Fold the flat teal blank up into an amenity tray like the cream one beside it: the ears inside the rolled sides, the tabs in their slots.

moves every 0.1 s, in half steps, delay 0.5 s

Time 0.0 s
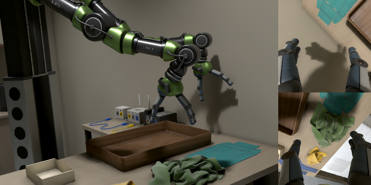C508 R521565555500600500593500463126t500425646i512574647m488574647e462479578 L581558648544588482418548533126t500575645i512426647m488426647e489495685

R493496503 L497498501
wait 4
R494496501
hold
hold
hold
R499496502500496496500t500501500i500499500m500499500 L497496493498500499500
R522490495503480481500t500509500i500491500m500491500 L493490452491496496500
R549482486508460462500t500512500i500488500m500488500 L487484406481492493500
R567470481510442454500t500511500i500489500m500489500 L479476370472488492500
R569464478511432453500t500510499i500490499m500490499 L471472353468486491500
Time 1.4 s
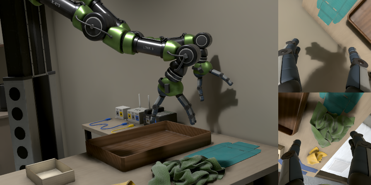C508 R521565554500600500593500463126t500425646i512574647m488574647e462479578 L581558648544588482418548533126t500575645i512426647m488426647e489495685

R565456477508426458500t500511500i500489500m500489500 L464470349466486494500
R557452477504422460500t500511500i500489500m500489500 L459470350464486496500
R547448478500420462500t500512500i500488500m500488500 L452468353464486501500
R538446477497418467500t500511497i500489496m500489496 L447466357465484503500
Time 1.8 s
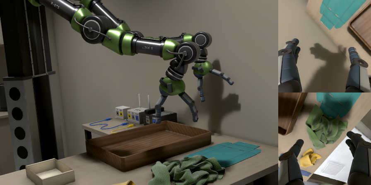C508 R527564553511599503596490474111t500435646i512563647m488563647e460482578 L580557639547586478419551528126t500575645i512426647m488426647e489495683

R526446474492416471500t500511492i500489491m500489491 L438464360464484508500
R518446471489416476500t500513485i500487485m500487485 L431462363463484510500
R511446469487416480500t500510490i500492492m500492492 L424462366464484512500
R504448464484416485500t500505499i500497500m500497500 L421462368464484515500
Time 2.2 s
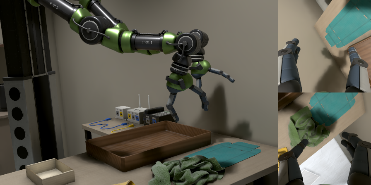C508 R539557549532593519592465518082t500450646i512549647m488549647e459482576 L574552612552578466419558509126t500575645i512426647m488426647e485495675

R498448458479416489500t500501496i500499496m500499496 L415462374466484519500
R493450452477416492500t500503498i500498498m500498498 L410460378467486522500
R487450446472416496500t500510495i500493497m500493497 L405460382468486524500
R482450439468416501500t500501498i500499498m500499498 L400460386468486527500
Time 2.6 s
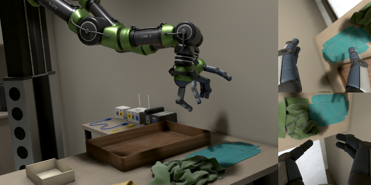C508 R543548545534589530568455558050t500465633i512533634m488533634e458483575 L564546589552573456416554490126t500575645i512426647m488426647e481495669

R479448432465418506500t500502498i500496497m500496497 L394460391469486530500
R475446424463420510500t500496499i500502498m500502498 L389460395471486531500
R474442419460424515500 L385460402473488535500
R474444419459428516500 L386462410475490536500
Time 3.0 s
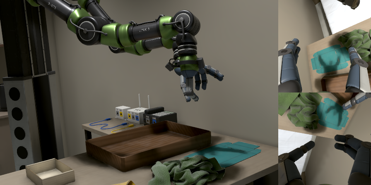C508 R543541537523591533531461587044t500470631i512530633m488530633e457482573 L550540568549570448413541474126t500575645i512426647m488426647e476495663

R480456442468450513500 L417470437483494527500
R487474468 L452482467490496515500
R494490491493490503500
R497496501
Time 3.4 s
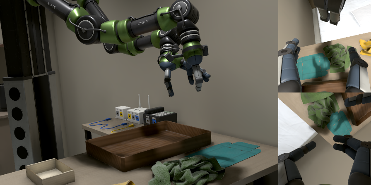C508 R539532525507597521490479597043t500469629i512529630m488529630e457481571 L533534550541569440410520461126t500575645i512426647m488426647e471495658

hold
hold
hold
hold
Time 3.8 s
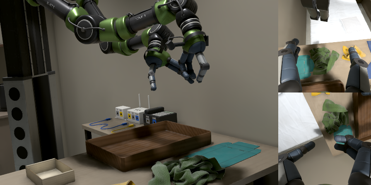C508 R537527517498600509470491595045t500468629i512530630m488530630e457481570 L522531542535569437410507458126t500575645i512426647m488426647e468494656

R494496506 L497496505
L496496507
R496496507
hold
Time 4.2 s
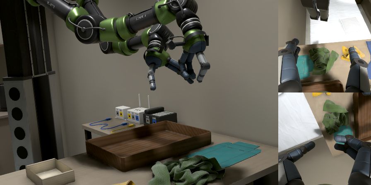C508 R537527517498600508469491595045t500468629i512530630m488530630e457481570 L522531542535569436410506457126t500575645i512426647m488426647e468494656

hold
hold
hold
hold
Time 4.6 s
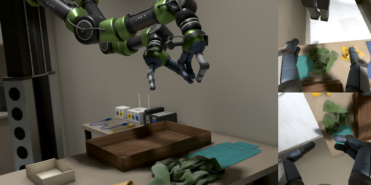C508 R536527517498600509469491595045t500468629i512530630m488530630e456481570 L522530542535569436410507457126t500575645i512426647m488426647e468495656

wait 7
B500500502
B500500512
B500500529
B500500547
B500500559
B500500565
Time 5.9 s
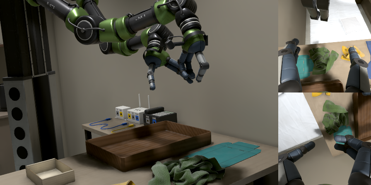C508 R536527517498600509469491595045t500468629i512530630m488530630e456482570 L522530542535569436410507457126t500575645i512426647m488426647e467495656

B501500564
B501500557
B500500545
B500500529
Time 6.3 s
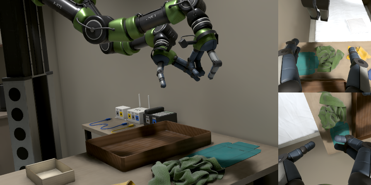C508 R553527535497600508458491590045t500468629i512530630m488530630e467482579 L536530559543569441416507447126t500575645i512426647m488426647e468495665

hold
hold
hold
L499498502
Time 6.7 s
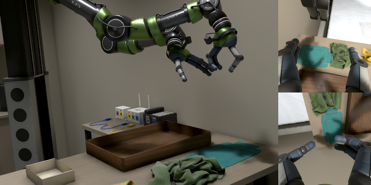C508 R572527563495600507445491583045t500468629i512530630m488530630e479482590 L551530583551569448425506435126t500575645i512426647m488426647e467495676

hold
L498496506498500499500
hold
L498498503
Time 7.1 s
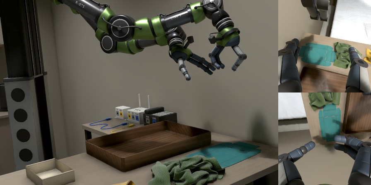C508 R575527568495600507442491581045t500468629i512530630m488530630e482482594 L553530588553569450427507432126t500575645i512426647m488426647e467495680

hold
hold
hold
hold
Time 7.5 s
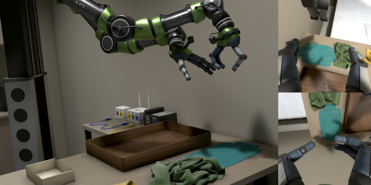C508 R575527568495600507442491581045t500468629i512530630m488530630e482482594 L553530588553568450427507432126t500575645i512426647m488426647e467495680

hold
R496500502 L498500503
R496506502e506504499 L496508502e504506498
R496518502e506514499 L496518502e504516498
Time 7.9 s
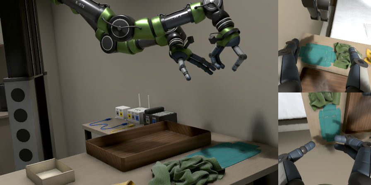C508 R575527568495600507442491581045t500468629i512530630m488530630e482482594 L553530588553568450427507432126t500575645i512426647m488426647e467495680

R496530502e506526499 L496530502e504528498
R498540503e506536499 L498540503e506538499
R498550503e504544500 L498550503e506546499
R498560503e504550500 L498560503e506550499
R498564503e503550499 L498564503e504552498
R496560502e503550499 L498560503e504550498
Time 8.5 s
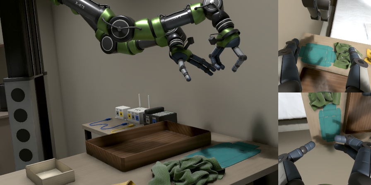C508 R575529568495600507442491581045t500468629i512530630m488530630e482484594 L553532588553568450427507432126t500575645i512426647m488426647e467498680

R496554502e504548498 L499554502e504550498
R497552501e506548499 L497552501e504550498
R497552501e506550499 L496554502e504552498
R499552502e506550499 L496552502e504552498
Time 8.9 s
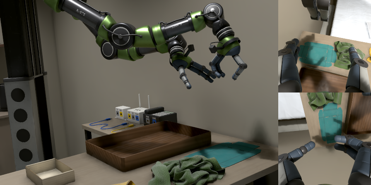C508 R575536568495600507442491581045t500468629i512530630m488530630e482490594 L553540588553568450427506432126t500575645i512426647m488426647e467504680

R498552503e504550500 L498554503e506552499
R498552503e504550500 L498552503e506552499
R496554502e504550500 L498554503e506552499
R496552502e504550500 L498552503e504552498
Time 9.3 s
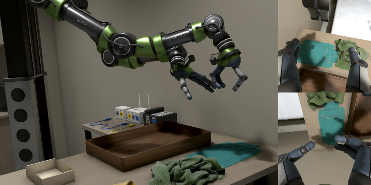C508 R575547568495600507442491581045t500468629i512530630m488530630e482501594 L553551588553568450427507432126t500575645i512426647m488426647e467515680

R496554502e503550499 L498554503e504552498
R496552502e504550500 L499552502e504550498
R498552503e506550499 L499552502e504550498
R498552503e506550499 L497552501e504552498
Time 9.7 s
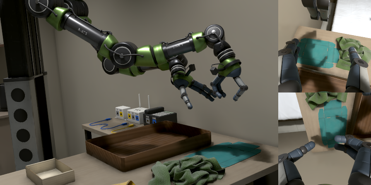C508 R575556568495600507442491581045t500468629i512530630m488530630e482510594 L553560588553568450427506432126t500575645i512426647m488426647e467524680

R498554503e506550499 L496554502e504554498
R496554502e504550500 L496556502e504554498
R497554501e503550499 L498556503e504552498
R497554501e504550498 L498554503e504552498
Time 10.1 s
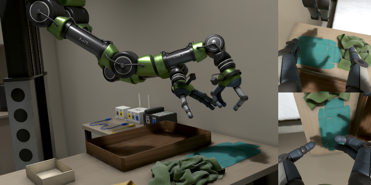C508 R575564568495600507442491581045t500468629i512530630m488530630e482517594 L553567588553568450427507432126t500575645i512426647m488426647e467530680

R497552501e506550499 L499552502e504552498
R498554503e504550500 L499554502e504552498
R498552503e504550500 L499552502e504552498
R498552503e504550500 L498552503e504552498
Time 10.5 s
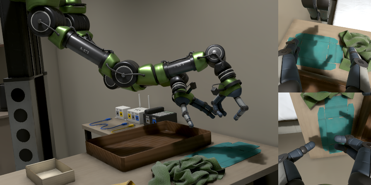C508 R575574568495600507442491581045t500468629i512530630m488530630e482528594 L553578588553568450427507432126t500575645i512426647m488426647e467542680

R496552502e503550499 L498552503e504552498
R497550501e503550499 L496550502e504552498
R497544501e506548499 L496544502e504552498
R499534502e506542499 L497534501e504546498
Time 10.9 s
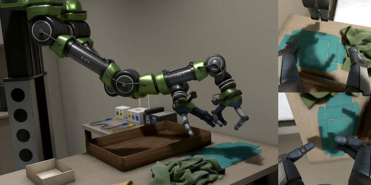C508 R575582568495600507442491581045t500468629i512530630m488530630e482535594 L553585588553568450427507432126t500575645i512426647m488426647e467548680

R499522502e506528499 L499524502e504532498
hold
hold
R496500502
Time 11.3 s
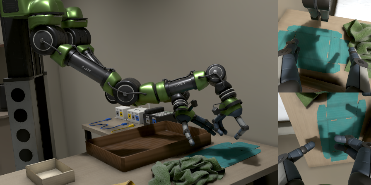C508 R574592568495600507442491581045t500468629i512530630m488530630e482546594 L553595588553568450427506432126t500575645i512426647m488426647e467559680

hold
hold
hold
R498502503 L498500503
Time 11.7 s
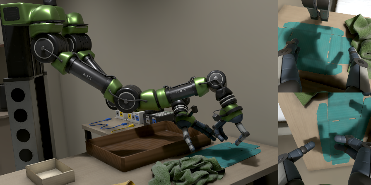C508 R575596568495600507442491581045t500468629i512530630m488530630e482550594 L553599588553568450427507432126t500575645i512426647m488426647e467564680

R498520506 L498514503
R500542507500498500500 L497528505500498500500
R502558508 L497538505
R503562507500496500500 L498540503500496500500
R501558506 L498536503
R500554504 L496532502
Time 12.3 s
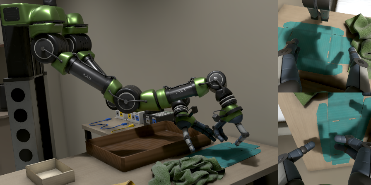C508 R575596568495600507442491581045t500468629i512530630m488530630e482550594 L553599588553568450427506432126t500575645i512426647m488426647e467564680

R498546503498498499500 L496526502
R498538503 L496522502
R498530503 L499520502
R496522502 L499514502
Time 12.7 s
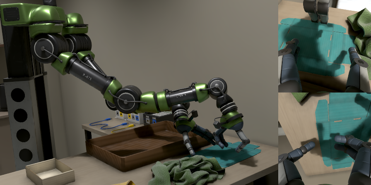C508 R575605569495600508441491580045t500468629i512530630m488530630e482551595 L553605588554568450428506431126t500575645i512426647m488426647e466564680

L499510502
hold
hold
Rt500500501
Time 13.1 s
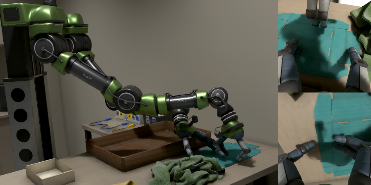C508 R575612569495600507440491580045t500468629i512530630m488530630e482551595 L553610588554568451428506431126t500575645i512426647m488426647e466565680

hold
hold
R491504511 L498508503
R484502518 L498510503t500499501
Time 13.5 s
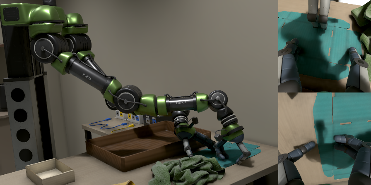C508 R575615569495600506440492579045t500469629i512530630m488530630e482551595 L553611588554568450428506430126t500576645i512426647m488426647e467564680

R482502521
R483502520 Lt500498501
R486502517
R489504514
R491504511
R492504509
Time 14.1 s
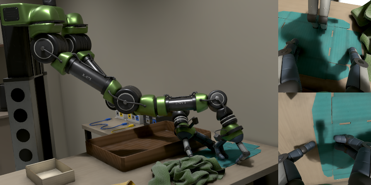C508 R574615570496600506440492579045t500468629i512530630m488530630e481553596 L553611588554568450428505430126t500576645i512426647m488426647e467564680

R493502507498500499500t500504500 Lt500498500
R493502507493500496500
R494500506487500491500t500506499
R494498506480500487500 Lm500501501
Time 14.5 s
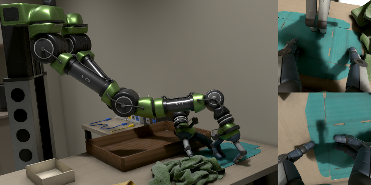C508 R573614572496600506440492580047t500466630i512530630m488530630e479555597 L553611588554568450428505431126t500576646i512426647m488426646e467564680

R493494507476500482500t500508498 Lt500497501
R492490509477500480500
R491484511488500485500t500509497 Lt500497502
R491478511501500491500t500509497 Lm500503501
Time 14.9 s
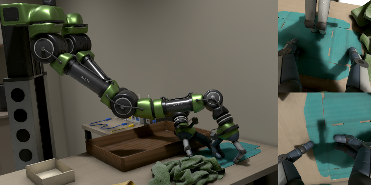C508 R573614573497600504440495580049t500464631i512530630m488530630e477557598 L553611588554568450428505430126t500576645i512426647m488425646e467564680

R492472509513500494500t500502499 Lt500496502
R493472507519500496500t500497500
R491474511522500495500t500496501 Lt500496502
R489476514522500495500t500497501 Lm500504501
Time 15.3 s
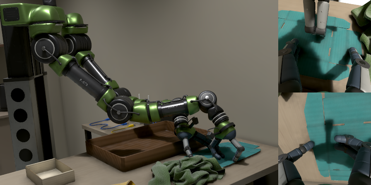C508 R573614573505600493440509579048t500465631i512530630m488530630e473563601 L553611588554568450428505431126t500576644i512426647m488425646e467564680

R488480516521498497500
R486482517519498496500
R484488521518498497500 L497510501t500495502m500504501
R483496520518498497500
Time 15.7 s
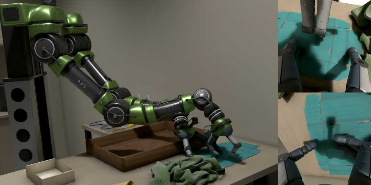C508 R571610575510599497440509580042t500472629i512530630m488530630e470565601 L553611588554568450428505431126t500576645i512426647m488425646e467564680

R486506515514498500500
R490512508512498503500 Lm500505502
R493516507511498505500
R492516512510496506500
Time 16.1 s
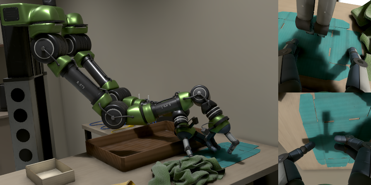C508 R570607578513599510440500580045t500469629i512530630m488530630e467567599 L553611588554568450428505431126t500576645i512426647m488425646e467564680

R489514514510496506500 Lt500495502
R489512514509496508500 Lm500506503
R491508511507498507500
hold
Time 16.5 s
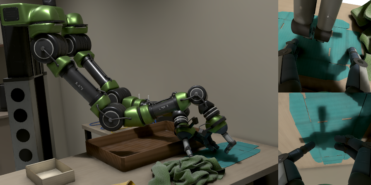C508 R568607580513598517439494579045t500469630i512530630m488530630e466568598 L553611588553568450428505431126t500575646i512426647m488425646e467564680

R498500503502500501500
Lm500506502
hold
Lm500507502
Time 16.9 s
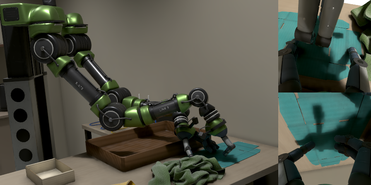C508 R566610582509597523438487577045t500469630i512530630m488530630e466568598 L553611588553568450428505431126t500575646i512426647m488425646e467564680

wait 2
R501500498
Lt500494501
hold
R500500500 Lt500494502
Lm500507503
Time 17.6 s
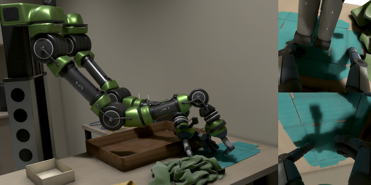C508 R566610582507597525438485577045t500469630i512530630m488530630e467568597 L553611588553568450428505431126t500575645i512426647m488426646e467564680

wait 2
R514500483494500506500
R529500466488500511500 Lt500494503
R538502456480500516500
R539502454479498518500
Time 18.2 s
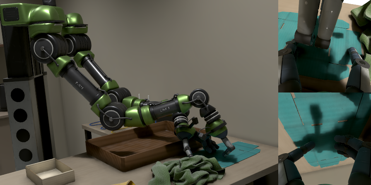C508 R566610582507597525438485577045t500469630i512530630m488530630e467567597 L553611588554568450428506431126t500575645i512426647m488426647e467564680

R534508458479498518500
R528514463483500515500
R519520474489500510500
R509522487 Lm500506502
R499518497
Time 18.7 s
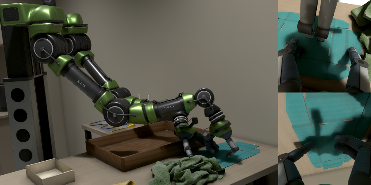C508 R569611578502598520439486578045t500469630i512530630m488530630e472562596 L553611588554568450428506431126t500575645i512426647m488426647e467564680

R493512507
R490508512
R488508516
R486508517t500499501
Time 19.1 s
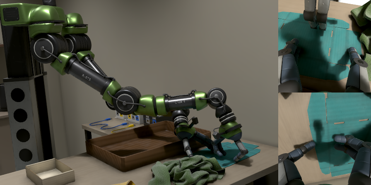C508 R574613571493599510439488578045t500469630i512530630m488530630e482551595 L553611588554568450428506431126t500575645i512426647m488426647e467564680

R488508516
R487506513
R488506511
R489504510500500500500t500502501
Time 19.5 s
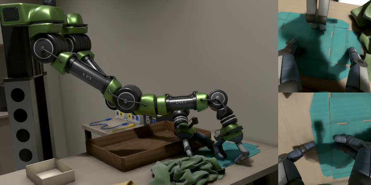C508 R574614571494599509439489579045t500469629i512530630m488530630e482551595 L553611588554568450428505431126t500575646i512426647m488426647e467564680

R490502508495500497500
R492502509488500492500t500505500
R493500507483500489500t500506499
R493494507479500484500t500508498
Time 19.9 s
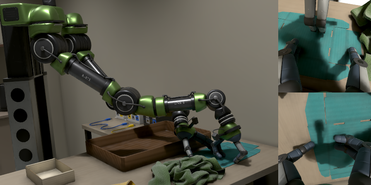C508 R573614573494599509439489579047t500467629i512530630m488530630e481553596 L553611588554568450428505431126t500575646i512426647m488426647e467564680

R493490507479500484500 Lt500494502
R492484509484500488500t500509497 Lm500505501
R491482511t500510497
R492484509t500510497
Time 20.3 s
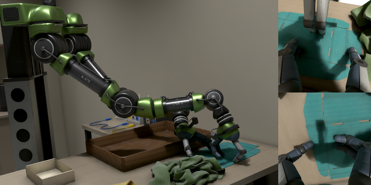C508 R573614573496600506439493579050t500464631i512530630m488530630e478556597 L553611588553568450428505431126t500575646i512426647m488426647e467564680

Rt500501500 Lm500505502
Rt500496501
hold
hold
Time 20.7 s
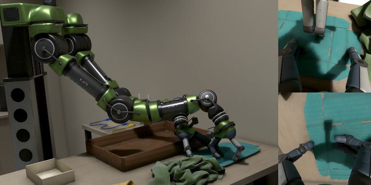C508 R572613574504600494439507579046t500468630i512530630m488530630e473563601 L553611588553568450428505431126t500575645i512426647m488426646e467564680

hold
R508506491507500507500t500499500
R516512482517500514500
R522516476521500516500
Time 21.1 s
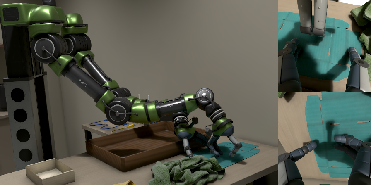C508 R572611575505600493439508579042t500472629i512530630m488530630e472563601 L553611588553568450428505431126t500575645i512426647m488426646e467564680

R517516478519500515500
R509516487513500509500
R503512495
R496508502503500502500
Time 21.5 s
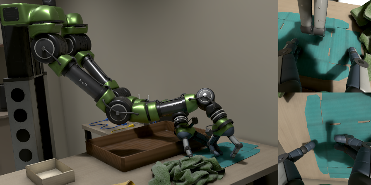C508 R572612574503600495439506579045t500469629i512530630m488530630e473563601 L553611588554568450428505431126t500575645i512426647m488426646e467564680

R492504509 Lt500495502
R489504514
R486504517 Lm500504502
Rt500500501
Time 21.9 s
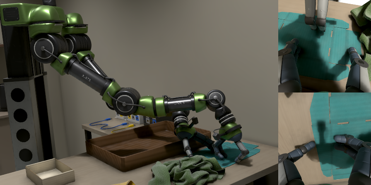C508 R575615571496600505439493579045t500469629i512530630m488530630e481553596 L553611588553568450428505431126t500575645i512426647m488426646e467564680

R492504509
Lm500504502
hold
hold
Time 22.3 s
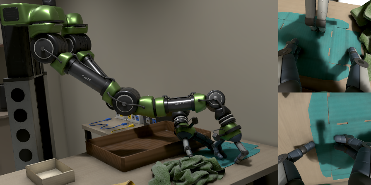C508 R574615572496600506439493579045t500468629i512530630m488530630e480554597 L553611588553568450428505431126t500575645i512426647m488426647e467564680

R496504502t500502500
R496502502
R496500502497500498500t500503500
R496498502493500496500
R495498504489500491500 Lt500496502
R496496502488500490500t500504500 Lm500503501
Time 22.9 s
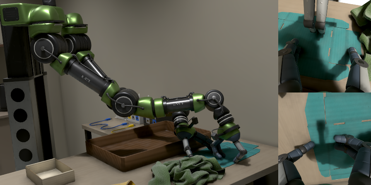C508 R573615573496600506439493579047t500467630i512530630m488530630e479555597 L553611588554568450428506431126t500575645i512426647m488426647e467564680

hold
R498498503t500504499
hold
Rt500504498
Lm500503500
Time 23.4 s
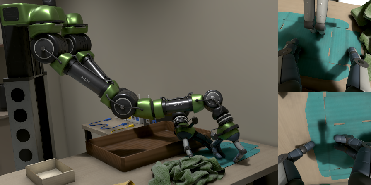C508 R573614573499600502439498579046t500467630i512530630m488530630e477558598 L553611588554568450428506431126t500575645i512426647m488427647e467564680

Rt500504498
R497496505497500498500
R496494507495500497500t500504498 Lm500502501
R493490507492500495500
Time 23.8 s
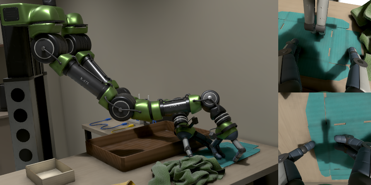C508 R573614573501600499439501579046t500468631i512530630m488530630e476559599 L553611588554568450428506431126t500575646i512426647m488427647e467564680

R493488507t500505498
R493486507493500496500
R492482509
R492480509500500500500t500499500
R492478512505498503500t500497501
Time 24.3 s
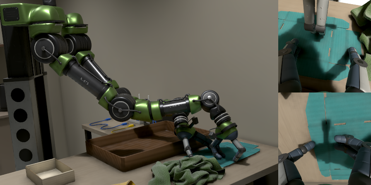C508 R573614573502600498439503579046t500468630i512530630m488530630e475560599 L553611588553568450428505431126t500575646i512426647m488426646e467564680

R491478513507498504500
R490480515506500506500
R488482516506500506500
R486484517507500507500
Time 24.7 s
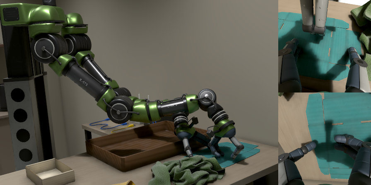C508 R572612574504600494439507579042t500472628i512530630m488530630e473562601 L553611588553568450428505431126t500575646i512426647m488426646e467564680

R483488520510500506500
R483492522510500506500
R485500519509500508500
R490508512507500507500
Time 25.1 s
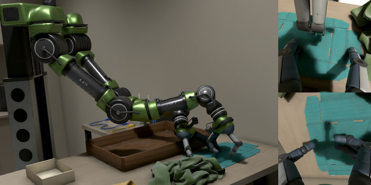C508 R571609576502600497438504579044t500469629i512530630m488530630e473562601 L553611588553568450428505431126t500575646i512426647m488426646e467564680

R492514509509500508500
R492516509510500506500 Lm500502502
R490514512512500508500
R489514514511500509500
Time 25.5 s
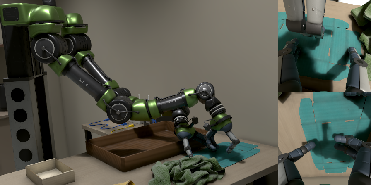C508 R569607579499600502438498579044t500469629i512530630m488530630e473562601 L553611588553568450428505431126t500575646i512426647m488426646e467564680

R490510512509500508500 Lt500497501
Lm500502500
hold
hold
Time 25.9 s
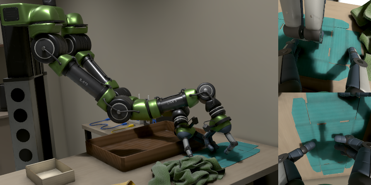C508 R567608581495600507438492578044t500469629i512530630m488530630e474561601 L553611588553568450428505431126t500575646i512426647m488426647e467564680

hold
R515500481498500499500
R529502462497500498500
R540504449496500495500
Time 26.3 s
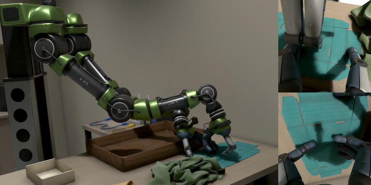C508 R566610583490599512439485578044t500469629i512530630m488530630e475561600 L553611588554568450428506431126t500575646i512426647m488426647e467564680

R537506450496500495500
R531510458496500495500
R524514466
R516520479497500498500
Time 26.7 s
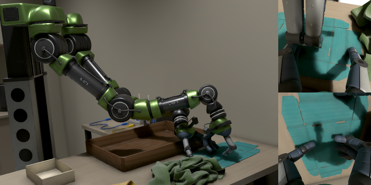C508 R567611582490599512439485578044t500469629i512530630m488530630e475560600 L553611588554568450428505431126t500575645i512426647m488426647e467564680

R506518490
R501516498
R500510500
R498508503 Lm500501500
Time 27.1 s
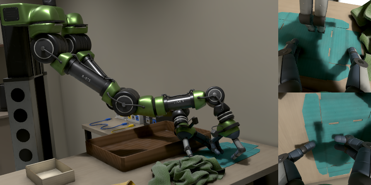C508 R573612574492599510439487578044t500469629i512530630m488530630e480554596 L553611588554568450428505431126t500575645i512426647m488426647e467564680

R496506507t500498501
hold
R495506508t500497502
R493506507
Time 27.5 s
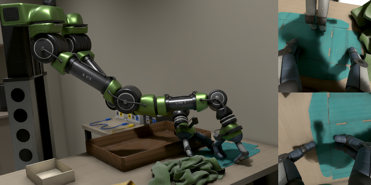C508 R574615572493599509438489578044t500470629i512530630m488530630e482551595 L553611588554568450428505431126t500575645i512426647m488426647e467564680

R493506507 Lm500502501
R493508507t500498502
R493508507
R493508507
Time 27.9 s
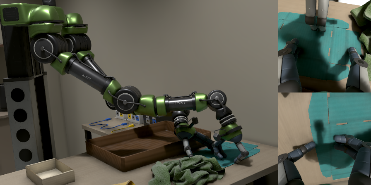C508 R574615572494599508439490578044t500469628i512530630m488530630e482552595 L553611588553568450428505431126t500575646i512426647m488426646e467564680

R493508507
R493508507t500500501
R493510507t500501501
R493510507
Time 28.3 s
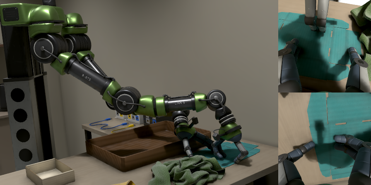C508 R574614572494600508439490578046t500468629i512530630m488530630e481552596 L553611588553568450428505431126t500575646i512426647m488426646e467564680

R493510507t500502501
hold
Lm500502501
Rt500502500
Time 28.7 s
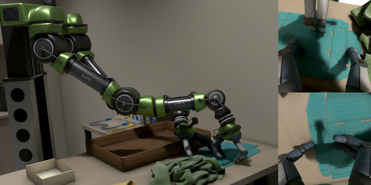C508 R574614573494600508438490578047t500467630i512530630m488530630e481553596 L553611588553568450428505431126t500575646i512426647m488426646e467564680

Rt500503500
Lt500498501
hold
R494506506
R494504506t500503500
R494500506
R494496506t500504500 Lt500497501
R494492506
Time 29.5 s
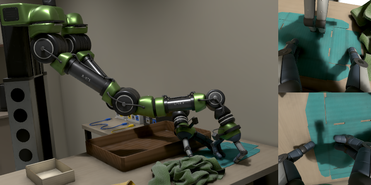C508 R573614573494600508438490578046t500467630i512530630m488530630e480553596 L553611588554568450428505431126t500575645i512426647m488426647e467564680

R495490504t500505499
R495490504
Rt500506498
Rt500507498
hold
Rt500507497
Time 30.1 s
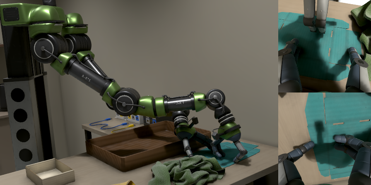C508 R573614573494599508438490578047t500466631i512530630m488530630e480554596 L553611588554568450428506431126t500575645i512426647m488426647e467564680

Rt500508497
hold
R494498506t500508497 Lm500501501
R494496506
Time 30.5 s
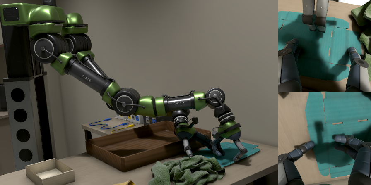C508 R573613573493599509438489578047t500466631i512530630m488530630e480554596 L553611588554568450428506431126t500575645i512426647m488426647e467564680

R493494507
R493494507t500508496
R493494507 Lt500497502
R493494507t500508497 Lm500502500
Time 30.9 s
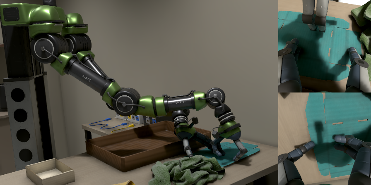C508 R573613573493599509438489578047t500467630i512530630m488530630e480553596 L553611588554568450428506431126t500575645i512426647m488426647e467564680

R493494507
R497492505t500498501
R498492503t500494502
R496492502t500494502
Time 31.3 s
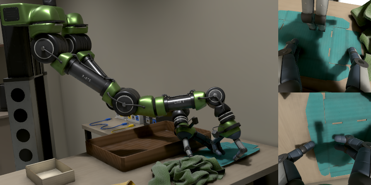C508 R573612573494599509438489578046t500468629i512530630m488530630e480554596 L553611588553568450428505431126t500575645i512426647m488425647e467564680

R496494502 Lt500496501
hold
Lm500503501
hold
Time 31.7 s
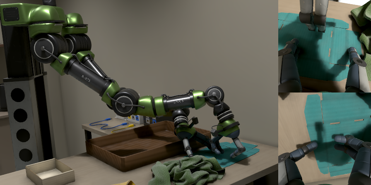C508 R572611574493599509438489578039t500474627i512530630m488530630e480554597 L553611588553568450428505431126t500575646i512426647m488425646e467564680

hold
R502504497 L498500503
R508510491498498499500 L497492505504500500500
R510516488 L495486516512502508500
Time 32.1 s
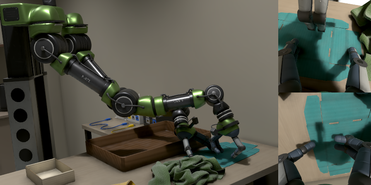C508 R572610574493599509438489578045t500469629i512530630m488530630e479555597 L553611588553568450428505431126t500575645i512426647m488425646e467564680

R510518488 L491482530520506517500
R505516492 L486484551533510531500t500499500m500499500
R502514497 L482490565541512540500t500502499
R500512500 L486502555535510534500t500503499
R499508502 L492510535
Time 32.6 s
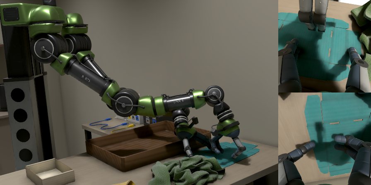C508 R573611574493599509438489578045t500469629i512530630m488530630e480554596 L553611588553568450428505431126t500575645i512426647m488426646e467564680

L496516514
Rt500499501 L500516504
L500512500
Rt500498502
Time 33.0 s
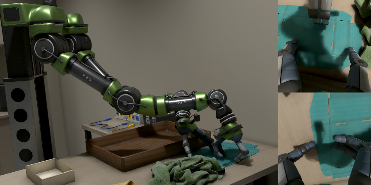C508 R574614572493599508438489578045t500469629i512530630m488530630e481552596 L551609594541581459424505435126t500572646i512426647m488427647e471561679

hold
hold
R497504505
R495506508
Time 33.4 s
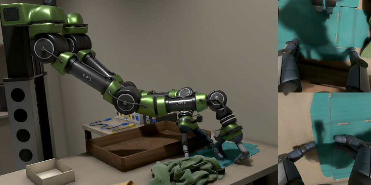C508 R575615572494600508438490578044t500470628i512530630m488530630e482552596 L550611598532588465422504437126t500575645i512426647m488426647e475556678

R491506511
R491506511
R491506511t500499501
R492506509
R492504509t500500501
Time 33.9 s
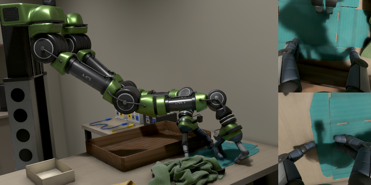C508 R574614572494600508438490578045t500469629i512530630m488530630e482552596 L551611598532588465422504437126t500576645i512426647m488426647e475556677

Rt500501501
R494498506
R494494506 Lt500499501
R495488504503500502500t500502500
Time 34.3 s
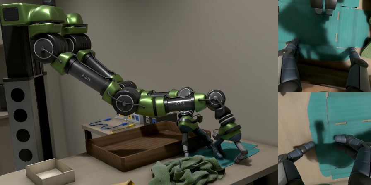C508 R574614573494600507438491578046t500467630i512530630m488530630e480553596 L551611598532588466422504437126t500576645i512426647m488426647e475556677

R495482504t500503499 Lt500498501
R495472504503500502500
R495464504502500504500t500505498
R493456507504500505500t500506498
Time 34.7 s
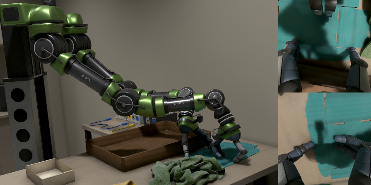C508 R573614574494600507438491578047t500466631i512530630m488530630e480554597 L551611598532588466422504437126t500576645i512426647m488426647e475556677

R492448509506500506500 Lt500497500
R489442514507500504500t500507498
R484438518507500504500
R480434523507500507500t500508497 Lt500497501
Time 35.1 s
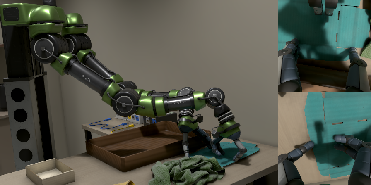C508 R573612574493599509438489577048t500465631i512530630m488530630e480554597 L551611598532588466422504437126t500576645i512426647m488426646e475556677

R477434528507500507500
R471432534509500508500t500508497 Lt500497502m500502501
R469438537509500508500t500508497
R472456532t500508498
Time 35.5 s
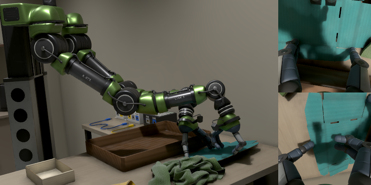C508 R572604575491599511438486577048t500466631i512530630m488530630e481553596 L551611598532588466422504437126t500576645i512426647m488425646e475556677

Lt500497502
Lm500503501
Rt500505500
hold
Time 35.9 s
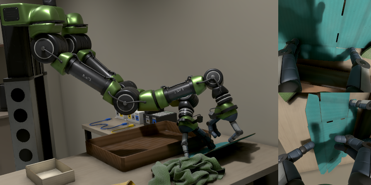C508 R570593578489598515438482577046t500467629i512530630m488531630e481553597 L550611598532588466422504437126t500576645i512426647m488425646e475556677

Rt500504501
Lt500496501
Rt500504501
hold
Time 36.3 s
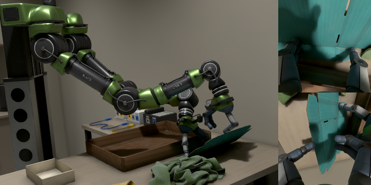C508 R567587581487598517439479576043t500470628i512530630m488531630e481553597 L551611598532588465422504438126t500576646i512426647m488425646e475556677

Lt500496502
Lm500504502
hold
R494510506
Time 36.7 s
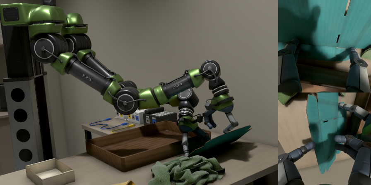C508 R567587581487598517439479576045t500469629i512531630m488531630e481553597 L551611598532588465422504438126t500576645i512426647m488425646e475556677

R502524497501500503500
R510542488499500502500
R516558479498502499500 Lm500504502
R517566478497502498500
R515566481497500498500 Lm500505501
R512558481497500498500t500506498 Lm500505501
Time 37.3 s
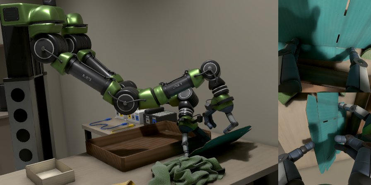C508 R568587581487598516439479576045t500468630i512531630m488531630e481552597 L550611598532588465422504437126t500575646i512426647m488425647e475556677

R514544483
R515530481 Lt500495502
R511516483t500505498 Lm500505502
Rt500503499
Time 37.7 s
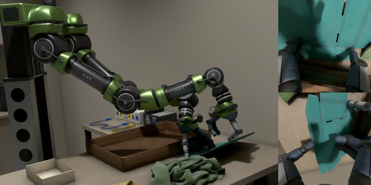C508 R571596577489598514439482577046t500468630i512530630m488530630e482551596 L550611598532588466422504437126t500575646i512426647m488425647e475556677

R502502497t500497500
Rt500495501
Lm500506503
hold
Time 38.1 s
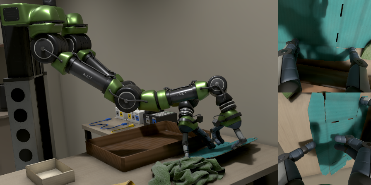C508 R573602573489598514439482577041t500473628i512530630m488531630e483549595 L551611598532588465422504437126t500576645i512426647m488425646e475556677

R500504500
R502514497 Lt500495501
R503526495
R503538495 Lm500507502
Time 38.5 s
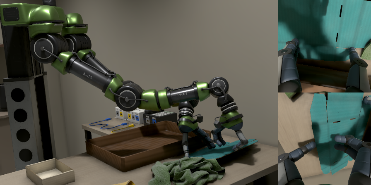C508 R574603573489598514439483577044t500469629i512530630m488531630e484549594 L551611598532588465422504437126t500575646i512426647m488425646e475556677

R498538503498500499500
R490530512497500498500 Lt500494502
R484518521495500497500 L498504503t500494503
R479510525495500497500 L498492503
R482504521495500497500 L509482497494496491500
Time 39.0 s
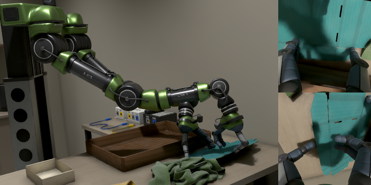C508 R574604572489598514439483577045t500469629i512530630m488531630e484548594 L550611598532588466422504437126t500575645i512426647m488425647e475556677

R488502516 L528470482477492476500
L546468470464488463500t500500501m500499500
L556474465455484455500t500504499m500496499
R495498504 L550490470460486458500t500504498m500495498
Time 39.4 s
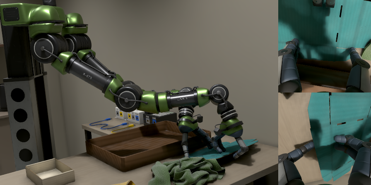C508 R573610573490599513438484577045t500469629i512531630m488531630e483550595 L551611598532588466422504437126t500575645i512426647m488425646e475556677

R496500502498500499500t500500501m500500501 L532508483473490471500t500503498
R495502504498500496500 L516520494
R495504504496500495500 L503524499
R495502504494500494500 L499524502
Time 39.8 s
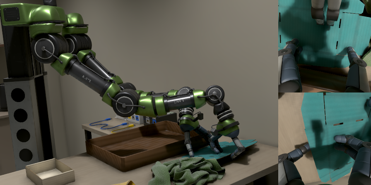C508 R572611576491599511438486577045t500468629i512531630m488531630e480555597 L554608596541582459425505434125t500570647i512426647m488431648e473559679

R497500505493500496500i500499500m500498499 L499528502
R497500505t500504498i500497499m500497498 L500528500
R498500503497500498500t500505498m500496499 L501524498t500499501
L498518499
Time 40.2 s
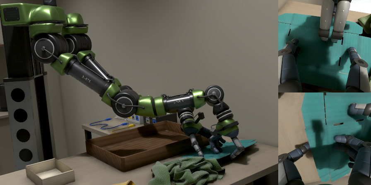C508 R571611576492599510438487578046t500468630i512531630m488531631e479555597 L562607592557565450430507429126t500575645i512426647m488427647e470562681

Rt500500499i500502501m500502501 Lt500498501
hold
Lt500497501
R499496502 L496512502m500501501
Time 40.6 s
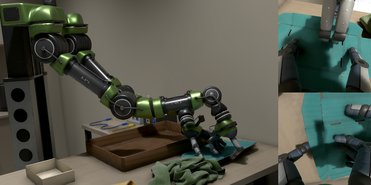C508 R571612576494600508438490578046t500467631i512530630m488529630e477557598 L562610591558564449430506429126t500576645i512426647m488426646e471561681

hold
R498496503 Lt500497502
R496492507t500502499 Lt500496502
R490486512 Lm500502501
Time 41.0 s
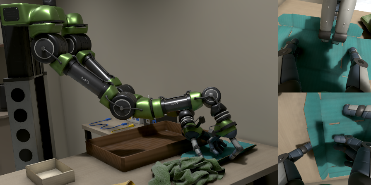C508 R571612576494600507438491578044t500468630i512530630m488529630e477558598 L562611591558563449430506429126t500577645i512426647m488425646e472560680

R486482517
R482480521t500503499
R479482525503500502500
R478484526506500506500 Lt500496501m500503501
R481490526509500508500t500504499
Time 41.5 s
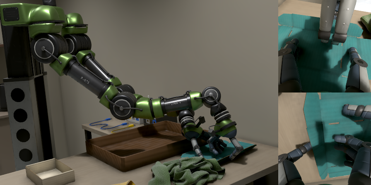C508 R571612577494600507438491578046t500467630i512530631m488530631e477558598 L562611591558563449430506429126t500576645i512426647m488425646e472560680

R481498526511500509500
R482506524512500510500 Lt500495502
R483512522511500509500t500504499 Lm500504501
R486510517 Lm500504502
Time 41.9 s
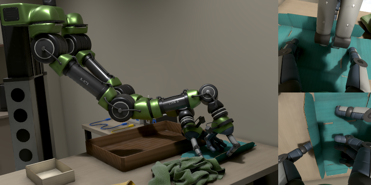C508 R568609580494600507438491578046t500467630i512530631m488530631e475560600 L562611591558564448430506429126t500576645i512426647m488425646e472560680

R492508509
R502508497498500499500t500503499 Lt500494503m500505502
R511512486493500493500
R518518476486500489500
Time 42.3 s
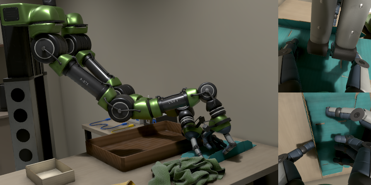C508 R565608583490599513439484577045t500468630i512530631m488530631e475560600 L562611591558564449430506429126t500576645i512426647m488425646e472560680

R520522472483500486500t500500501i500496500m500496500
R518522476484500488500t500498501i500495500m500495500 Lm500505502
R516518479488500490500t500498501i500491500m500491500
R514512483491500492500i500495500m500495500
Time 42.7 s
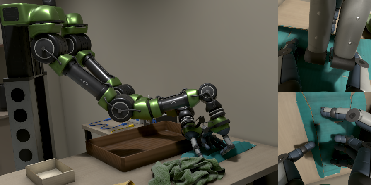C508 R565610585488598515439481577043t500470629i512530631m488530631e475560600 L562611591558563449430506429126t500576645i512426647m488425646e472560680

R511506486493500493500i500492500m500492500 Lt500493502m500506502
R511502486492500495500t500501500i500498500m500499500
R511500486492500495500t500505499i500498499m500498499 L498510503
R510500488493500496500t500503500i500497500m500497500 L494500506t500493503
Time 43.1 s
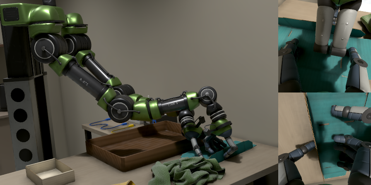C508 R568613580495600507438491578040t500470629i512527631m488526631e474561600 L562611591558563449430506429126t500576645i512426647m488425646e472560680

R508500488t500505500i500495500m500495500 L490484512
R505498492t500504501 L476462534m500505502
Rt500504500i500495500m500495500 L465442554m500501500
Rt500505500i500495500m500495500 L467446552t500502499m500497499
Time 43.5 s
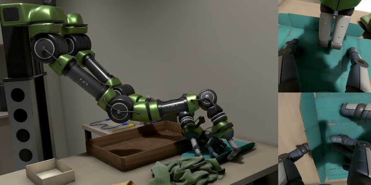C508 R570614578498600502438497578033t500470629i512520631m488520631e474561600 L562611591558563449430506429126t500576645i512426647m488425646e472560680

Rt500505500i500495500m500495500 L477466535t500505498m500496498
Rt500505500i500495500m500495500 Lt500505498m500496499
Rt500505500i500495500m500495500
Rt500505500i500495500m500495500
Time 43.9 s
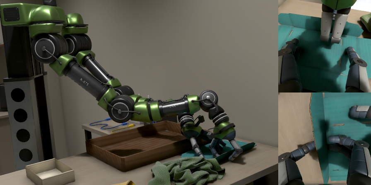C508 R572615576499600500438500578025t500475629i512516630m488516630e475561600 L561609592557564449430506429125t500570647i512426647m488430648e470563682

Rt500505500i500495500m500495500
Rt500505500i500496500m500496500 Lt500501500
Rt500501500i500499500m500499500
R496496502t500505496i500496497m500496497
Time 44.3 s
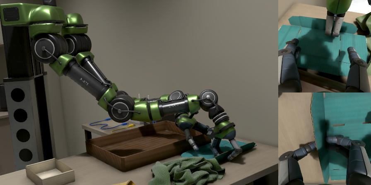C508 R572614576500600500438500578013t500480629i512511630m488511631e475561600 L557603599558564449430507429126t500573646i512426647m488427647e464569686

Rt500509493i500492494m500493495
Rt500512492i500490494m500491494
Rt500509494i500492495
Rt500508496i500492496m500492496
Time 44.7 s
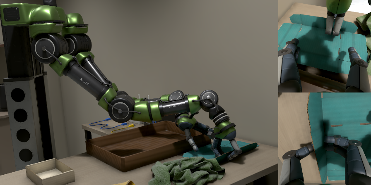C508 R572614576500600500438500578003t500486630i512506631m488506631e475560600 L557603599558564450430507429126t500575646i512426647m488426647e464569686

R498498503t500508496i500491495
Rm500492495
R498496503t500509496m500491495 L499496502
R497490501e503490499 L499490502e504488498
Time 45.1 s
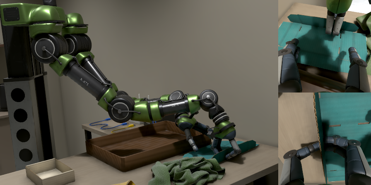C508 R572614576500600500438500578000t500489626i512504629m488504629e475561600 L557603599558564450430507429126t500575646i512426647m488426647e464569686

R497480501e503480499 L499480502e504478498
R497468501e503466499 L496468502e503466499
R497458501e503456499 L496458502e503456499
R498448503e503448499 L496448502e503448499
R498438503e504444500 L499438502e504444498
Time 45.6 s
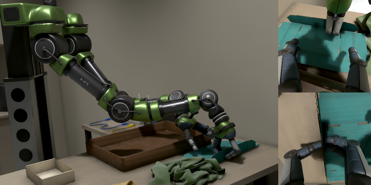C508 R572614576500600500438500578000t500490627i512504630m488503629e475561600 L557603599558564450430507429126t500575646i512426647m488426647e464569686

R498432503e504442500 L499432502e506442499
R499436502e504442500 L499436502e506442499
R497440501e503442499 L498440503e504442498
R497442501e503440499 L496444502e503442499
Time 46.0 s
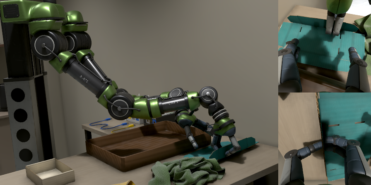C508 R572610576500600500438500578000t500490627i512504630m488503630e474557600 L557599599558564450430507429126t500575646i512426647m488426647e464565686

R497442501e503440499 L496442502e503440499
R499440502e504440500 L497442501e504440498
R499442502t500508496i500490493m500491493e504442500 L499444502e506442499
R498444503e504444500 L499446502e506444499
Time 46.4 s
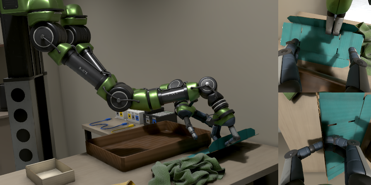C508 R572600576500600500438500578000t500490627i512504630m488503630e474549600 L557589599558564450430507429126t500575646i512426647m488426647e465557686

R496446502e503444499 L498446503e506444499
R496446502e503442499 L498446503e503442499
R497444501e503440499 L496442502e504440498
R499442502e504438500 L496444502e504440498
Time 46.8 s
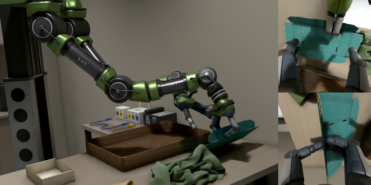C508 R572590576500600500438500578000t500490627i512504630m488503630e475537600 L557579599558564450430507429126t500575646i512426647m488426647e464546686

R499440502e504440500 L497442501e504440498
R499442502e504440500 L499444502e506442499
R498444503e503442499 L499444502e506442499
R496444502e503442499 L498444503e506442499
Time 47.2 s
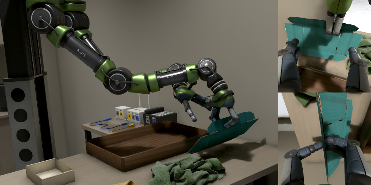C508 R572583576500600500438500578000t500490627i512503630m488503630e474531600 L557571599558564450430507429126t500575646i512426647m488426647e464539686

R496442502e503440499 L498442503e504442498
R496442502e503440499 L498442503e504440498
R497442501t500507497m500490493e504440500 L496442502e504440498
R499442502e504440500 L496442502e504440498
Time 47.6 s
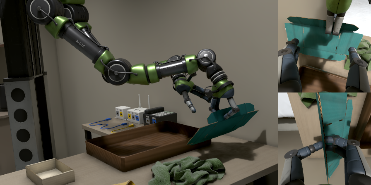C508 R572574576500600500438500578000t500490627i512503630m488503630e474522600 L557562599558564450430507429126t500575646i512426647m488426647e464530686

R499442502e506440499 L497442501e504440498
R498444503e504440500 L499444502e506440499
R496442502e504440500 L499444502e506440499
R496442502e503440499 L498444503e506440499
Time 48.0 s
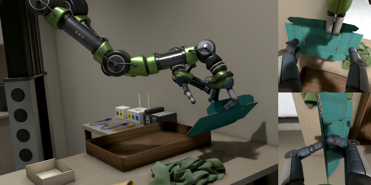C508 R572565576500600500438500578000t500490627i512503630m488503630e474513600 L557554599558564450430507429126t500575646i512426647m488426647e464522686

R496446502e503440499 L498446503e504440498
R496454502e504440500 L496454502e503440499
R498466503e504450500 L496464502e504452498
R499476502e506466499 L496476502e504466498
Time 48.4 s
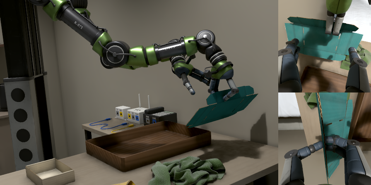C508 R572555576500600500438500578000t500490627i512503630m488503630e474502600 L557544599558564450430507429126t500575646i512426647m488426647e464510686

hold
hold
hold
hold
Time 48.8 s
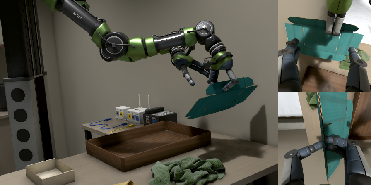C508 R571548576500600500438500578000t500490627i512503630m488503630e474496600 L557536599558564450430507429126t500575646i512426647m488426647e464504686

B500500497
B500500486
B500500469
B500500453
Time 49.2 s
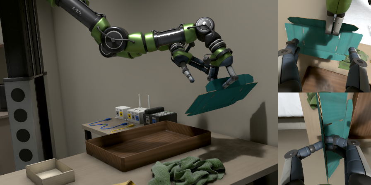C508 R572545576500600500438500578000t500490627i512503630m488503630e474492600 L557534599558564450430507429126t500575646i512426647m488426647e464500686

L497498498 B500500441
B500500433
Rt500506498i500490492m500490492 B500500431
B500500433
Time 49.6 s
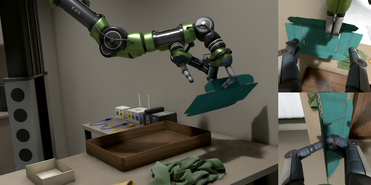C508 R569545571500600500440500580000t500490627i512503630m488503630e473492599 L556534595556564448428507431126t500575646i512426647m488426647e465500685

B500500441
B500500453
B500500468
B500500485
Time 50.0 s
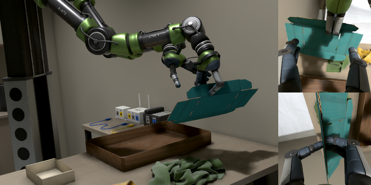C508 R550545541500600500455500589000t500490627i512503630m488503630e462492587 L541534566546564439417507444126t500575646i512426647m488426647e467500673

hold
hold
hold
hold
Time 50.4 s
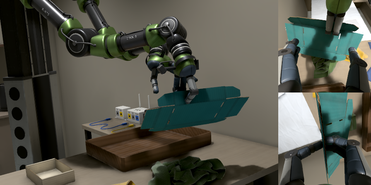C508 R528545517500600500470500595000t500490628i512503629m488503630e447492576 L523534544536564433409507458126t500575646i512426647m488426647e467500660

hold
hold
hold
hold
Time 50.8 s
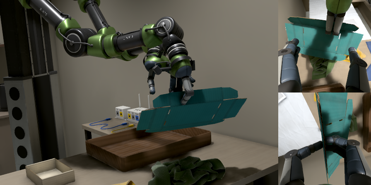C508 R526545516500600500471500596000t500490628i512503629m488503630e445492574 L522534542535564432409507459126t500575646i512426647m488426647e467500658

hold
R496498514500498500500 L481520547501514472500t500498500i500501500m500501500
R491498525500494500500 L462544589505528444500t500494502i500505502m500505502
R484500544500488500500 L439564620507542419500t500497500i500503500m500503500
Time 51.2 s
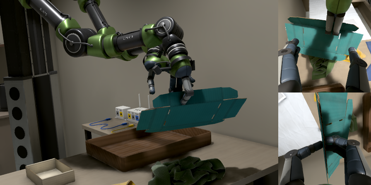C508 R526545515500600500471500596000t500490628i512503629m488503630e445492574 L521534542535564432409507459126t500575646i512426647m488426647e467500658

R476498563500484500500 L430564624510550411500t500493499i500508499m500508499
R471500581500482500500 L424564615511556409500t500498500i500501500m500501500
R466504594500478500500 L420564606514560412500t500491502i500507502m500506502
R464508605500476500500 L417566596517564414500t500497499i500504499m500503499
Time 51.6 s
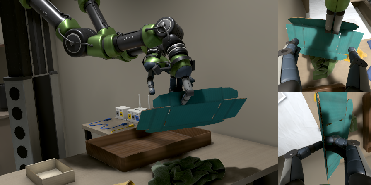C508 R526545516500600500471500596000t500490628i512503629m488503630e445492574 L521535545537562431408513462126t500574646i512427647m488427647e467501659

R461512613500476500500 L414566590519566415500t500494499i500507499m500509499
R458514618500476500500 L411566588521568419500t500493498i500508498m500507498
R457514619500476500500 L409566586525570421500t500499500i500501500m500499500
R455516621500476500500 L407566585527572425500t500490501i500508501m500506501
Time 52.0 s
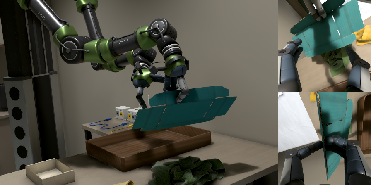C508 R522546528500600500461500592000t500490628i512503629m488503630e438500581 L508547566543544421422562493118t500567647i512432648m488432648e449516682

R457516619502476501500 L407570585530574427500t500494500i500505500m500507500
R457520619502478501500 L411572588532576428500t500491499i500510499m500510499
R458522618502478501500 L415572588534578432500t500496499i500506499m500509499
R458526618500478500500 L423574591538578434500t500497500i500505500m500504500
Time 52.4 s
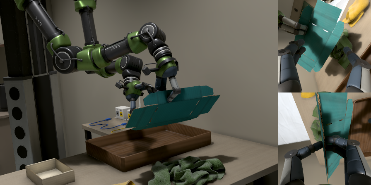C508 R516548546500600499449500586000t500490628i512503629m488503630e427509591 L494557579530536412461589524101t500559646i512442647m488441647e438520698

R456526617500476500500 L428572594541578436500t500495500i500506500m500505500
R457530615501476498500 L436572599543578437500m500505500
R456532612503476499500 L446568603546578439500t500493496i500505498m500509494
R457536608502476501500 L456564605549578441500i500505495m500505497
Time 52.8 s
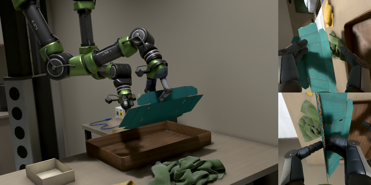C508 R509551565500600499438500579000t500490628i512503629m488503630e417515599 L480569593508544411513588545084t500551646i512450646m488450647e431520710

R460538603502476501500 L467558607551578443500t500494493i500505493m500505493
R462542597502476501500 L478550612553576446500t500495493i500505493m500504493
R465544592503476499500t500506499m500489491 L489542614555576447500t500492488i500505492m500508488
R468550584500476500500 L500532614560574448500t500496493i500504493m500504493
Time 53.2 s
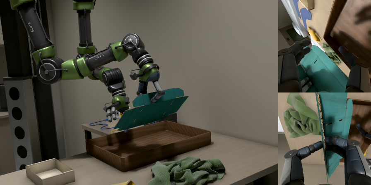C508 R503556584500600499429501570000t500490628i512503629m488503630e406518604 L469581609490564424562564546072t500545645i512456646m488457645e427519720

R470554576500476500500 L510522614561574449500t500496494i500504493m500504495
R472558565500480500500 L520510613564572448500t500499500i500501500m500500499
R475560553503484499500 L527500605562568452500t500495498i500503500m500503498
R481564540 L522496576546548465500t500498499i500503499m500501499
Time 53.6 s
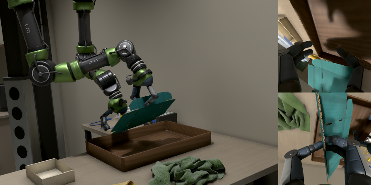C508 R497562598500600499421500561000t500490628i512503629m488503630e399519606 L464590625486584447590533529058t500539637i512463638m488464638e425518726

R486568529 L513496542t500497499i500503498m500502500
R493574515 L504498517510510492500t500500499i500501498m500501500
R500578504
R514580493
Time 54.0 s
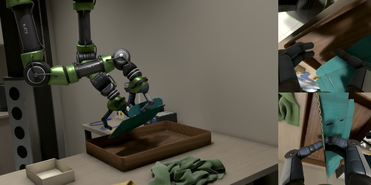C508 R493572611500600499413500550000t500490628i512503629m488503630e392520607 L467594646501599487599498490048t500533631i512467633m488468631e425515734

R526580486
R535580479
R535578479
R529578481
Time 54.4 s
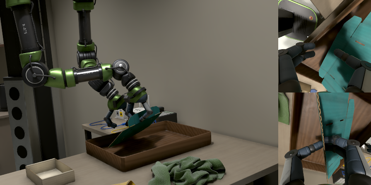C508 R491582614500600500412500548000t500490628i512503629m488503630e391520607 L469593652508600498597492478044t500531630i512470631m488470631e425515736

R523574486498500499500
R515566491
R509556494
R503544495
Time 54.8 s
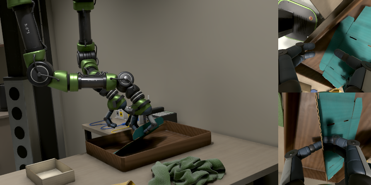C508 R495595612500600500412499548000t500489629i512503630m488503630e396520608 L469593652508600498597491478044t500531629i512470631m488470631e425515737

R501532498
R498520499
R500512500
hold
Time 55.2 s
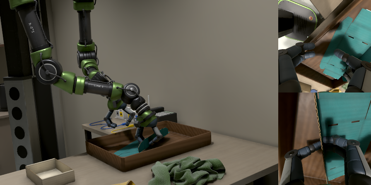C508 R499607610499600500412500548000t500489629i512503629m488503630e404518608 L469593652508600498597491478044t500531629i512470631m488470631e425515737

hold
R497500501
Rt500507496
hold
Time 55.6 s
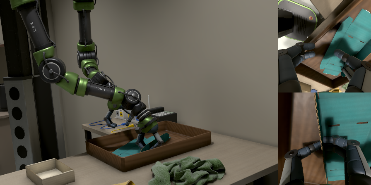C508 R500612610500600500412500548000t500489629i512503629m488503630e408518609 L469593652508600498597491478044t500531629i512470631m488470631e425515737

hold
hold
hold
R498500496 L498500499
L498500496
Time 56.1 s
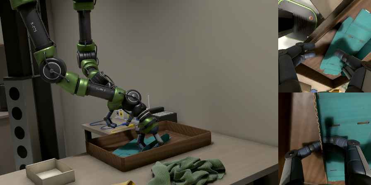C508 R500613610500600500412500548000t500489628i512503629m488503630e408517609 L469593652508600498597491478044t500531629i512470631m488470631e425515737

hold
R498500499
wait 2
Rt500505498i500492494m500492494
Rt500502499i500497498m500497498
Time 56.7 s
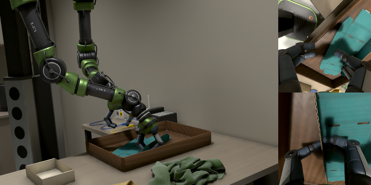C508 R500613609500600500412500548000t500489628i512503629m488503629e408517609 L469593651508600498597491478044t500531629i512470631m488470631e425515736

Rt500499500i500501500m500501500
Rt500498500i500502500m500502500
Rt500498500i500503500m500503500
hold
Rt500497500i500503500m500503500
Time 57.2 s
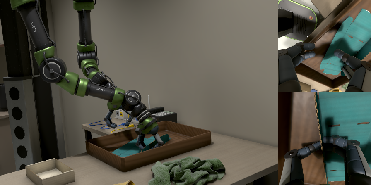C508 R500613609500600500412500548000t500489628i512503629m488503629e408517609 L469593651508600498597491478044t500531629i512470631m488470631e425515736

Rt500494500i500508500m500508500
Rm500508500
Rt500499501i500506501m500506501
Rt500499501i500506501m500506501 L498500496500498500500
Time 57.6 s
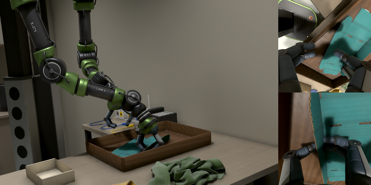C508 R500613609500600500412500548003t500486629i512506630m488506630e408517609 L469593651508600498597491478044t500531629i512470631m488470631e425515736

R497496501t500500501 L498502477500492500500
R497494501503498499500t500497500i500506500m500506500 L498506456501486498500
R498494503508494498500t500496500i500505500m500505500 L499510442501480498500
R497492508515486495500m500504500 L500516441500478500500
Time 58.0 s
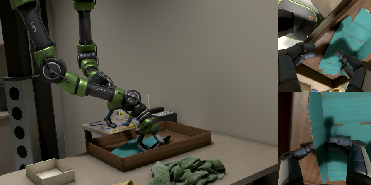C508 R500613609500600500412500548015t500481629i512513630m488513630e408517609 L469593651508600498597491478044t500531629i512470631m488470631e425515736

R496492509519482493500t500495500i500505500m500505500 L501522451500476500500
R495492511522480492500 L503528462500478500500
R496494509523478493500t500495500i500506500m500506500 L506538475500484500500
R498494511524478492500i500504500m500504500 L508546484
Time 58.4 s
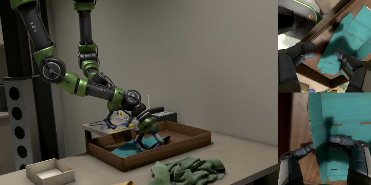C508 R500613609500600501412500547023t500479630i512519630m488519631e408518609 L469594646509600498598491484044t500531629i512470631m488470631e428517731

R498496511524478492500t500495500i500506500m500506500 L510554492
R498500511523480491500 L509558494
R495502508516486494500 L507554497
R490506508 L505546496
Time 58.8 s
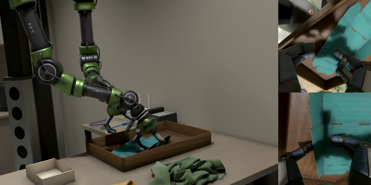C508 R500612611502599511408498539032t500474630i512524631m488524631e405518607 L470598640509600499599491495044t500531629i512470631m488470631e430519723

R488508507502498497500 L503536499
R488510507 L500526500
R492506505499500497500 L499516502
R493504503
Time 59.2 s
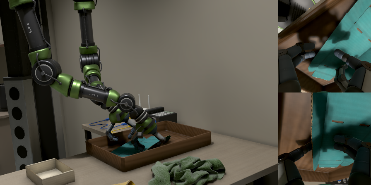C508 R499611613505597525404498527044t500469630i512530631m488530631e402519606 L472608638508600500600492497044t500531629i512470631m488470631e431520716

hold
R496502502
hold
Ri500502502
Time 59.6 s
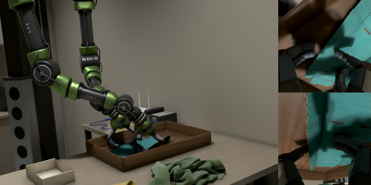C508 R498613614506596526403499526044t500469630i512530630m488530631e401519606 L472612638509600500600491497044t500531629i512470631m488470631e432520714

R497504501 L501500498
R497506501 L508504495
R496508502i500503503 L513504491500502500500
L515504491
R496508502t500500499 L515500491m500499500
Ri500504503 L513496491
L512492493497500501500
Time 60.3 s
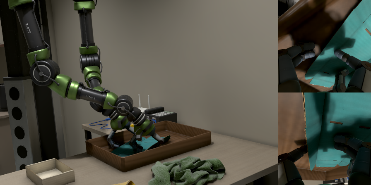C508 R498613614506596526403499526044t500469630i512529629m488530631e401519606 L472613638509600500600491497044t500531629i512470631m488470631e432520713

Ri500505504 L512488493492500505500
L512484493485500509500m500501500
L513484494480500513500
Ri500505505 L515484491476500515500m500502500
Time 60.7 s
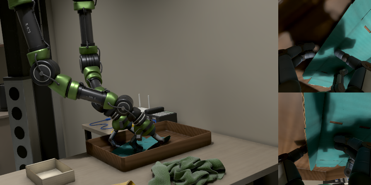C508 R498613614506596526403499526044t500468629i512529629m488530631e401519606 L475613636508600500600492496045t500531629i512470630m488469630e432520711

L518486490475500517500
Rt500500501i500506505 L520488487475500517500m500504499
L525490483476500518500m500505499
Ri500507505 L529492481480500513500
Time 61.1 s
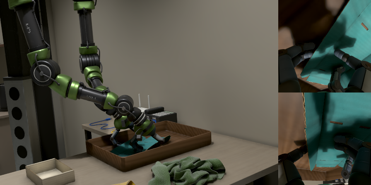C508 R498613614506596526403499526045t500468629i512529629m488530631e402519606 L476612635506600496600494496046t500531629i512469631m488468631e432520712

L532494480485498505500m500506498
L532498480489496498500
Ri500508506 L532502480494496491500m500507498
L530506483498496489500
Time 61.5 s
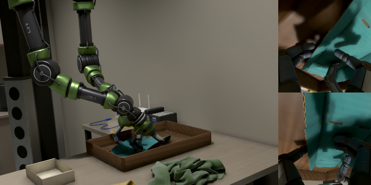C508 R498613614506597526403499526045t500468629i512529629m488530631e402519606 L479610634497599483600502496046t500531629i512469631m488466632e429520715

L529508485499496487500
Ri500508505 L522506488499496490500m500507498
Ri500509505 L514504493500498493500m500507499
hold
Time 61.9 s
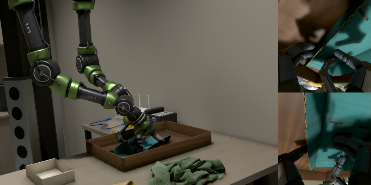C508 R498613614506596526403499526045t500468630i512529630m488530631e402519606 L484609630493596473600507497046t500531629i512469631m488468631e429520713

hold
Lm500506500
Ri500510505 L501504498
hold
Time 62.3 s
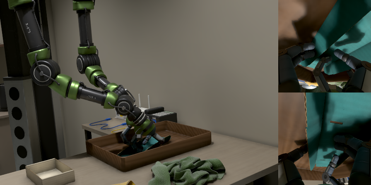C508 R498613614506597526403499526045t500468630i512529630m488530631e402519606 L488610628498596472600501498045t500531629i512469631m488469630e430520711

hold
L491500503501500503500m500505501
R494510501i500511505 L480498509501500506500
R497504498 L470500514502502511500
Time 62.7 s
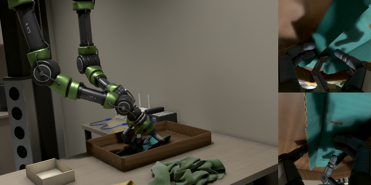C508 R498613614506597525403499526045t500468630i512529630m488530631e402519606 L488610628500596472600500498045t500531629i512469631m488470629e431520711

R500500493502502501500 L462504518501502513500m500502501
R504496491501502498500 L459508516502502508500m500500501
R505492492499502494500 L456512512502500501500m500499501
R503490495i500505502 L467516500500500500500m500498500
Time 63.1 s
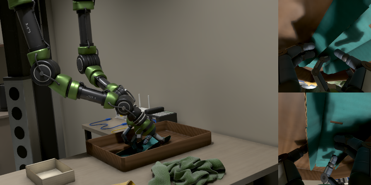C508 R498613614506597526403499526045t500468630i512530630m488530631e402519606 L488610628499596472600500498044t500531629i512469631m488471630e430520711

R501490498499502494500i500502501 L479518491501500503500m500497500
R497490501i500499499 L492516490500502507500m500497500
R493490503i500493497 L500512493499502509500
R486490507i500492497 L500512496499502509500t500501501
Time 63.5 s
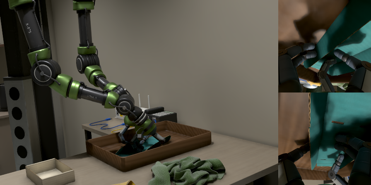C508 R499612613505596526403498526047t500468630i512535633m488530631e402519606 L483610630494596472600506497043t500531629i512469631m488474631e429520714

R481488511i500494498 Lt500502502
R477488514501498506500i500497499 Lt500503503
R474488514502498508500t500501499 Lt500504504
R471492515502496511500i500499499 Lt500505504m500500499
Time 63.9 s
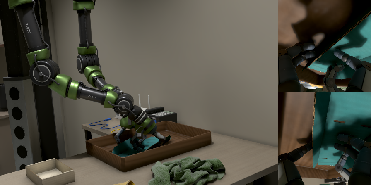C508 R500610613508596525404501527049t500468630i512538634m488530631e400519606 L479613629492596473600507497043t500530628i512469631m488471631e429520713

R469496516502496511500 Lt500506505
R469502516503496509500 Lt500507505m500500499
R471506515503496509500 L496510500501502503500
R476508511t500503499 Lt500508505
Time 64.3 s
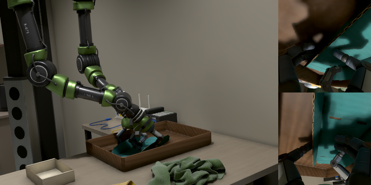C508 R497609614508596525404501527046t500468630i512531632m488530631e397519606 L479613629490596472600509496042t500528627i512469631m488470631e430520713

Rt500504499 Lt500509505
R492504502501500503500 Lt500509505
Rt500504499 Lt500510505
Rt500505499
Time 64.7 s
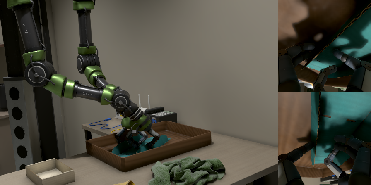C508 R493608617502596527403495525047t500467630i512530631m488530631e395520606 L480613629490596472600509496042t500528628i512469631m488469630e430520713

Lt500511505
R502500497501502498500 L496508500500500500500t500511506m500500501
R514494490499502494500 L493502503501498491500t500512506
R528486482498504489500t500504499 L490490508
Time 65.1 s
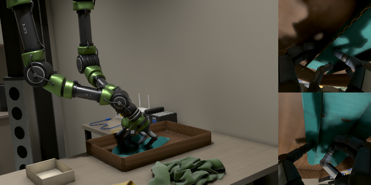C508 R490609618499596528403492524047t500467630i512530631m488530631e395520606 L479613629491596473600509496042t500529628i512469631m488469630e430520713

R541478477495504485500 L488474511501500503500t500511504
R543466473495504485500 L490454520500502512500t500506502
R540450475t500500501 L497432524t500497498
R520446487512514500500t500498501 L506434528497488512500t500492496
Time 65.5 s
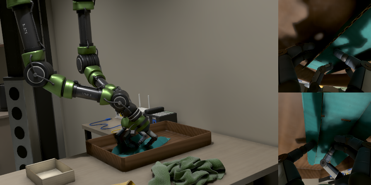C508 R491609618499596528403492524045t500468629i512530631m488530631e395520606 L479612629491596473600508496043t500529629i512469631m488469630e429520713

R491454506536536514500t500497501 L518452528491464521500t500492496
R473464520559558526500 L526474526488442530500
R466468528573572535500 L533486523486430536500
R470464528575578539500 L538490522487424539500t500499499
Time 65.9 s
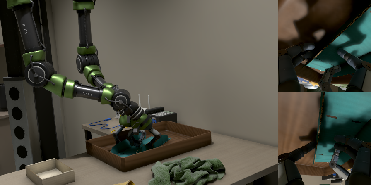C508 R496606614506596526404499526042t500472629i512530631m488530631e396520606 L478609631492596473600507497054t500541634i512469631m488469631e428520716

R477462525573580542500 L541492521488422537500
R486458522569582544500 L541490521488420537500
R495458516566584545500 L543490523489418536500
R502460511564586548500 L544490521491418537500
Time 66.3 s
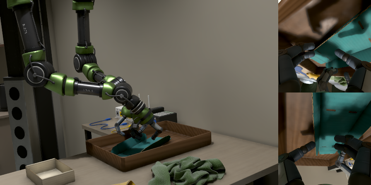C508 R497598614507592539409490540044t500469630i512530631m488530631e395520605 L480601635487594468598517510046t500533630i512469631m488469631e424519719

R507466507559586552500 L546492520492418535500
R514472504557586556500 L546492520494420534500
R518478502553586558500 L544494521496420536500
R520486499548588562500 L544494521498420537500
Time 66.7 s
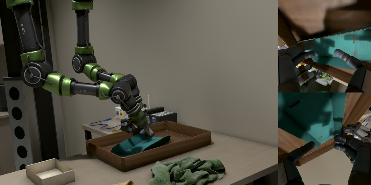C508 R493591620515569571444446563044t500469630i512530631m488530631e393520605 L487599638484587453575541551045t500532629i512469631m488469631e424519715

R518494497543588563500 L543494523498420537500
R516504498538588567500 L541496524501420536500
R512512500536586570500 L539496525502420537500
R506520502532586573500 L536496525504420538500
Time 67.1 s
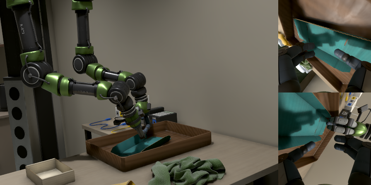C508 R495585621535550579494417555045t500469630i512530631m488530631e393520604 L495597641492582443536556575045t500532629i512469631m488469631e427520710

R498528503527584577500 L530498527506420539500
R488534507522582581500 L528498527506422542500
R479538510518580583500 L523498531508422543500
R467538514513578587500 L520496532510424544500
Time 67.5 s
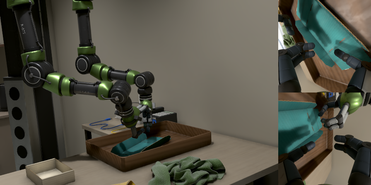C508 R499584621555548569545414524045t500469630i512530631m488530631e395520604 L502597645502580441488559580045t500532629i512469631m488469631e432520706

R455538519509574589500 L515494536513426546500
R458528518506560575500 L511494531512438541500
R468518513504538550500 L505496522
L501498510504482512500
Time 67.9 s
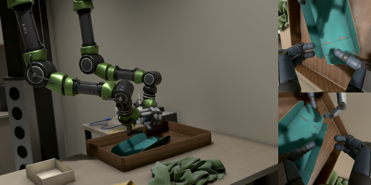C508 R499588621560561552576436487045t500469630i512530631m488530631e397519604 L507597648509583445448551568045t500532629i512469631m488469631e436520704

L498498503
hold
hold
Lt500500501
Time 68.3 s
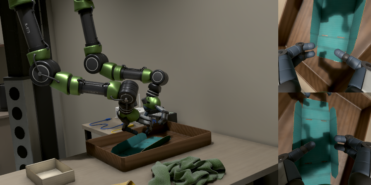C508 R493595623541585534583481447045t500469630i512530631m488530631e402519604 L510596654508589454412528539045t500532629i512469631m488469631e443520702

Lt500510506i500491506m500491505
Lt500533511i500467511m500467511
Lt500555504i500443504m500443504
Lt500558491i500441492m500441492
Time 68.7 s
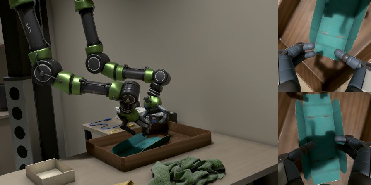C508 R491596624537587532581486443045t500469630i512530631m488530631e403519604 L511596655507589456410525535045t500532629i512469631m488469631e443520702

Lt500539487i500462488m500462488
Li500484492
Lt500508495i500493495m500493495
Lt500504497
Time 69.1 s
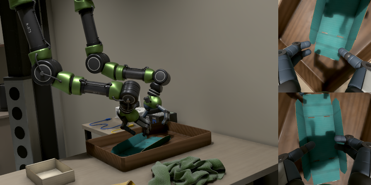C508 R491596624537587532581486444045t500469630i512530631m488530631e403519604 L511596655507589456410525535086t500552639i512449641m488449641e443520702

Rt500499500
Rt500490506i500509506m500509506
Rt500467511i500533511m500533511
Rt500445504i500557504m500557504
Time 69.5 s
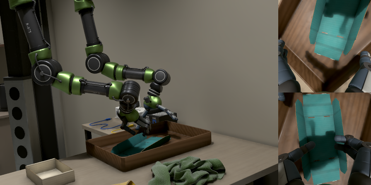C508 R491596624537587532581486444045t500469630i512530631m488530631e403519604 L511596655507589456410525535126t500601628i512400630m488400630e443520702

Rt500441491i500559492m500559492
Ri500538488m500538488
Ri500516492
Rt500494495i500507495m500507495
hold
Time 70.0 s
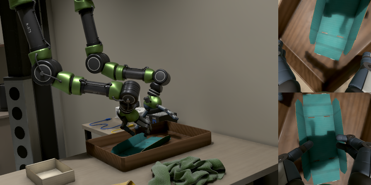C508 R491596624537587532581486444068t500457636i512542638m488542638e403519604 L511596655507589456410525535126t500603627i512399629m488398629e443520702

R497504501t500505503i500497502m500497502
R497528501502502504500t500502501i500497502m500497502
R497554501503502509500t500503502i500496502m500497502
R496560500507500512500t500504503i500494503m500494503
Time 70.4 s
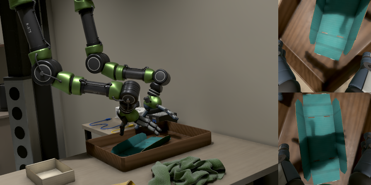C508 R491596624537587532581486444126t500399629i512598631m488598631e403519604 L511596655507589456410525535126t500603627i512399629m488398629e443520702

R495550497505498510500t500505504i500495503
R495534497505498508500i500495503m500495503
R495522497t500501500i500498501m500499500 Lt500495503i500504502m500505503
R494508498t500506503i500494504m500495503 L497504501501502503500t500498501i500502501m500502501
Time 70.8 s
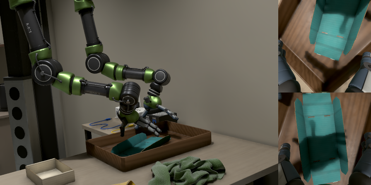C508 R491598624536587532581487443126t500404631i512597632m488598632e404518604 L510596655508589456410525535126t500603627i512399629m488398629e443520702

R492498497t500509506i500493505m500493505 L496508500503504507500t500495504i500504503m500504503
R492490497t500511508i500489508m500489508 L497512501505506508500t500494504i500506503m500506503
R493488496t500506504i500489507m500493505 L498514499505506508500m500510506
R493488496t500495496i500489506m500503497 L498516499505506508500i500505503m500505503
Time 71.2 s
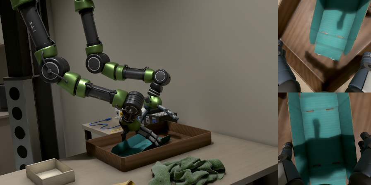C508 R491607624531588535582494443126t500408635i512591635m488592635e411517603 L511596655507589456410525535126t500603627i512399630m488398629e443520702

Rt500502501i500499500m500499500 L498514499505506508500t500496503i500505504m500505503
R496494500t500508504i500498500m500495502 L498510499503504507500t500499501i500501500m500501500
Rt500515507i500496501m500489505 Lt500495503i500503501m500504502
Rt500512505i500494502 Lt500497502i500502502m500502502
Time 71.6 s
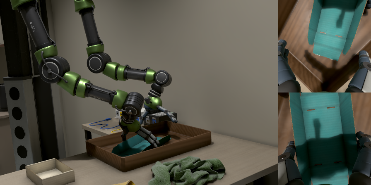C508 R490606623531588536582494443126t500417641i512583641m488586640e411517603 L510597655504590457410522538126t500595632i512406634m488405633e445519701

R497498501t500515507i500484507m500485508 Lt500496502i500503502m500501501
Rt500515504i500484505m500484507 Lt500493504i500506503m500504502
Rt500509502i500489503m500489505 Lt500501499i500499500m500499500
Rt500502499i500497500m500497501 Lt500499501i500501501m500502501
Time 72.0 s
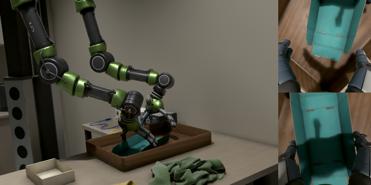C508 R489605623531588536582494443126t500420642i512578644m488582641e410517603 L510600655499591459410517541126t500591635i512411636m488411636e449519700

Rt500497498i500501499m500502499 Lt500496502i500504502m500504502
Rm500503499 Lt500493504i500507503m500507503
Rt500498499i500501499m500501499 Lt500503498i500498499m500498499
Lt500506497
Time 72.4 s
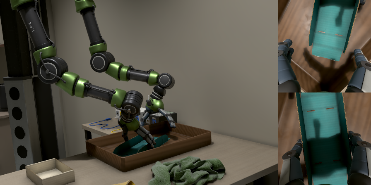C508 R489605623531588536582494443110t500437648i512563649m488566649e409517603 L510600655498591459410517541126t500585639i512415639m488414638e450519699

hold
hold
Ri500501500m500501500 L494518501506502509500t500500501i500501501m500500501
Rm500501500 L492536502510502518500t500491506i500509506m500508506
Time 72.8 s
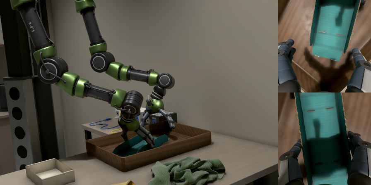C508 R489605623531588536582494443115t500434646i512565648m488568648e409517603 L510600655498591459410517541126t500582640i512418641m488418640e450519699

R500500500 L491544499512504522500t500487508i500512508m500512508
R500502500t500498500i500501500m500501500 L492540497510504521500t500486507i500512507m500514507
R500504500t500496500i500502500m500502500 L495526497t500487504i500513504m500514504
R497504501t500495500i500504500m500504500 Lt500495502i500504502m500505502
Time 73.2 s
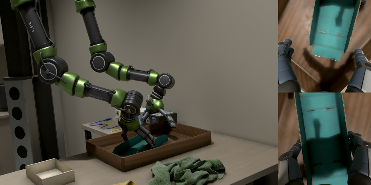C508 R489605623531588536582494443116t500433646i512565647m488568647e409517603 L510600655498591459410517541126t500588637i512413638m488413638e450519699

Rt500493499i500506499m500506498 L496504500502498504500t500497500i500501500m500503500
Rt500493499i500506499m500505498 Lt500492500i500507500m500509500
Rm500504498 L498500499t500489500i500511500m500512500
Rm500503499 L498500499500498500500t500490500i500511500m500511500
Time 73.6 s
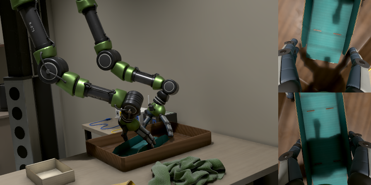C508 R490605623531588536582494443120t500432646i512567647m488570647e410517603 L509607655487593464410504543126t500575645i512425646m488425646e458516696

Rt500501500m500501500 L498500499500496500500t500490499i500510499m500511499
Rt500502500m500499500 Lt500490500i500501500m500511500
Rt500502500m500498501 L497498501502496501500t500504500i500496500m500512500
L497496501502496501500t500496501i500506501m500503501
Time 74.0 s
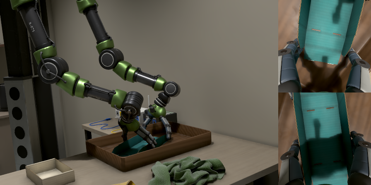C508 R489606623531588536582494443126t500422645i512574646m488577645e410517603 L508608655485593466410501543111t500564646i512435647m488437647e462515695

L497496498502494501500t500485500i500515501m500508501
Ri500499501m500498501 L498496496501492503500t500473499i500523501m500513500
Rt500504502i500496502m500495502 L496498495501492503500t500477498i500518500m500514499
Ri500497501m500496501 L494496494502492504500t500477495i500523497m500520497
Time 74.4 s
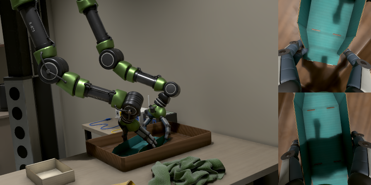C508 R489606623531588536582494443126t500423645i512575646m488578644e410517603 L509608655485593465409501541093t500555646i512441647m488449646e462515695

Rt500504502i500496501m500496502 L493496493502492504500t500478493i500525494m500522495
Rt500501501i500498500m500498501 L492496490502490504500t500480494i500524494m500522495
L490496489502490504500t500484495i500517496m500517496
L490498486502488504500t500491499i500510499m500511499
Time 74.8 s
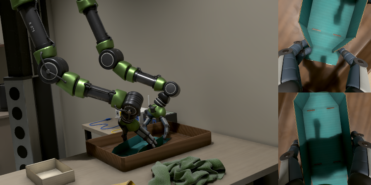C508 R489606623531588536582494443126t500424645i512575646m488578645e410517603 L508608654485593466408500538065t500539646i512455648m488460647e461515695

L488498485502488504500t500499502i500503501m500504501
Ri500501500 L487498482502488504500t500508505i500496503m500495503
Rt500500499 L486496481501490503500t500511505i500492503m500492503
L486496481501492503500t500508504i500496503m500492503
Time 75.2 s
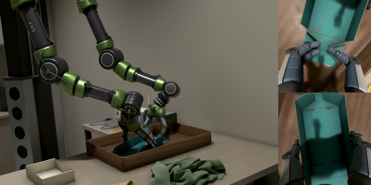C508 R489606623531588536582494443126t500426646i512571647m488575646e410517603 L508607653485593466406497533010t500512639i512483642m488487642e461515694

L490498486i500498501m500494502
L494498491t500502501m500497501
L498498496500498500500
Rt500502501i500498500m500498501 L498498499m500499500
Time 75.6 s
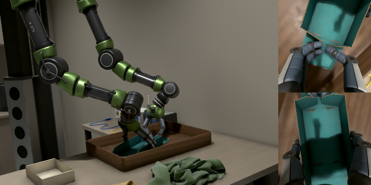C508 R489606623531588536582494443126t500426646i512572647m488575646e410517603 L506607650485593466404494527013t500515643i512483645m488487644e461516694

Rt500510504i500492502m500491503 Lt500502500i500499500
Rt500520505i500485503m500484505 Li500499501m500498501
Rt500526506i500481504m500479506 Li500498501
Rt500523504i500483503m500481505 L502498501t500502501
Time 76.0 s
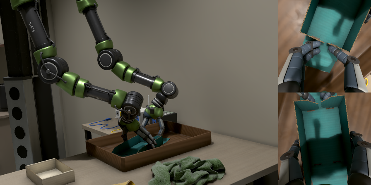C508 R489606623531588536582494443126t500426645i512572647m488575646e410517603 L505607649485593466403494525020t500519645i512481646m488482646e460516694

Rt500522503i500480503m500480505 L526490512491496499500t500503501i500498500m500498500
L550482522482494498500t500505501i500497500m500497500
L566476535473492497500t500508500i500493500m500493500
L563474546471490498500t500504500i500496500m500496500
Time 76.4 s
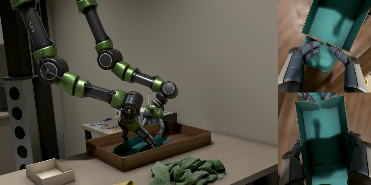C508 R489606623531588536582494443118t500433648i512566648m488570647e410517603 L505607648486593466403494524022t500520644i512480646m488480646e460516694

R497498501501500498500 L557472560471490498500t500503500i500497500m500497500
R498496499504500498500 L546470572473492497500t500499500i500501500m500501500
R497490498508500495500 L539472577474492495500i500501500m500501500
R496482495512500493500 L532476573475492494500t500498500i500502500m500502500
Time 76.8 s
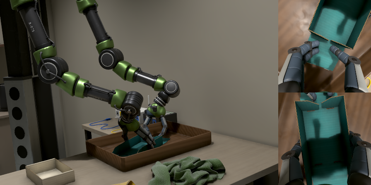C508 R489606623531588535582494443115t500435648i512565648m488569648e410517603 L509605650487591461403495522029t500524645i512478646m488478647e462515695

R493476493515500491500 L522482555479492496500t500497499i500502499m500503499
R493470493518500490500 L512490534484494499500t500497500i500502500m500502500
R492470490519500489500 L501500513486496500500t500497499i500503499m500503499
R492470490518500487500 L493508500488496500500t500498501i500502501m500502501
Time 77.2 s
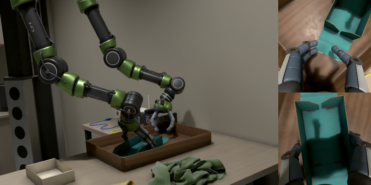C508 R489605623532587536582494443115t500435648i512565648m488569648e409517603 L520600661491583445402500517035t500527645i512475646m488475647e466514701

R492478490515500491500 L484516488488496500500t500498500i500502500m500502500
R494482494 L478520479491496499500t500493498i500505499m500506499
R495490497507500497500i500479503 L481516481t500498500i500501500m500502500
L487510487t500501501m500499501
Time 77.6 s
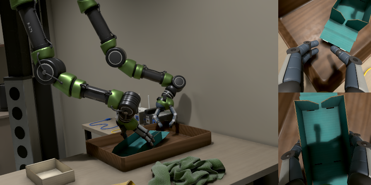C508 R489602622536583543582495443115t500435648i512565648m488569648e407518602 L523598668494577436401503514030t500524645i512477646m488477646e467514704

L494504494498500499500m500497501
L497500498m500498500
Lt500501500
hold
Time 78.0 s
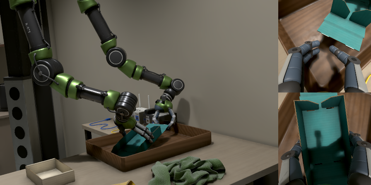C508 R488598621539578549582495442115t500435648i512565648m488569648e404518602 L521601666495573431401504511021t500519644i512480646m488481646e468514705

hold
L498486496
L495476492
L491468485503490507500
R498500499 L484472480505480515500t500499500m500501500
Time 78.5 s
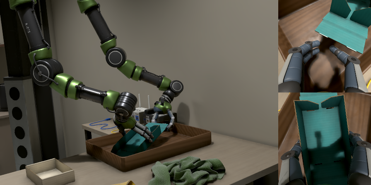C508 R488598621540577550582495442115t500435648i512565648m488569648e404518602 L520602665496572431401505511025t500522645i512480646m488479647e467514704

L480484473510472528500t500499500
L477502469515470540500t500500501
R499500502498500499500t500520503i500479503m500483504 L475516465517470544500t500501500
R501502503497500501500 L474526467517468544500t500499500
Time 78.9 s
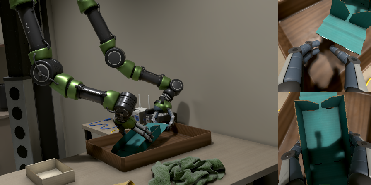C508 R488598621540577550582495442115t500435648i512565648m488569648e404518602 L520599664496572431401504510026t500522645i512479646m488479646e465515704

R501506503496500502500 L475530469516468541500t500499499i500501500
R501510506492500505500 L475526472515468540500
R500514507488500507500 L478522479514468537500
R502518508486500507500 L479518484514468537500i500499500
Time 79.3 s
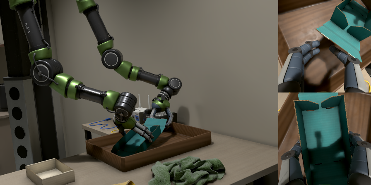C508 R488598621540577550582495442115t500435647i512565648m488568648e404518602 L517598660494575435401489497025t500521646i512479646m488480646e462516703

R503522509485500509500 L483512486516468539500t500497499i500502499m500503499
R505524508485500509500 L483508486516468539500t500494499i500504499m500505499
R503524507484498511500 L483504486516468539500t500494499i500505499
R501522506485500509500 L483498486517468537500t500503501i500499501m500499501
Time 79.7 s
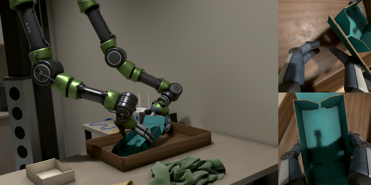C508 R488599621539579548582495442115t500434647i512564649m488568648e404518602 L513603655486579440408467478023t500520645i512480646m488480646e467514702

R501514506488500507500 L487488491515468536500t500506502
R500510504492500505500 L488478497514468537500t500509502i500496501m500496501
L490470501514468537500
L488468500514470537500t500511502i500496500m500496500
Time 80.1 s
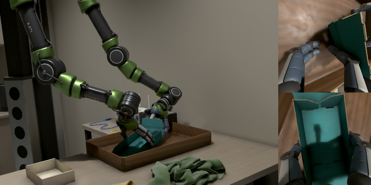C508 R489604622534585540582495443115t500434647i512564649m488567648e408518602 L510605653479580444425450457015t500515644i512483645m488483646e470513700

Ri500478503m500485504 L489472495512478526500t500508501i500497500
L487478487t500508501i500497500m500496500
L484488480t500506500i500498500
L481498474t500507500i500497500m500497500
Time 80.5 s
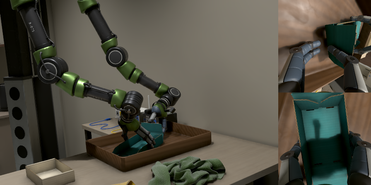C508 R489605623531588536582494443115t500434647i512565648m488568648e409517603 L509603652473580446443442442021t500519645i512481647m488481647e469513701

L481506474
L481512474t500507500i500496500m500497500
L483518475
L485522479501500498500t500504500i500497500m500497500
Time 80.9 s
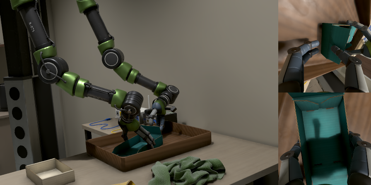C508 R489606623531588535582494443115t500434647i512564648m488568648e410517603 L507599651468579448459439433032t500526646i512477647m488477647e463515702

L487522482513500491500t500502500
L491518485524500485500t500498500i500500499m500499500
L490516489535500479500t500496500i500501500
L491514492540498475500t500499500i500503500m500503500
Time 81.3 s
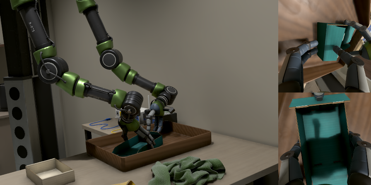C508 R489606623531588535582494443115t500434647i512564649m488568648e410517603 L504600647468579448459438433041t500532646i512474647m488474647e461516701

L494514494541498474500t500496499i500504500m500505499
L496516495541498474500
L498516496540500475500t500495499i500504499m500505499
L498516499538500474500t500496499i500504499m500504499
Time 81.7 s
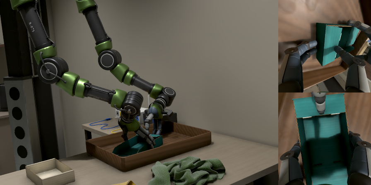C508 R489606623531588535582494443115t500434647i512564649m488568648e409517603 L503604644471584454456445429044t500533645i512472646m488472647e459516700

L498512499533500478500t500496500
Rt500515503i500483503m500490503 L498510499528500482500t500497500i500502500m500503500
Rt500505501i500494501m500496501 L500506500t500497500i500502500
Rt500499500i500501500m500501500 L499504502i500502500m500502500
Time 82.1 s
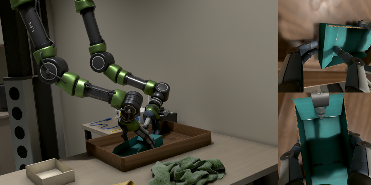C508 R489606623531588535582493443115t500434647i512564648m488568648e410517603 L502607644484595474451469419036t500529644i512476646m488476646e449519700

Ri500501500 L498502503501500498500t500497500i500502500m500502500
L498500503497500501500i500502500m500502500
L500498504492500505500t500497500i500502500m500502500
Rm500498501 L501498503487500509500i500502500m500502500
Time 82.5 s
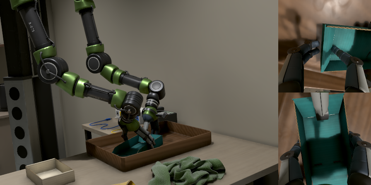C508 R489606623531588535582494443116t500434647i512564648m488568648e410517603 L503609644495600492448490415029t500526644i512479646m488480646e445519700

Rt500502501i500499501 L503496507481500511500t500497500i500502500m500502500
Rm500497502 L503494507477500514500i500502500m500502500
L505492508474500514500t500496500i500502500m500502500
Rt500503501i500498501m500496502 L505494508474500514500t500495499i500503500m500503500
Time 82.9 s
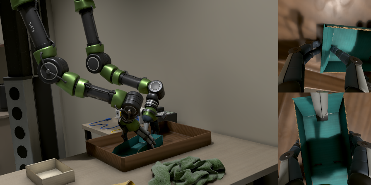C508 R489606623531588535582494444121t500431646i512567648m488571647e410517603 L503609644496600493448492415025t500524644i512481645m488482646e444519700

Rm500495502 L503496507474500514500t500494498i500504499m500504499
Rm500494502 L501496506477500514500t500493498i500504499m500505499
Rt500504502 L501496503480500513500t500493498i500504499m500504499
Ri500497500m500494502 L501496503484500511500t500493498i500504499m500504499
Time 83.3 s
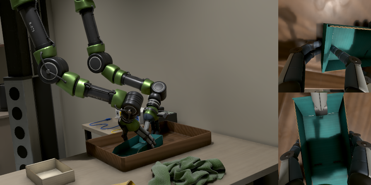C508 R489606623531588535582494444122t500431646i512567649m488572647e410517603 L503609645488598481449478417021t500522645i512484645m488484646e447519700

Rt500505502m500494502 L499496502488500507500t500493498i500505499m500506498
Rt500499500i500504498m500499500 Lt500493498i500506499m500507498
Rt500502500i500502499 Lt500493497i500506498m500508497
Rt500503501i500501500m500498501 Lt500492498i500507498m500508498
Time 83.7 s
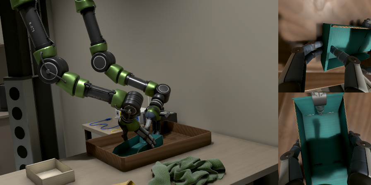C508 R489606623531588535582494443121t500431647i512567649m488571648e410517603 L503608645481593468452463421013t500518644i512488645m488488645e452518700

Rm500497501 Lt500492497i500508497m500509497
Rt500502500 Lt500492498m500509497
Rt500501500 Lt500491497i500509497m500511496
Lt500490496i500510497
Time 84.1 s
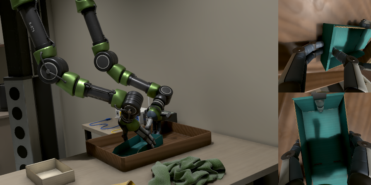C508 R489606623531588535582494444123t500430647i512568648m488572647e410517603 L504608645478591464453458423007t500514643i512490645m488490645e454518700

Rm500498501 L497500498509500494500t500489495i500511496m500512495
Rt500500501m500501500 L495500497527500484500t500488495i500512496m500513495
Rt500499501i500501500 L494502494541500477500t500487495i500512495
Rt500498500i500503500m500502499 L494502494546500473500t500488495i500511495
Rt500499500i500502500m500501500 L494502494543500473500
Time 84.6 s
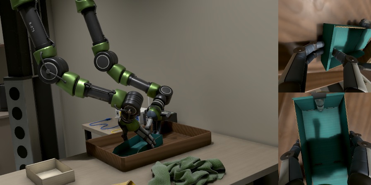C508 R489606623531588535582494444122t500431647i512568648m488572647e410517603 L504608645478591464453458423005t500513643i512491645m488491645e454518700

Rt500499500i500502500m500502499 L496506495538500474500t500490496
R498486499t500488494i500511494m500510494 L498508496530500479500
R500462500t500485492i500515492m500513492 L497510498521500485500
R521436497503506485500t500487492i500513492m500509494 L498508499514500490500t500492497m500511495
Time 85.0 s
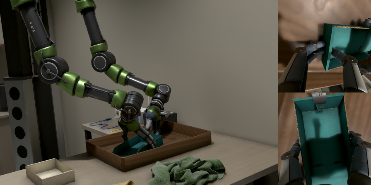C508 R489606623531588535582494444125t500429647i512568648m488574647e410517603 L503608645484595474450470419003t500512643i512492645m488492645e450519700

R560420491509516460500 Li500510496
R580428497515526440500
R571452515519532434500
R547476537518536435500
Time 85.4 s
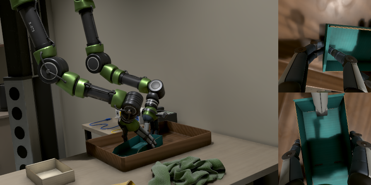C508 R489606623531588535582494444126t500426646i512573647m488577645e410517603 L503609645498600497448496415001t500511643i512492645m488493645e444519700

R530492560517538440500
R519498560514532452500
R508500539509522470500
R503500518
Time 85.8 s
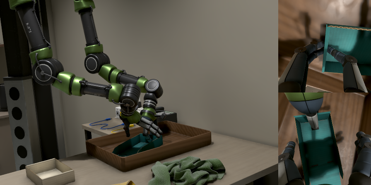C508 R497595622546581536577484438126t500413638i512585639m488586639e404518603 L503609645502600503448503415001t500511643i512493645m488493645e443520700

hold
hold
Lt500493498
hold
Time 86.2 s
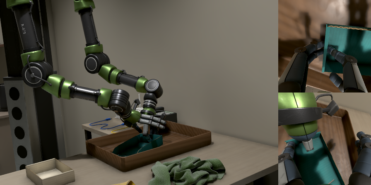C508 R504592630576557530555468423126t500413638i512586639m488586639e393520606 L503609645502600503448503415001t500511643i512493645m488493645e443520700

R498506499
R498514499
R498520499
R498524499
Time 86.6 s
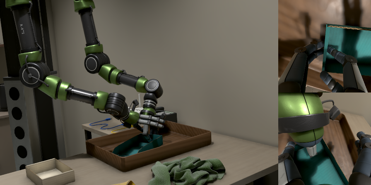C508 R505591632581552528549467420126t500413638i512586639m488586639e391520606 L503609645502600503448503415001t500511643i512493645m488493645e443520700

R497524498
R495528497
R493532496
R492534497
R492530497
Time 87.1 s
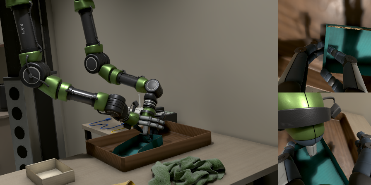C508 R505594632581552528549467419126t500413638i512586639m488586639e392520606 L503609645502600503448503415001t500511643i512493645m488493645e443520700

hold
Rt500501501
Lt500490496m500506497
Rt500502502 Lt500488496m500503499
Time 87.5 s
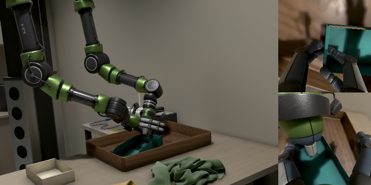C508 R505595631581551529549470418126t500412637i512586639m488586639e394520606 L503609645502600502448503415001t500512643i512493645m488494645e443519700

L500504504
R493504500t500504503
R496488502
R498474503t500504503
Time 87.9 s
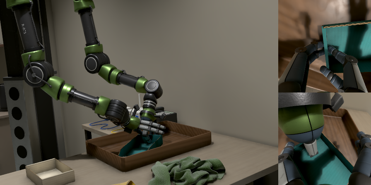C508 R505597631580552530549472418126t500411637i512586639m488586639e395520605 L503609644502600502448503415002t500514644i512493645m488497643e443520700

R501464503t500504502
R498464499
R493476493t500500499
R489492491t500498498 Li500510495m500504498
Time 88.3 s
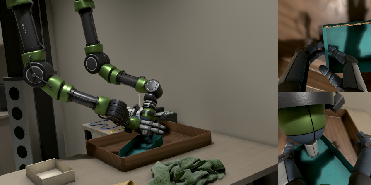C508 R505597632580552529549471418126t500411637i512586639m488586639e394520606 L503609644502600502448503415002t500514644i512494645m488497644e443520700

R493506493t500497498
R496516495
R498522499
R498524499
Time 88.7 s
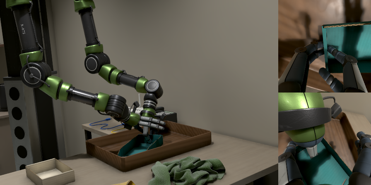C508 R505593632581552528549467419126t500415640i512586639m488586639e391520606 L503609644502600502448503415002t500513644i512493645m488496644e443520700

R498524499
R497528498
R494530498
R494532498
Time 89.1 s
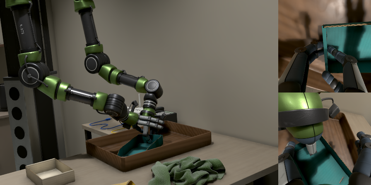C508 R504593630581552528549467420126t500413638i512586639m488586639e391520606 L503609644502600502448503415002t500513644i512493645m488496644e443520700

Rt500501501
hold
hold
hold
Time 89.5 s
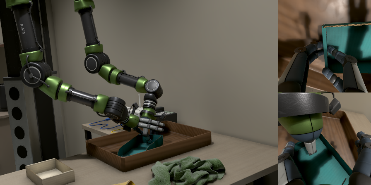C508 R505595630581552529549469419126t500412637i512586639m488586639e393520606 L503609644502600502448503415002t500513644i512493645m488496644e443519700

hold
R493524500t500502501 L498504499499500502500t500495498i500506497m500502499
R493526500 L497502498498500503500t500501500i500501500m500501500
L497498498493500507500t500502500i500499500m500499500
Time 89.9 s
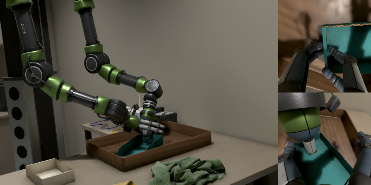C508 R505596630580552531550473418126t500412637i512586639m488586639e395520605 L503609644502600502448503415002t500513644i512492645m488496644e443519700

L500492500487500509500t500501500
R494516501 L501478503485500509500t500502500i500499499m500499499
R494508501 L502462504484500511500t500501500i500501499m500501499
R496496502t500502502 L503446507484500511500t500510501i500489500m500487501
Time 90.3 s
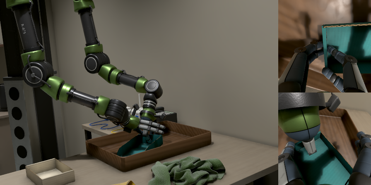C508 R504596630579552531550474417126t500412637i512586639m488586639e395520605 L503609644502600502448503415003t500513644i512491645m488495645e443519700

R496484502 L505438508485500509500t500505501i500492501m500490502
R493472496 L503442507488500507500t500511501i500485501m500483502
R488462485488498497500 L500450504493502503500t500503501i500494501m500493501
R484462469485488512500 L498462503496506500500t500510500i500489500m500487500
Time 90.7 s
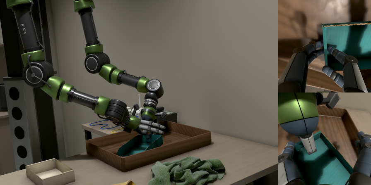C508 R504596630579552531550474418126t500412637i512586639m488586639e394520605 L503607644497600495448495415007t500515644i512489645m488493644e443520700

R481470452481480530500t500499499 L497474501496514495500t500503500i500496500m500495500
R481482438477474543500 L497486498491536487500t500510500i500489500m500489500
R476492430477476547500 L495494497486558481500t500503500i500496500m500496500
R470500428480482542500 L493498493480576475500t500511500i500489500m500489500
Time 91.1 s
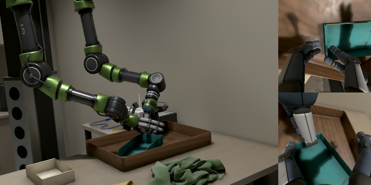C508 R504593629580553529550468419126t500414639i512586639m488586639e390520606 L504598645493599488449486415030t500525646i512477646m488478647e441520702

R460506429483490534500 L490500489480582473500t500504500i500497500m500496500
R446514432484496528500 L486500484479584470500t500511500i500490500m500489500
R435520435487498525500 L483500482478586472500t500503500i500497500m500496500
R422528436487500525500 L482502479477586473500t500510500i500489500m500489500
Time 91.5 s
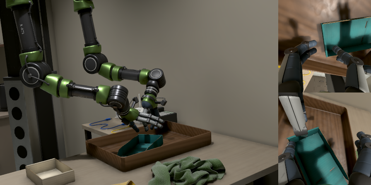C508 R501589623568566531562470428126t500413638i512586639m488586639e392520605 L503594645496599486439486422045t500531646i512469646m488470647e441520702

R415534436488500523500 L481504474476586478500t500516500i500483500m500484500
R407542438486498522500 L477510466477584480500t500523500i500476500m500478500
R406546439486498522500 L473516457476584482500t500525500i500474500m500474500
R428534456 L467522448475586484500t500527495i500477496m500477496
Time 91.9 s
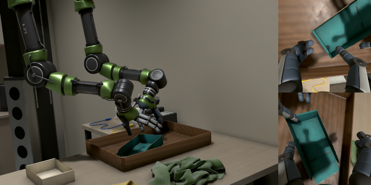C508 R494591611552581528572476435126t500413638i512586639m488586639e397520604 L502594643502597475410491458062t500540646i512462646m488461647e442520702

R456520476494500510500 L466524445475582487500t500523492i500477492m500477492
L472516458482560491500
Lm500490495
Lt500503498
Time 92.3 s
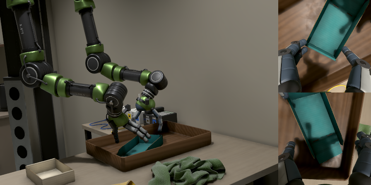C508 R479597599540589521575481437126t500413638i512586639m488586639e391520604 L499596637498592461401503510110t500564646i512437647m488437647e445519699

hold
hold
hold
L504500491502486504500
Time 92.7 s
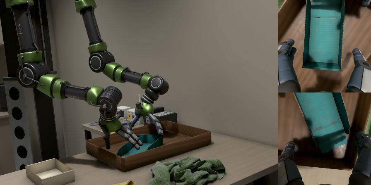C508 R473600596536591519576483437126t500413638i512586639m488586639e390520605 L494599630488588454411511543126t500585639i512416640m488417641e449518695

L509502482503476507500t500496503i500505503m500504503
L511514483503476507500t500495503i500506503m500505503
L505526492t500491506i500509506m500509506
L501532498502494504500t500494503i500504503m500505503
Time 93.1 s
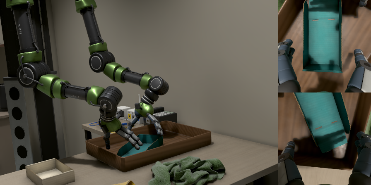C508 R473600596536591519576483437126t500413638i512586639m488586639e390520605 L494599630487587453412512546126t500587638i512414639m488414639e450518694

L499526502t500495503i500504503m500505503
L501516503t500497501i500503501
L498508503502502501500t500491504i500508503m500507503
Lt500499501i500503502m500502501
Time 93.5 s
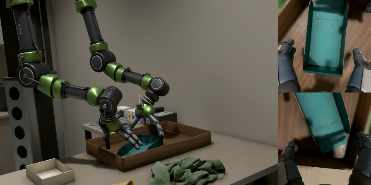C508 R473600596536591519576483437126t500413638i512586639m488586639e390520605 L495600627489588453407509537126t500584641i512418642m488418642e451518693

Lt500491503i500509503m500508503
L499498502500500500500t500497500i500504500m500504500
Lt500496500m500505500
Lt500499500i500499500m500501500
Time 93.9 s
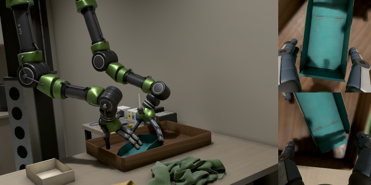C508 R473600596536591519576483437126t500413638i512586639m488586639e390520605 L496604627489588454407507536126t500577644i512424645m488423645e454517692

Lt500489502i500507502m500508502
Lt500482503i500514503m500514503
Lt500501500i500499500m500501500
Lt500498500i500501500m500504501
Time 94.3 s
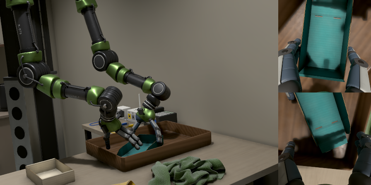C508 R473600596536591519576483437126t500413638i512586639m488586639e390520605 L495604627488588454407507536122t500570647i512431648m488430647e454517691

Lt500491502i500507502m500509502
Lt500480503i500515503m500516503
R501498503i500501500 L499498502t500477503i500518503m500520503
R508498505502502501500t500504502i500498501m500498501 L502494504500504500500t500476502i500519502m500521503
R515500510t500502501 L505492508500508500500m500522503
R522500514502502501500t500503502 L512490515500516500500
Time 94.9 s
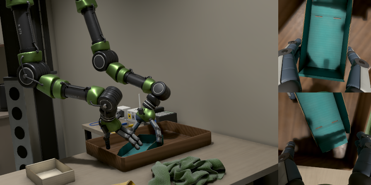C508 R473600596536591519576483437126t500413638i512586639m488586639e390520605 L496604627488588454407506536113t500564647i512434648m488434647e454517691

R524502515503502502500i500498502m500498502 L516494520500522500500i500519503
R517510511504500505500t500502501i500499501m500499501 L518500521500524500500
R510518506506498509500t500508504i500493503m500493503 L513506520500522500500
R505522503508496510500t500500501i500499500m500499500 L509506513
R501522503508496510500t500505502i500496502m500495502
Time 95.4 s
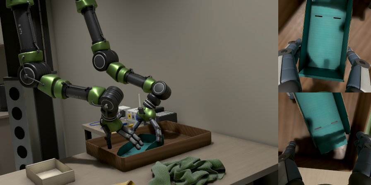C508 R475600597536591519576484437126t500415639i512585640m488585640e391520604 L496603628487588454408506538112t500564647i512435648m488434647e455517691

R501516503t500498499i500501500m500501500
R498508503504498505500t500504502
R499502502t500509504i500496502m500496502
Rt500499500i500501500m500501500
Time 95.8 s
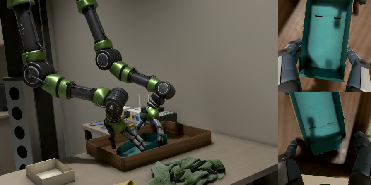C508 R478603599532592522577489437126t500420642i512580642m488581642e397519602 L499604631481588456414506550112t500564647i512435648m488434647e459515689

Rt500495498i500500501m500500501
hold
Rt500499500
R498506503501500503500t500505503i500494503m500494503
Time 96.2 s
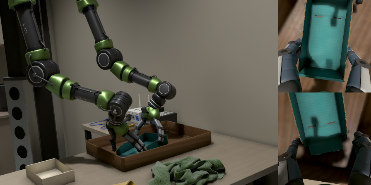C508 R478605599529592525578493438126t500423644i512580642m488580642e400519601 L499604632481588457414506551112t500564647i512435648m488434647e460515689

R500518507505498508500t500507503i500493503m500493503
R502520508506498509500t500508502i500488503m500488503
Rt500507501i500495502m500495502
R501506503t500511500i500493501m500493501 L499500502
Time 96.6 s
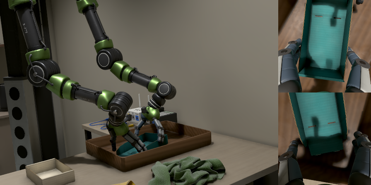C508 R478605599528592526578493438126t500419642i512581643m488581643e400519601 L499604632481588457414506551112t500564647i512435648m488434647e460515689

R499502502502502501500t500505500i500494500m500494500
Rt500511500i500488500m500488500
R499500502500504500500t500505500i500489500m500489500
R499500502500504500500t500511500i500489500m500489500
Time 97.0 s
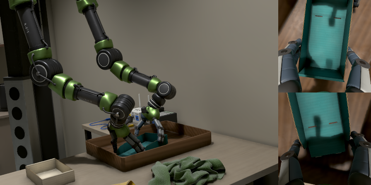C508 R478607600525593528578497438126t500427646i512571646m488571646e404518600 L499604632481588457414506551112t500564647i512435648m488434647e460515689

Rt500505500i500501500m500499500
R499498502502504501500t500508501i500495501m500496501
R499498502501504503500t500516501i500487501m500488501
R499496502501506503500t500523500i500481501m500482501
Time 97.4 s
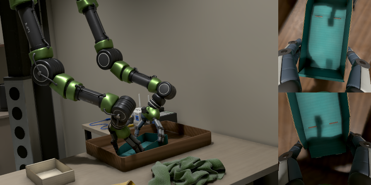C508 R478608600524593529578499437104t500439646i512560647m488560647e405518599 L499604632481588457414507551112t500564647i512435648m488434647e460515689

R500498504501506503500
R500496507502508501500 Lt500475503m500520503
R501496510503508502500t500504500
R501496510502510504500
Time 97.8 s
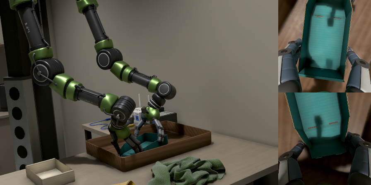C508 R478608600524593528577499436089t500448647i512554647m488555647e405518599 L499604632481588457414506551112t500564647i512435648m488435647e460515689

R501498513502510504500
R503498514502510504500
R505498515504510505500t500511497i500480496m500472495
R506498516504510505500t500522492i500476494m500474494
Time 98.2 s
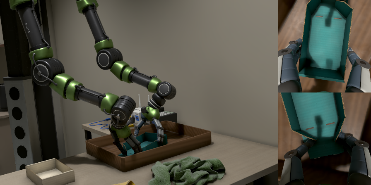C508 R479608601525593528574500433063t500466646i512541648m488550648e405518599 L499604632480588457415506552112t500565646i512436648m488435648e460515689

R508496517503512502500t500523491i500476494m500477494
R511496519503510502500t500519493i500482496m500484496
R510496521503510502500t500505500i500493500m500494500
R513498520t500496505i500499502m500500503
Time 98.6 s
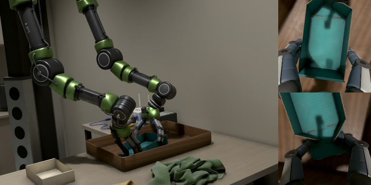C508 R480607602524593527570503429051t500468646i512537648m488536647e405518600 L499604632480588457415506552112t500564646i512436648m488435648e460515689

R510498518m500504503
R509498515500502500500t500494504i500501502
R507498514t500494503i500502502m500503501
R506500513t500493503i500503502
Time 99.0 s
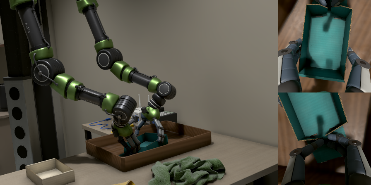C508 R481607605524593528565506425004t500492638i512514643m488512642e406518600 L499604632481588457414506551112t500564646i512436648m488435647e460515689

R505500510t500493503m500503501
R505494489503500492500t500493503i500504502
R504486457506504483500t500493503m500502501
R498478430511506476500t500486502i500511502m500509501
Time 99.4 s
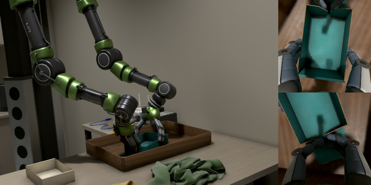C508 R482607607523593527564507423008t500490641i512514644m488515644e406518600 L499604632481588457414507551112t500564646i512436648m488435647e460515689

R489474414510508473500t500491501i500507501m500506501
R472472413510508473500t500493500i500507500m500507500 L497496501
R460472417509508475500t500499500i500501500m500502500 L499496502497500501500
R449472424508508477500t500499500i500501500 L500494504493500503500
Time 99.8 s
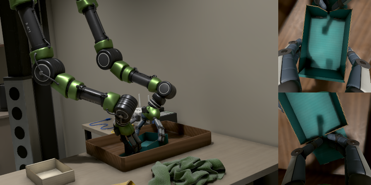C508 R483606605526592528563505423017t500483644i512518646m488518646e405518600 L499604632481588456414507551112t500564646i512435648m488435647e460515689

R446474432508508477500 L503490507488500507500
R454480449507508478500t500502500i500499500m500499500 L503488509484502511500
R470488469506508483500t500505499i500496499m500496499 L506484513479500515500
R484498488505506484500t500501500i500499500m500499500 L506484513476500515500
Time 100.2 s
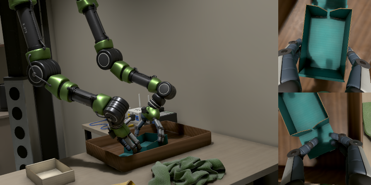C508 R481602593539586532561502421034t500474645i512525646m488525646e401519598 L499604632481588457414506551112t500564646i512435648m488435647e460515689

R494506501503504488500t500505499i500495499m500496499 L507484514476500515500
R502514516503504488500t500501501i500498501m500498501 L506486513480500513500
R508522529505504489500t500503500i500497500m500498500 L505488510485500509500
R509520530t500508498i500494499m500494499 L503492507490500505500
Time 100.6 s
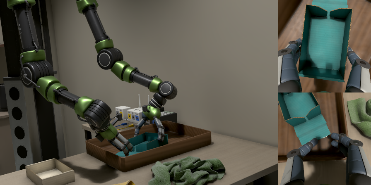C508 R473598582552578534557498418031t500476645i512524646m488524646e393520600 L499602632476583450414506551112t500564646i512435648m488435647e461515690

Rt500499500i500501500m500500501
R502504511i500502501m500501501
Ri500503501
R499500502t500498501
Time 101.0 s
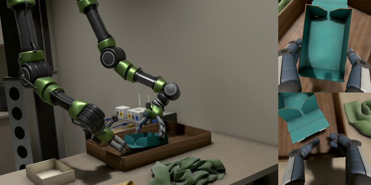C508 R474600584558574534554496416026t500479645i512521646m488521646e392520601 L501600634470574440414506550112t500564646i512435648m488435647e465514691

hold
R497498501502502501500
R499490502509510508500 L497502501
R500482504518518516500 L497504501
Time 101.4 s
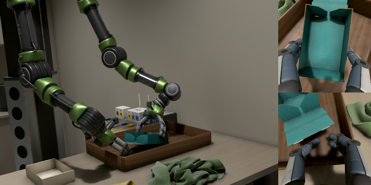C508 R475602586560572535554496416025t500479645i512520647m488520647e392520601 L501600634469573438414506550112t500564646i512435648m488435647e466513691

R504476512524524522500
R509476520529526526500t500501500m500499500
R514490530529526526500
R518506535530528527500 L497500501
R518522538529528526500
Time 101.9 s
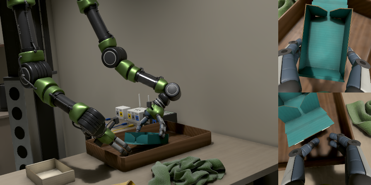C508 R475601586559573535551499414026t500478646i512521647m488521647e392520601 L501600634469573439414506550112t500564646i512435648m488435647e466513691

R518528538529526526500t500501500i500499500 L497502498503500499500
R515530536529526526500 L495504497505500496500
R513528532530526527500 L494506494509500494500
R509522527530528527500 L493508493514500490500
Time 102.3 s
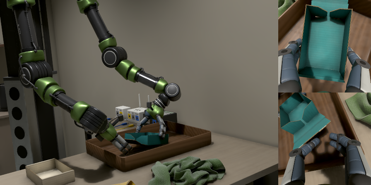C508 R476599589554575538538519409025t500479646i512521647m488520647e393520600 L501600634469573439413506550112t500564646i512435648m488435647e466513691

R508516522529528526500i500499500m500499500 L491510492516500489500
R506510520529526526500 L492512490520500487500m500519503
R504506519528526527500 L490512489520500487500
R503500521528526527500 L492512490520500487500
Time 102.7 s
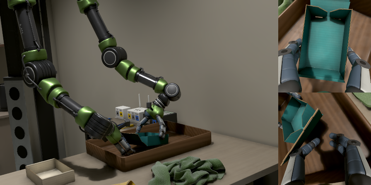C508 R479604596548576544518540410023t500480645i512520647m488520647e398519597 L501601634471575441414506550112t500564646i512435648m488435647e465513690

R501494520529526526500 L493512493518500487500
R499484516529528526500 L494508494513500491500
R497478512529528526500t500497500i500501500m500501500 L495506497508500495500
R497470508529528526500 L497504498504500498500
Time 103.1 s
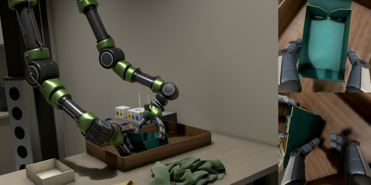C508 R480606599544575548500554416022t500480645i512519647m488519647e400518596 L500602633475581448414506551112t500564646i512435648m488435647e463514690

R496468509527524524500t500494500i500503500m500503500
R502472511520518517500m500503500 L497502501
R506482516t500493501i500504500m500504500
R512492522t500494501
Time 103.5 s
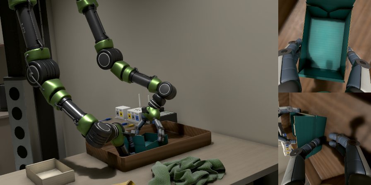C508 R481605602541574554479565427021t500481645i512519647m488519647e401518596 L499604632480587456414507551112t500564646i512435648m488435647e460515689

R514500526t500493501i500503500m500503500
R515506529t500493501
R515510529497500501500t500492501i500503500m500503500
R514514523487500509500m500503500
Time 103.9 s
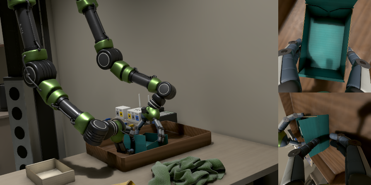C508 R481600603539571559462570440028t500477645i512522647m488522647e397519598 L499604632481588457414507551112t500564646i512435648m488435647e460515689

R512516522476500515500t500495500i500503500m500503500
R510516518467500522500
R507514514463500524500t500499500i500500499m500500499
R505512510460500525500t500505499i500497499m500497499
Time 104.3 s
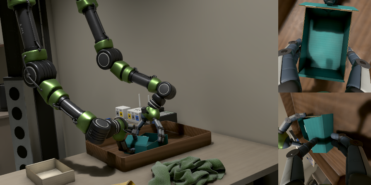C508 R483600607539571559461571441037t500471645i512525647m488525647e397519599 L499604632481588457414507551112t500564646i512435648m488435647e460515689

R505514508460500525500t500508499i500494499m500495499
R501516506459500526500
R501516503459500526500t500505499m500496500
R501514503460500525500t500504499i500497500m500496500
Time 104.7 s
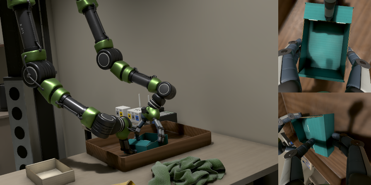C508 R485604610531582548455557431045t500466646i512528647m488528647e395520602 L499604632481588457414507551112t500564646i512435648m488435647e460515689

R501514503462500523500i500497500
R502512501466500519500t500503500i500497500m500497500
R500510500473500516500t500503500
Rt500503500i500498500m500498500
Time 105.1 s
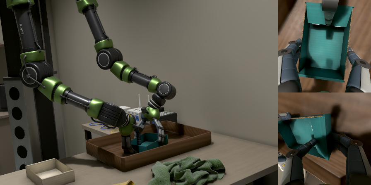C508 R485606611519593531449536422034t500472645i512523646m488524646e393520604 L499604632481588457414507551112t500564646i512435648m488435647e460515689

R498504499t500503500i500498500m500498500
R498502499500500500500i500498500m500498500
R497500498504500498500t500502500i500497500m500498500
R497498498508500495500t500502500m500498500
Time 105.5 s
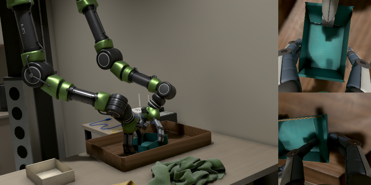C508 R485609611507599511446513417027t500476644i512520646m488520646e394520604 L499604632481588457414507551112t500564646i512435648m488435647e460515689

R495498497513500491500t500503500m500498500
R496496495518500487500i500498500m500498500
R493496493521500485500t500504499m500498499
R494494491524500485500t500505499i500497499m500497499
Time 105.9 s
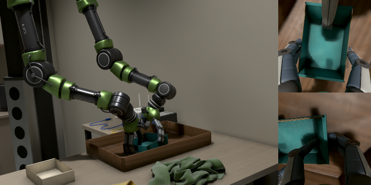C508 R485609610504600506446508416022t500478644i512518646m488518646e395520605 L499604632481588457414507551112t500564646i512435648m488435647e460515689

R493494493525500483500t500506498i500496499m500496499
R496496495524500485500t500506498i500496499
R497496498524500485500t500507498i500496499m500496499
R497496498520500487500t500507498i500496499m500496499
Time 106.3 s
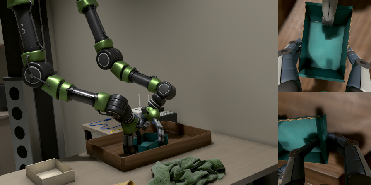C508 R485609610510598515446518418019t500479645i512515646m488515646e394520604 L499604632481588457414507551112t500564646i512435648m488435647e460515689

R498496496516500489500t500507498i500495499m500495499
R498496499510500492500t500507498i500493498m500494498
Rt500508498m500493498
Rt500510497i500492497m500492498
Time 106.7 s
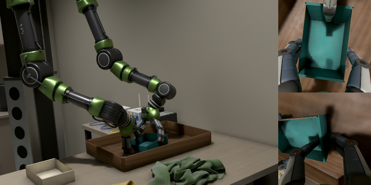C508 R484608609518594528449534421014t500482644i512513645m488513645e393520604 L499604632481588457414507551112t500564646i512435648m488435647e460515689

Rt500511496i500491497m500491497 L497502501
Rt500512495i500489496m500490496
Rm500489496
Rt500513494i500488495m500488495
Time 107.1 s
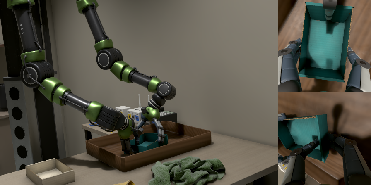C508 R484608609523591535450542424012t500483644i512512645m488512645e394520603 L499604632481588457414507551112t500564646i512435648m488435647e460515689

Rt500514494
R500498500504500498500t500515494i500487495m500487495
R498496499507500497500
R498496499508500495500t500516493i500486494m500486494
hold
Rt500518492i500485494m500485494
hold
Rt500519491i500484493m500484493
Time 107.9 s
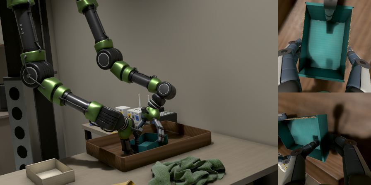C508 R484608609523591535451542424011t500484644i512512646m488512645e394520603 L499604632481588457414507551112t500564646i512435648m488435647e460515689

hold
hold
R501498506476500515500t500514494i500488495m500488495
R505500510454500530500t500504499i500497499m500497499
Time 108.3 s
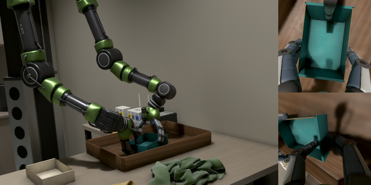C508 R484608609524589538451545425010t500484644i512511646m488511645e394520603 L499604632481588457414507551112t500564646i512435648m488435647e460515689

R507498514448502533500t500499500i500501500m500501500
R507498514457502527500t500497500i500502500m500502500
R505502510469502518500t500496501i500503500m500503500
R503506507480500513500t500499500i500499499m500499499
R501508503487500509500t500499500i500499499m500499499
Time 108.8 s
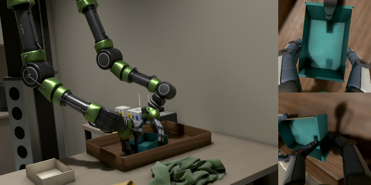C508 R484608609521592533450539423010t500484644i512511646m488511645e394520603 L499604632481588457414507551112t500564646i512435648m488435647e460515689

R499508502492500505500t500501500
Rt500510497i500492498m500492498
R497502501500500500500t500518492i500486495m500486495
Rt500519491i500483494m500484494
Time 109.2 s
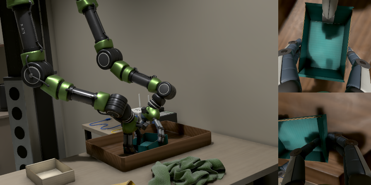C508 R485608611506599510446512417018t500481645i512516646m488516646e395520605 L499604632481588457414507551112t500564646i512435648m488435647e460515689

R498500499505500496500i500483493m500483493
R498498499509500494500t500515494m500484494
R498496499514500490500i500485494m500485494
R497494498518500487500i500485494
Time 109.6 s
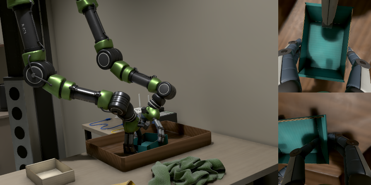C508 R485609610504600506445507417016t500483644i512515646m488515645e395520605 L499604632481588457414507551112t500564646i512435648m488435647e460515689

R496492495522500484500m500485494
R496492495525500483500t500511495i500485494
R496492495528500482500t500512494
R498492496525500483500t500513494
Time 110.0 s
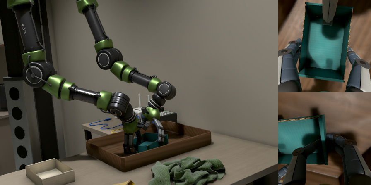C508 R485609610505600508445509417002t500492641i512510644m488510644e395520604 L499604632481588457414507551112t500564646i512435648m488435647e460515689

R497494498524500485500
R498494499521500485500
R498494499518500487500
R500494500513500491500 Li500518503m500518503
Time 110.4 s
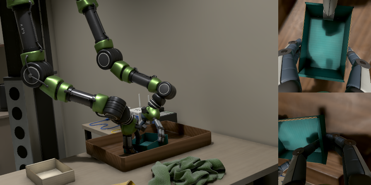C508 R484609610512598518446521418002t500490642i512509645m488509644e393520604 L499604632481588457414507551112t500564646i512435648m488435647e460515689

Rt500516492
hold
hold
hold
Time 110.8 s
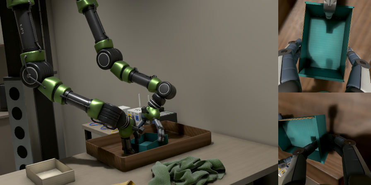C508 R484609609520593531449538423003t500489643i512509645m488509644e394520603 L499604632481588457414507551112t500564646i512435648m488435647e460515689

R501496503484500511500t500514493i500488495m500488496 Lt500488502i500509502m500509502
R501498506467500522500t500513494m500489496 Lt500501500i500500501m500500501
R503500507456500529500t500512494i500490496m500490496 Lt500502500i500499500m500499500
R503500507456500529500t500511495m500491496 Lt500500501
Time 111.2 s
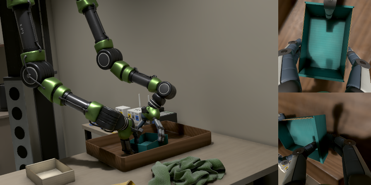C508 R484608609523591535450541424003t500489643i512509645m488509644e394520603 L499604632481588457414507551112t500564646i512435648m488434647e460515689

R504502505460500525500t500510495 Lt500500501i500499500m500499500
R502504504465500521500t500510496m500490496 Li500500501m500500501
R502504504473500516500 Lt500511498i500490497m500490498
R501504503481500511500 L498494499t500523491i500481491m500480491
Rt500508496 L498474499t500521490i500483491m500483491
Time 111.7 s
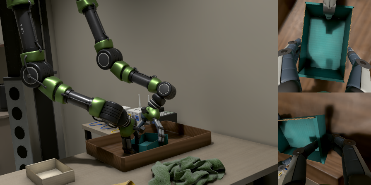C508 R484609609514597522447526419003t500489643i512509645m488509645e393520604 L499604632481588457414507551116t500566646i512433648m488432647e460515689

Rt500508497 L503450495496498500500t500511493i500490494m500491494
L521432468473488494500t500502498
R497504501 L536430437450476489500
L527448420435468487500
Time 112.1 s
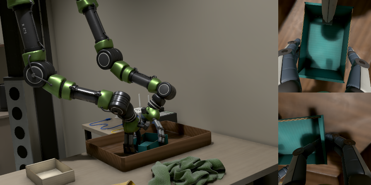C508 R485609610500600501445501416001t500490643i512509645m488509645e396520605 L499605632481588457414507551126t500573646i512427647m488426646e460515689

L504470424434464488500
L472488437437462491500
L450498451443464492500
L455500471459472493500
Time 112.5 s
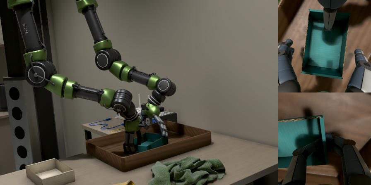C508 R485609610498600497445497416001t500490642i512509645m488509645e397520605 L500599630482587454414509550126t500588638i512414639m488414639e457516690

hold
R497504501500500500500
L497500498
hold
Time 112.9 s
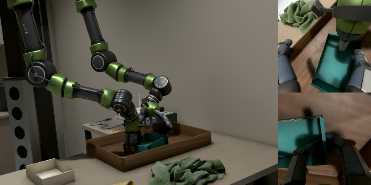C508 R485609610498600497445497416001t500490642i512509645m488509645e397520605 L501592616501563422407529523126t500588638i512414639m488413639e447519697

hold
hold
L500506504
L501512506
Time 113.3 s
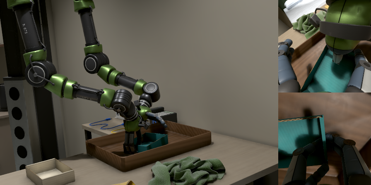C508 R485609610498600497445497416001t500490643i512509645m488509645e397520605 L497592613510552415407534510126t500588638i512414639m488413639e442520700

L502520504
L501522503
L501524503500500500500
L500530504
L498534503
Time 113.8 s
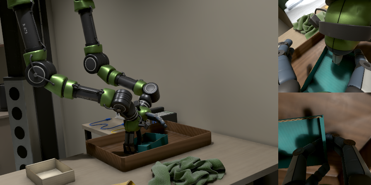C508 R485609610498600497445497416001t500490643i512509645m488509645e397520605 L497592613510552415407534510126t500588638i512414639m488413639e442520700

L498536503
L496534502
hold
Lt500499500
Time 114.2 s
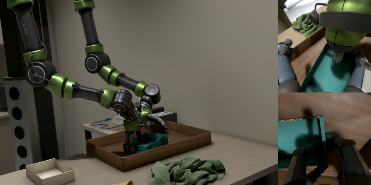C508 R485609610498600497445497416002t500490643i512509645m488509645e397519605 L498594614508551415406531510126t500588638i512414639m488413639e445519699

L493528503
hold
hold
R498502499503500499500t500504498i500495498m500495498 L493528503t500499501
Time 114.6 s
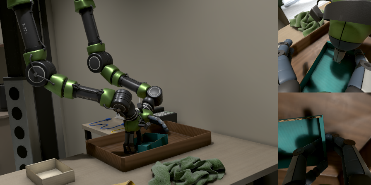C508 R485609610498600497445497416002t500490643i512508645m488508645e397519605 L498595614506552414404526509126t500588638i512414639m488413639e448519697

R498502499504500498500t500501500i500499500m500499500 L493530503
R498498499508500495500t500499500i500502500m500502500
R497492498512500493500i500501500m500501500 L493528503
R496478495515500491500t500498500i500501500m500501500 L493520503
R496460495516500489500t500500499 L493510500
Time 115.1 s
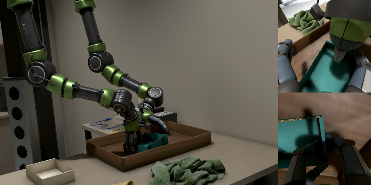C508 R485609610498600497445497416002t500490643i512508645m488508645e397519605 L498596614505552415404525509126t500588637i512414639m488413639e448519697

R494446494516500489500t500491500i500510500m500510500 L491498499
R492436490515500491500t500493501i500507501m500507501 L493486500t500499501
R487434480512500493500t500486502i500512501m500512501 L497474508
R477434469508500495500t500494502i500507501m500507501 L508464517501502484500
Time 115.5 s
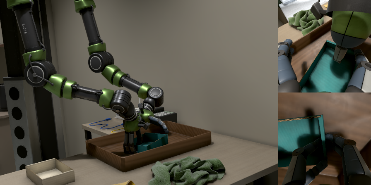C508 R484609610500600500445500416005t500488643i512510645m488510645e396520605 L498596614505552415403524509126t500588637i512414639m488413639e449519697

R471438460t500493501i500509501m500509501 L524460530509508489500
R466444457 L538464541522514492500t500501500
R468448453497500501500t500493500i500508500m500508500 L547466549531518496500
R466454452496500502500t500497500i500504500m500504500 L545470555535518497500
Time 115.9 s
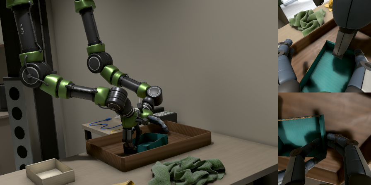C508 R484601608506599510445512417019t500480644i512517646m488517646e390520605 L498595614507552415405529510126t500587638i512414639m488413639e444520699

R466456450495500504500t500493500i500508500m500508500 L537470562533510497500
R464460448494500506500t500496500i500504500m500504500 L527470569529500495500
R462466447492500505500t500492500i500508500m500508500 L515470576528494494500
R463470450492500505500 L508470581526490493500
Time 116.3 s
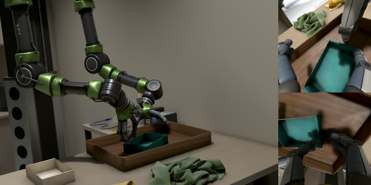C508 R480591602508599513446515417037t500472645i512526647m488526647e384520606 L502589619506557418407533516126t500587638i512414639m488413639e445519700

R472480463 L500470585526490493500
L495470585524490492500
L492478564
L495488537509496497500
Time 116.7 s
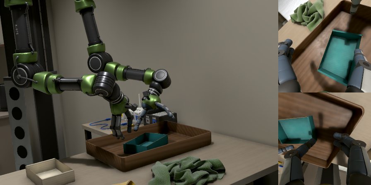C508 R475584594506599510445512417050t500466645i512533647m488533647e382520608 L508584629503571429409531526126t500588638i512414639m488413639e445519700

hold
R498500499
hold
hold
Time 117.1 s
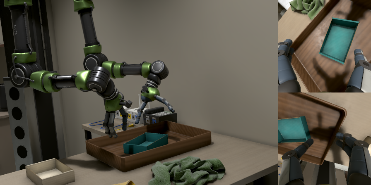C508 R470581588505600508445509417060t500461645i512538647m488538647e381520608 L508580641509579439409531526126t500588638i512414639m488413639e440520703

hold
hold
hold
hold
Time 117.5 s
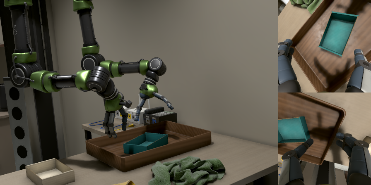C508 R470581588505600507445509417060t500461645i512538647m488538647e381520608 L508579645511581442409531526126t500588638i512414639m488413639e438520704

hold
hold
hold
hold
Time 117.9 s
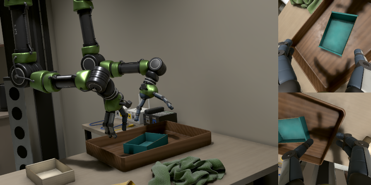C508 R470581588505600507445509417060t500461645i512538647m488538647e381520608 L508579645511581442409531526126t500588638i512414639m488413639e437520704

hold
hold
hold
hold
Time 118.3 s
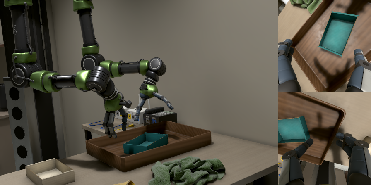C508 R470581588505600507445509417060t500461645i512538647m488538647e381520608 L508579645511581442409531526126t500588638i512414639m488413639e437520704

done
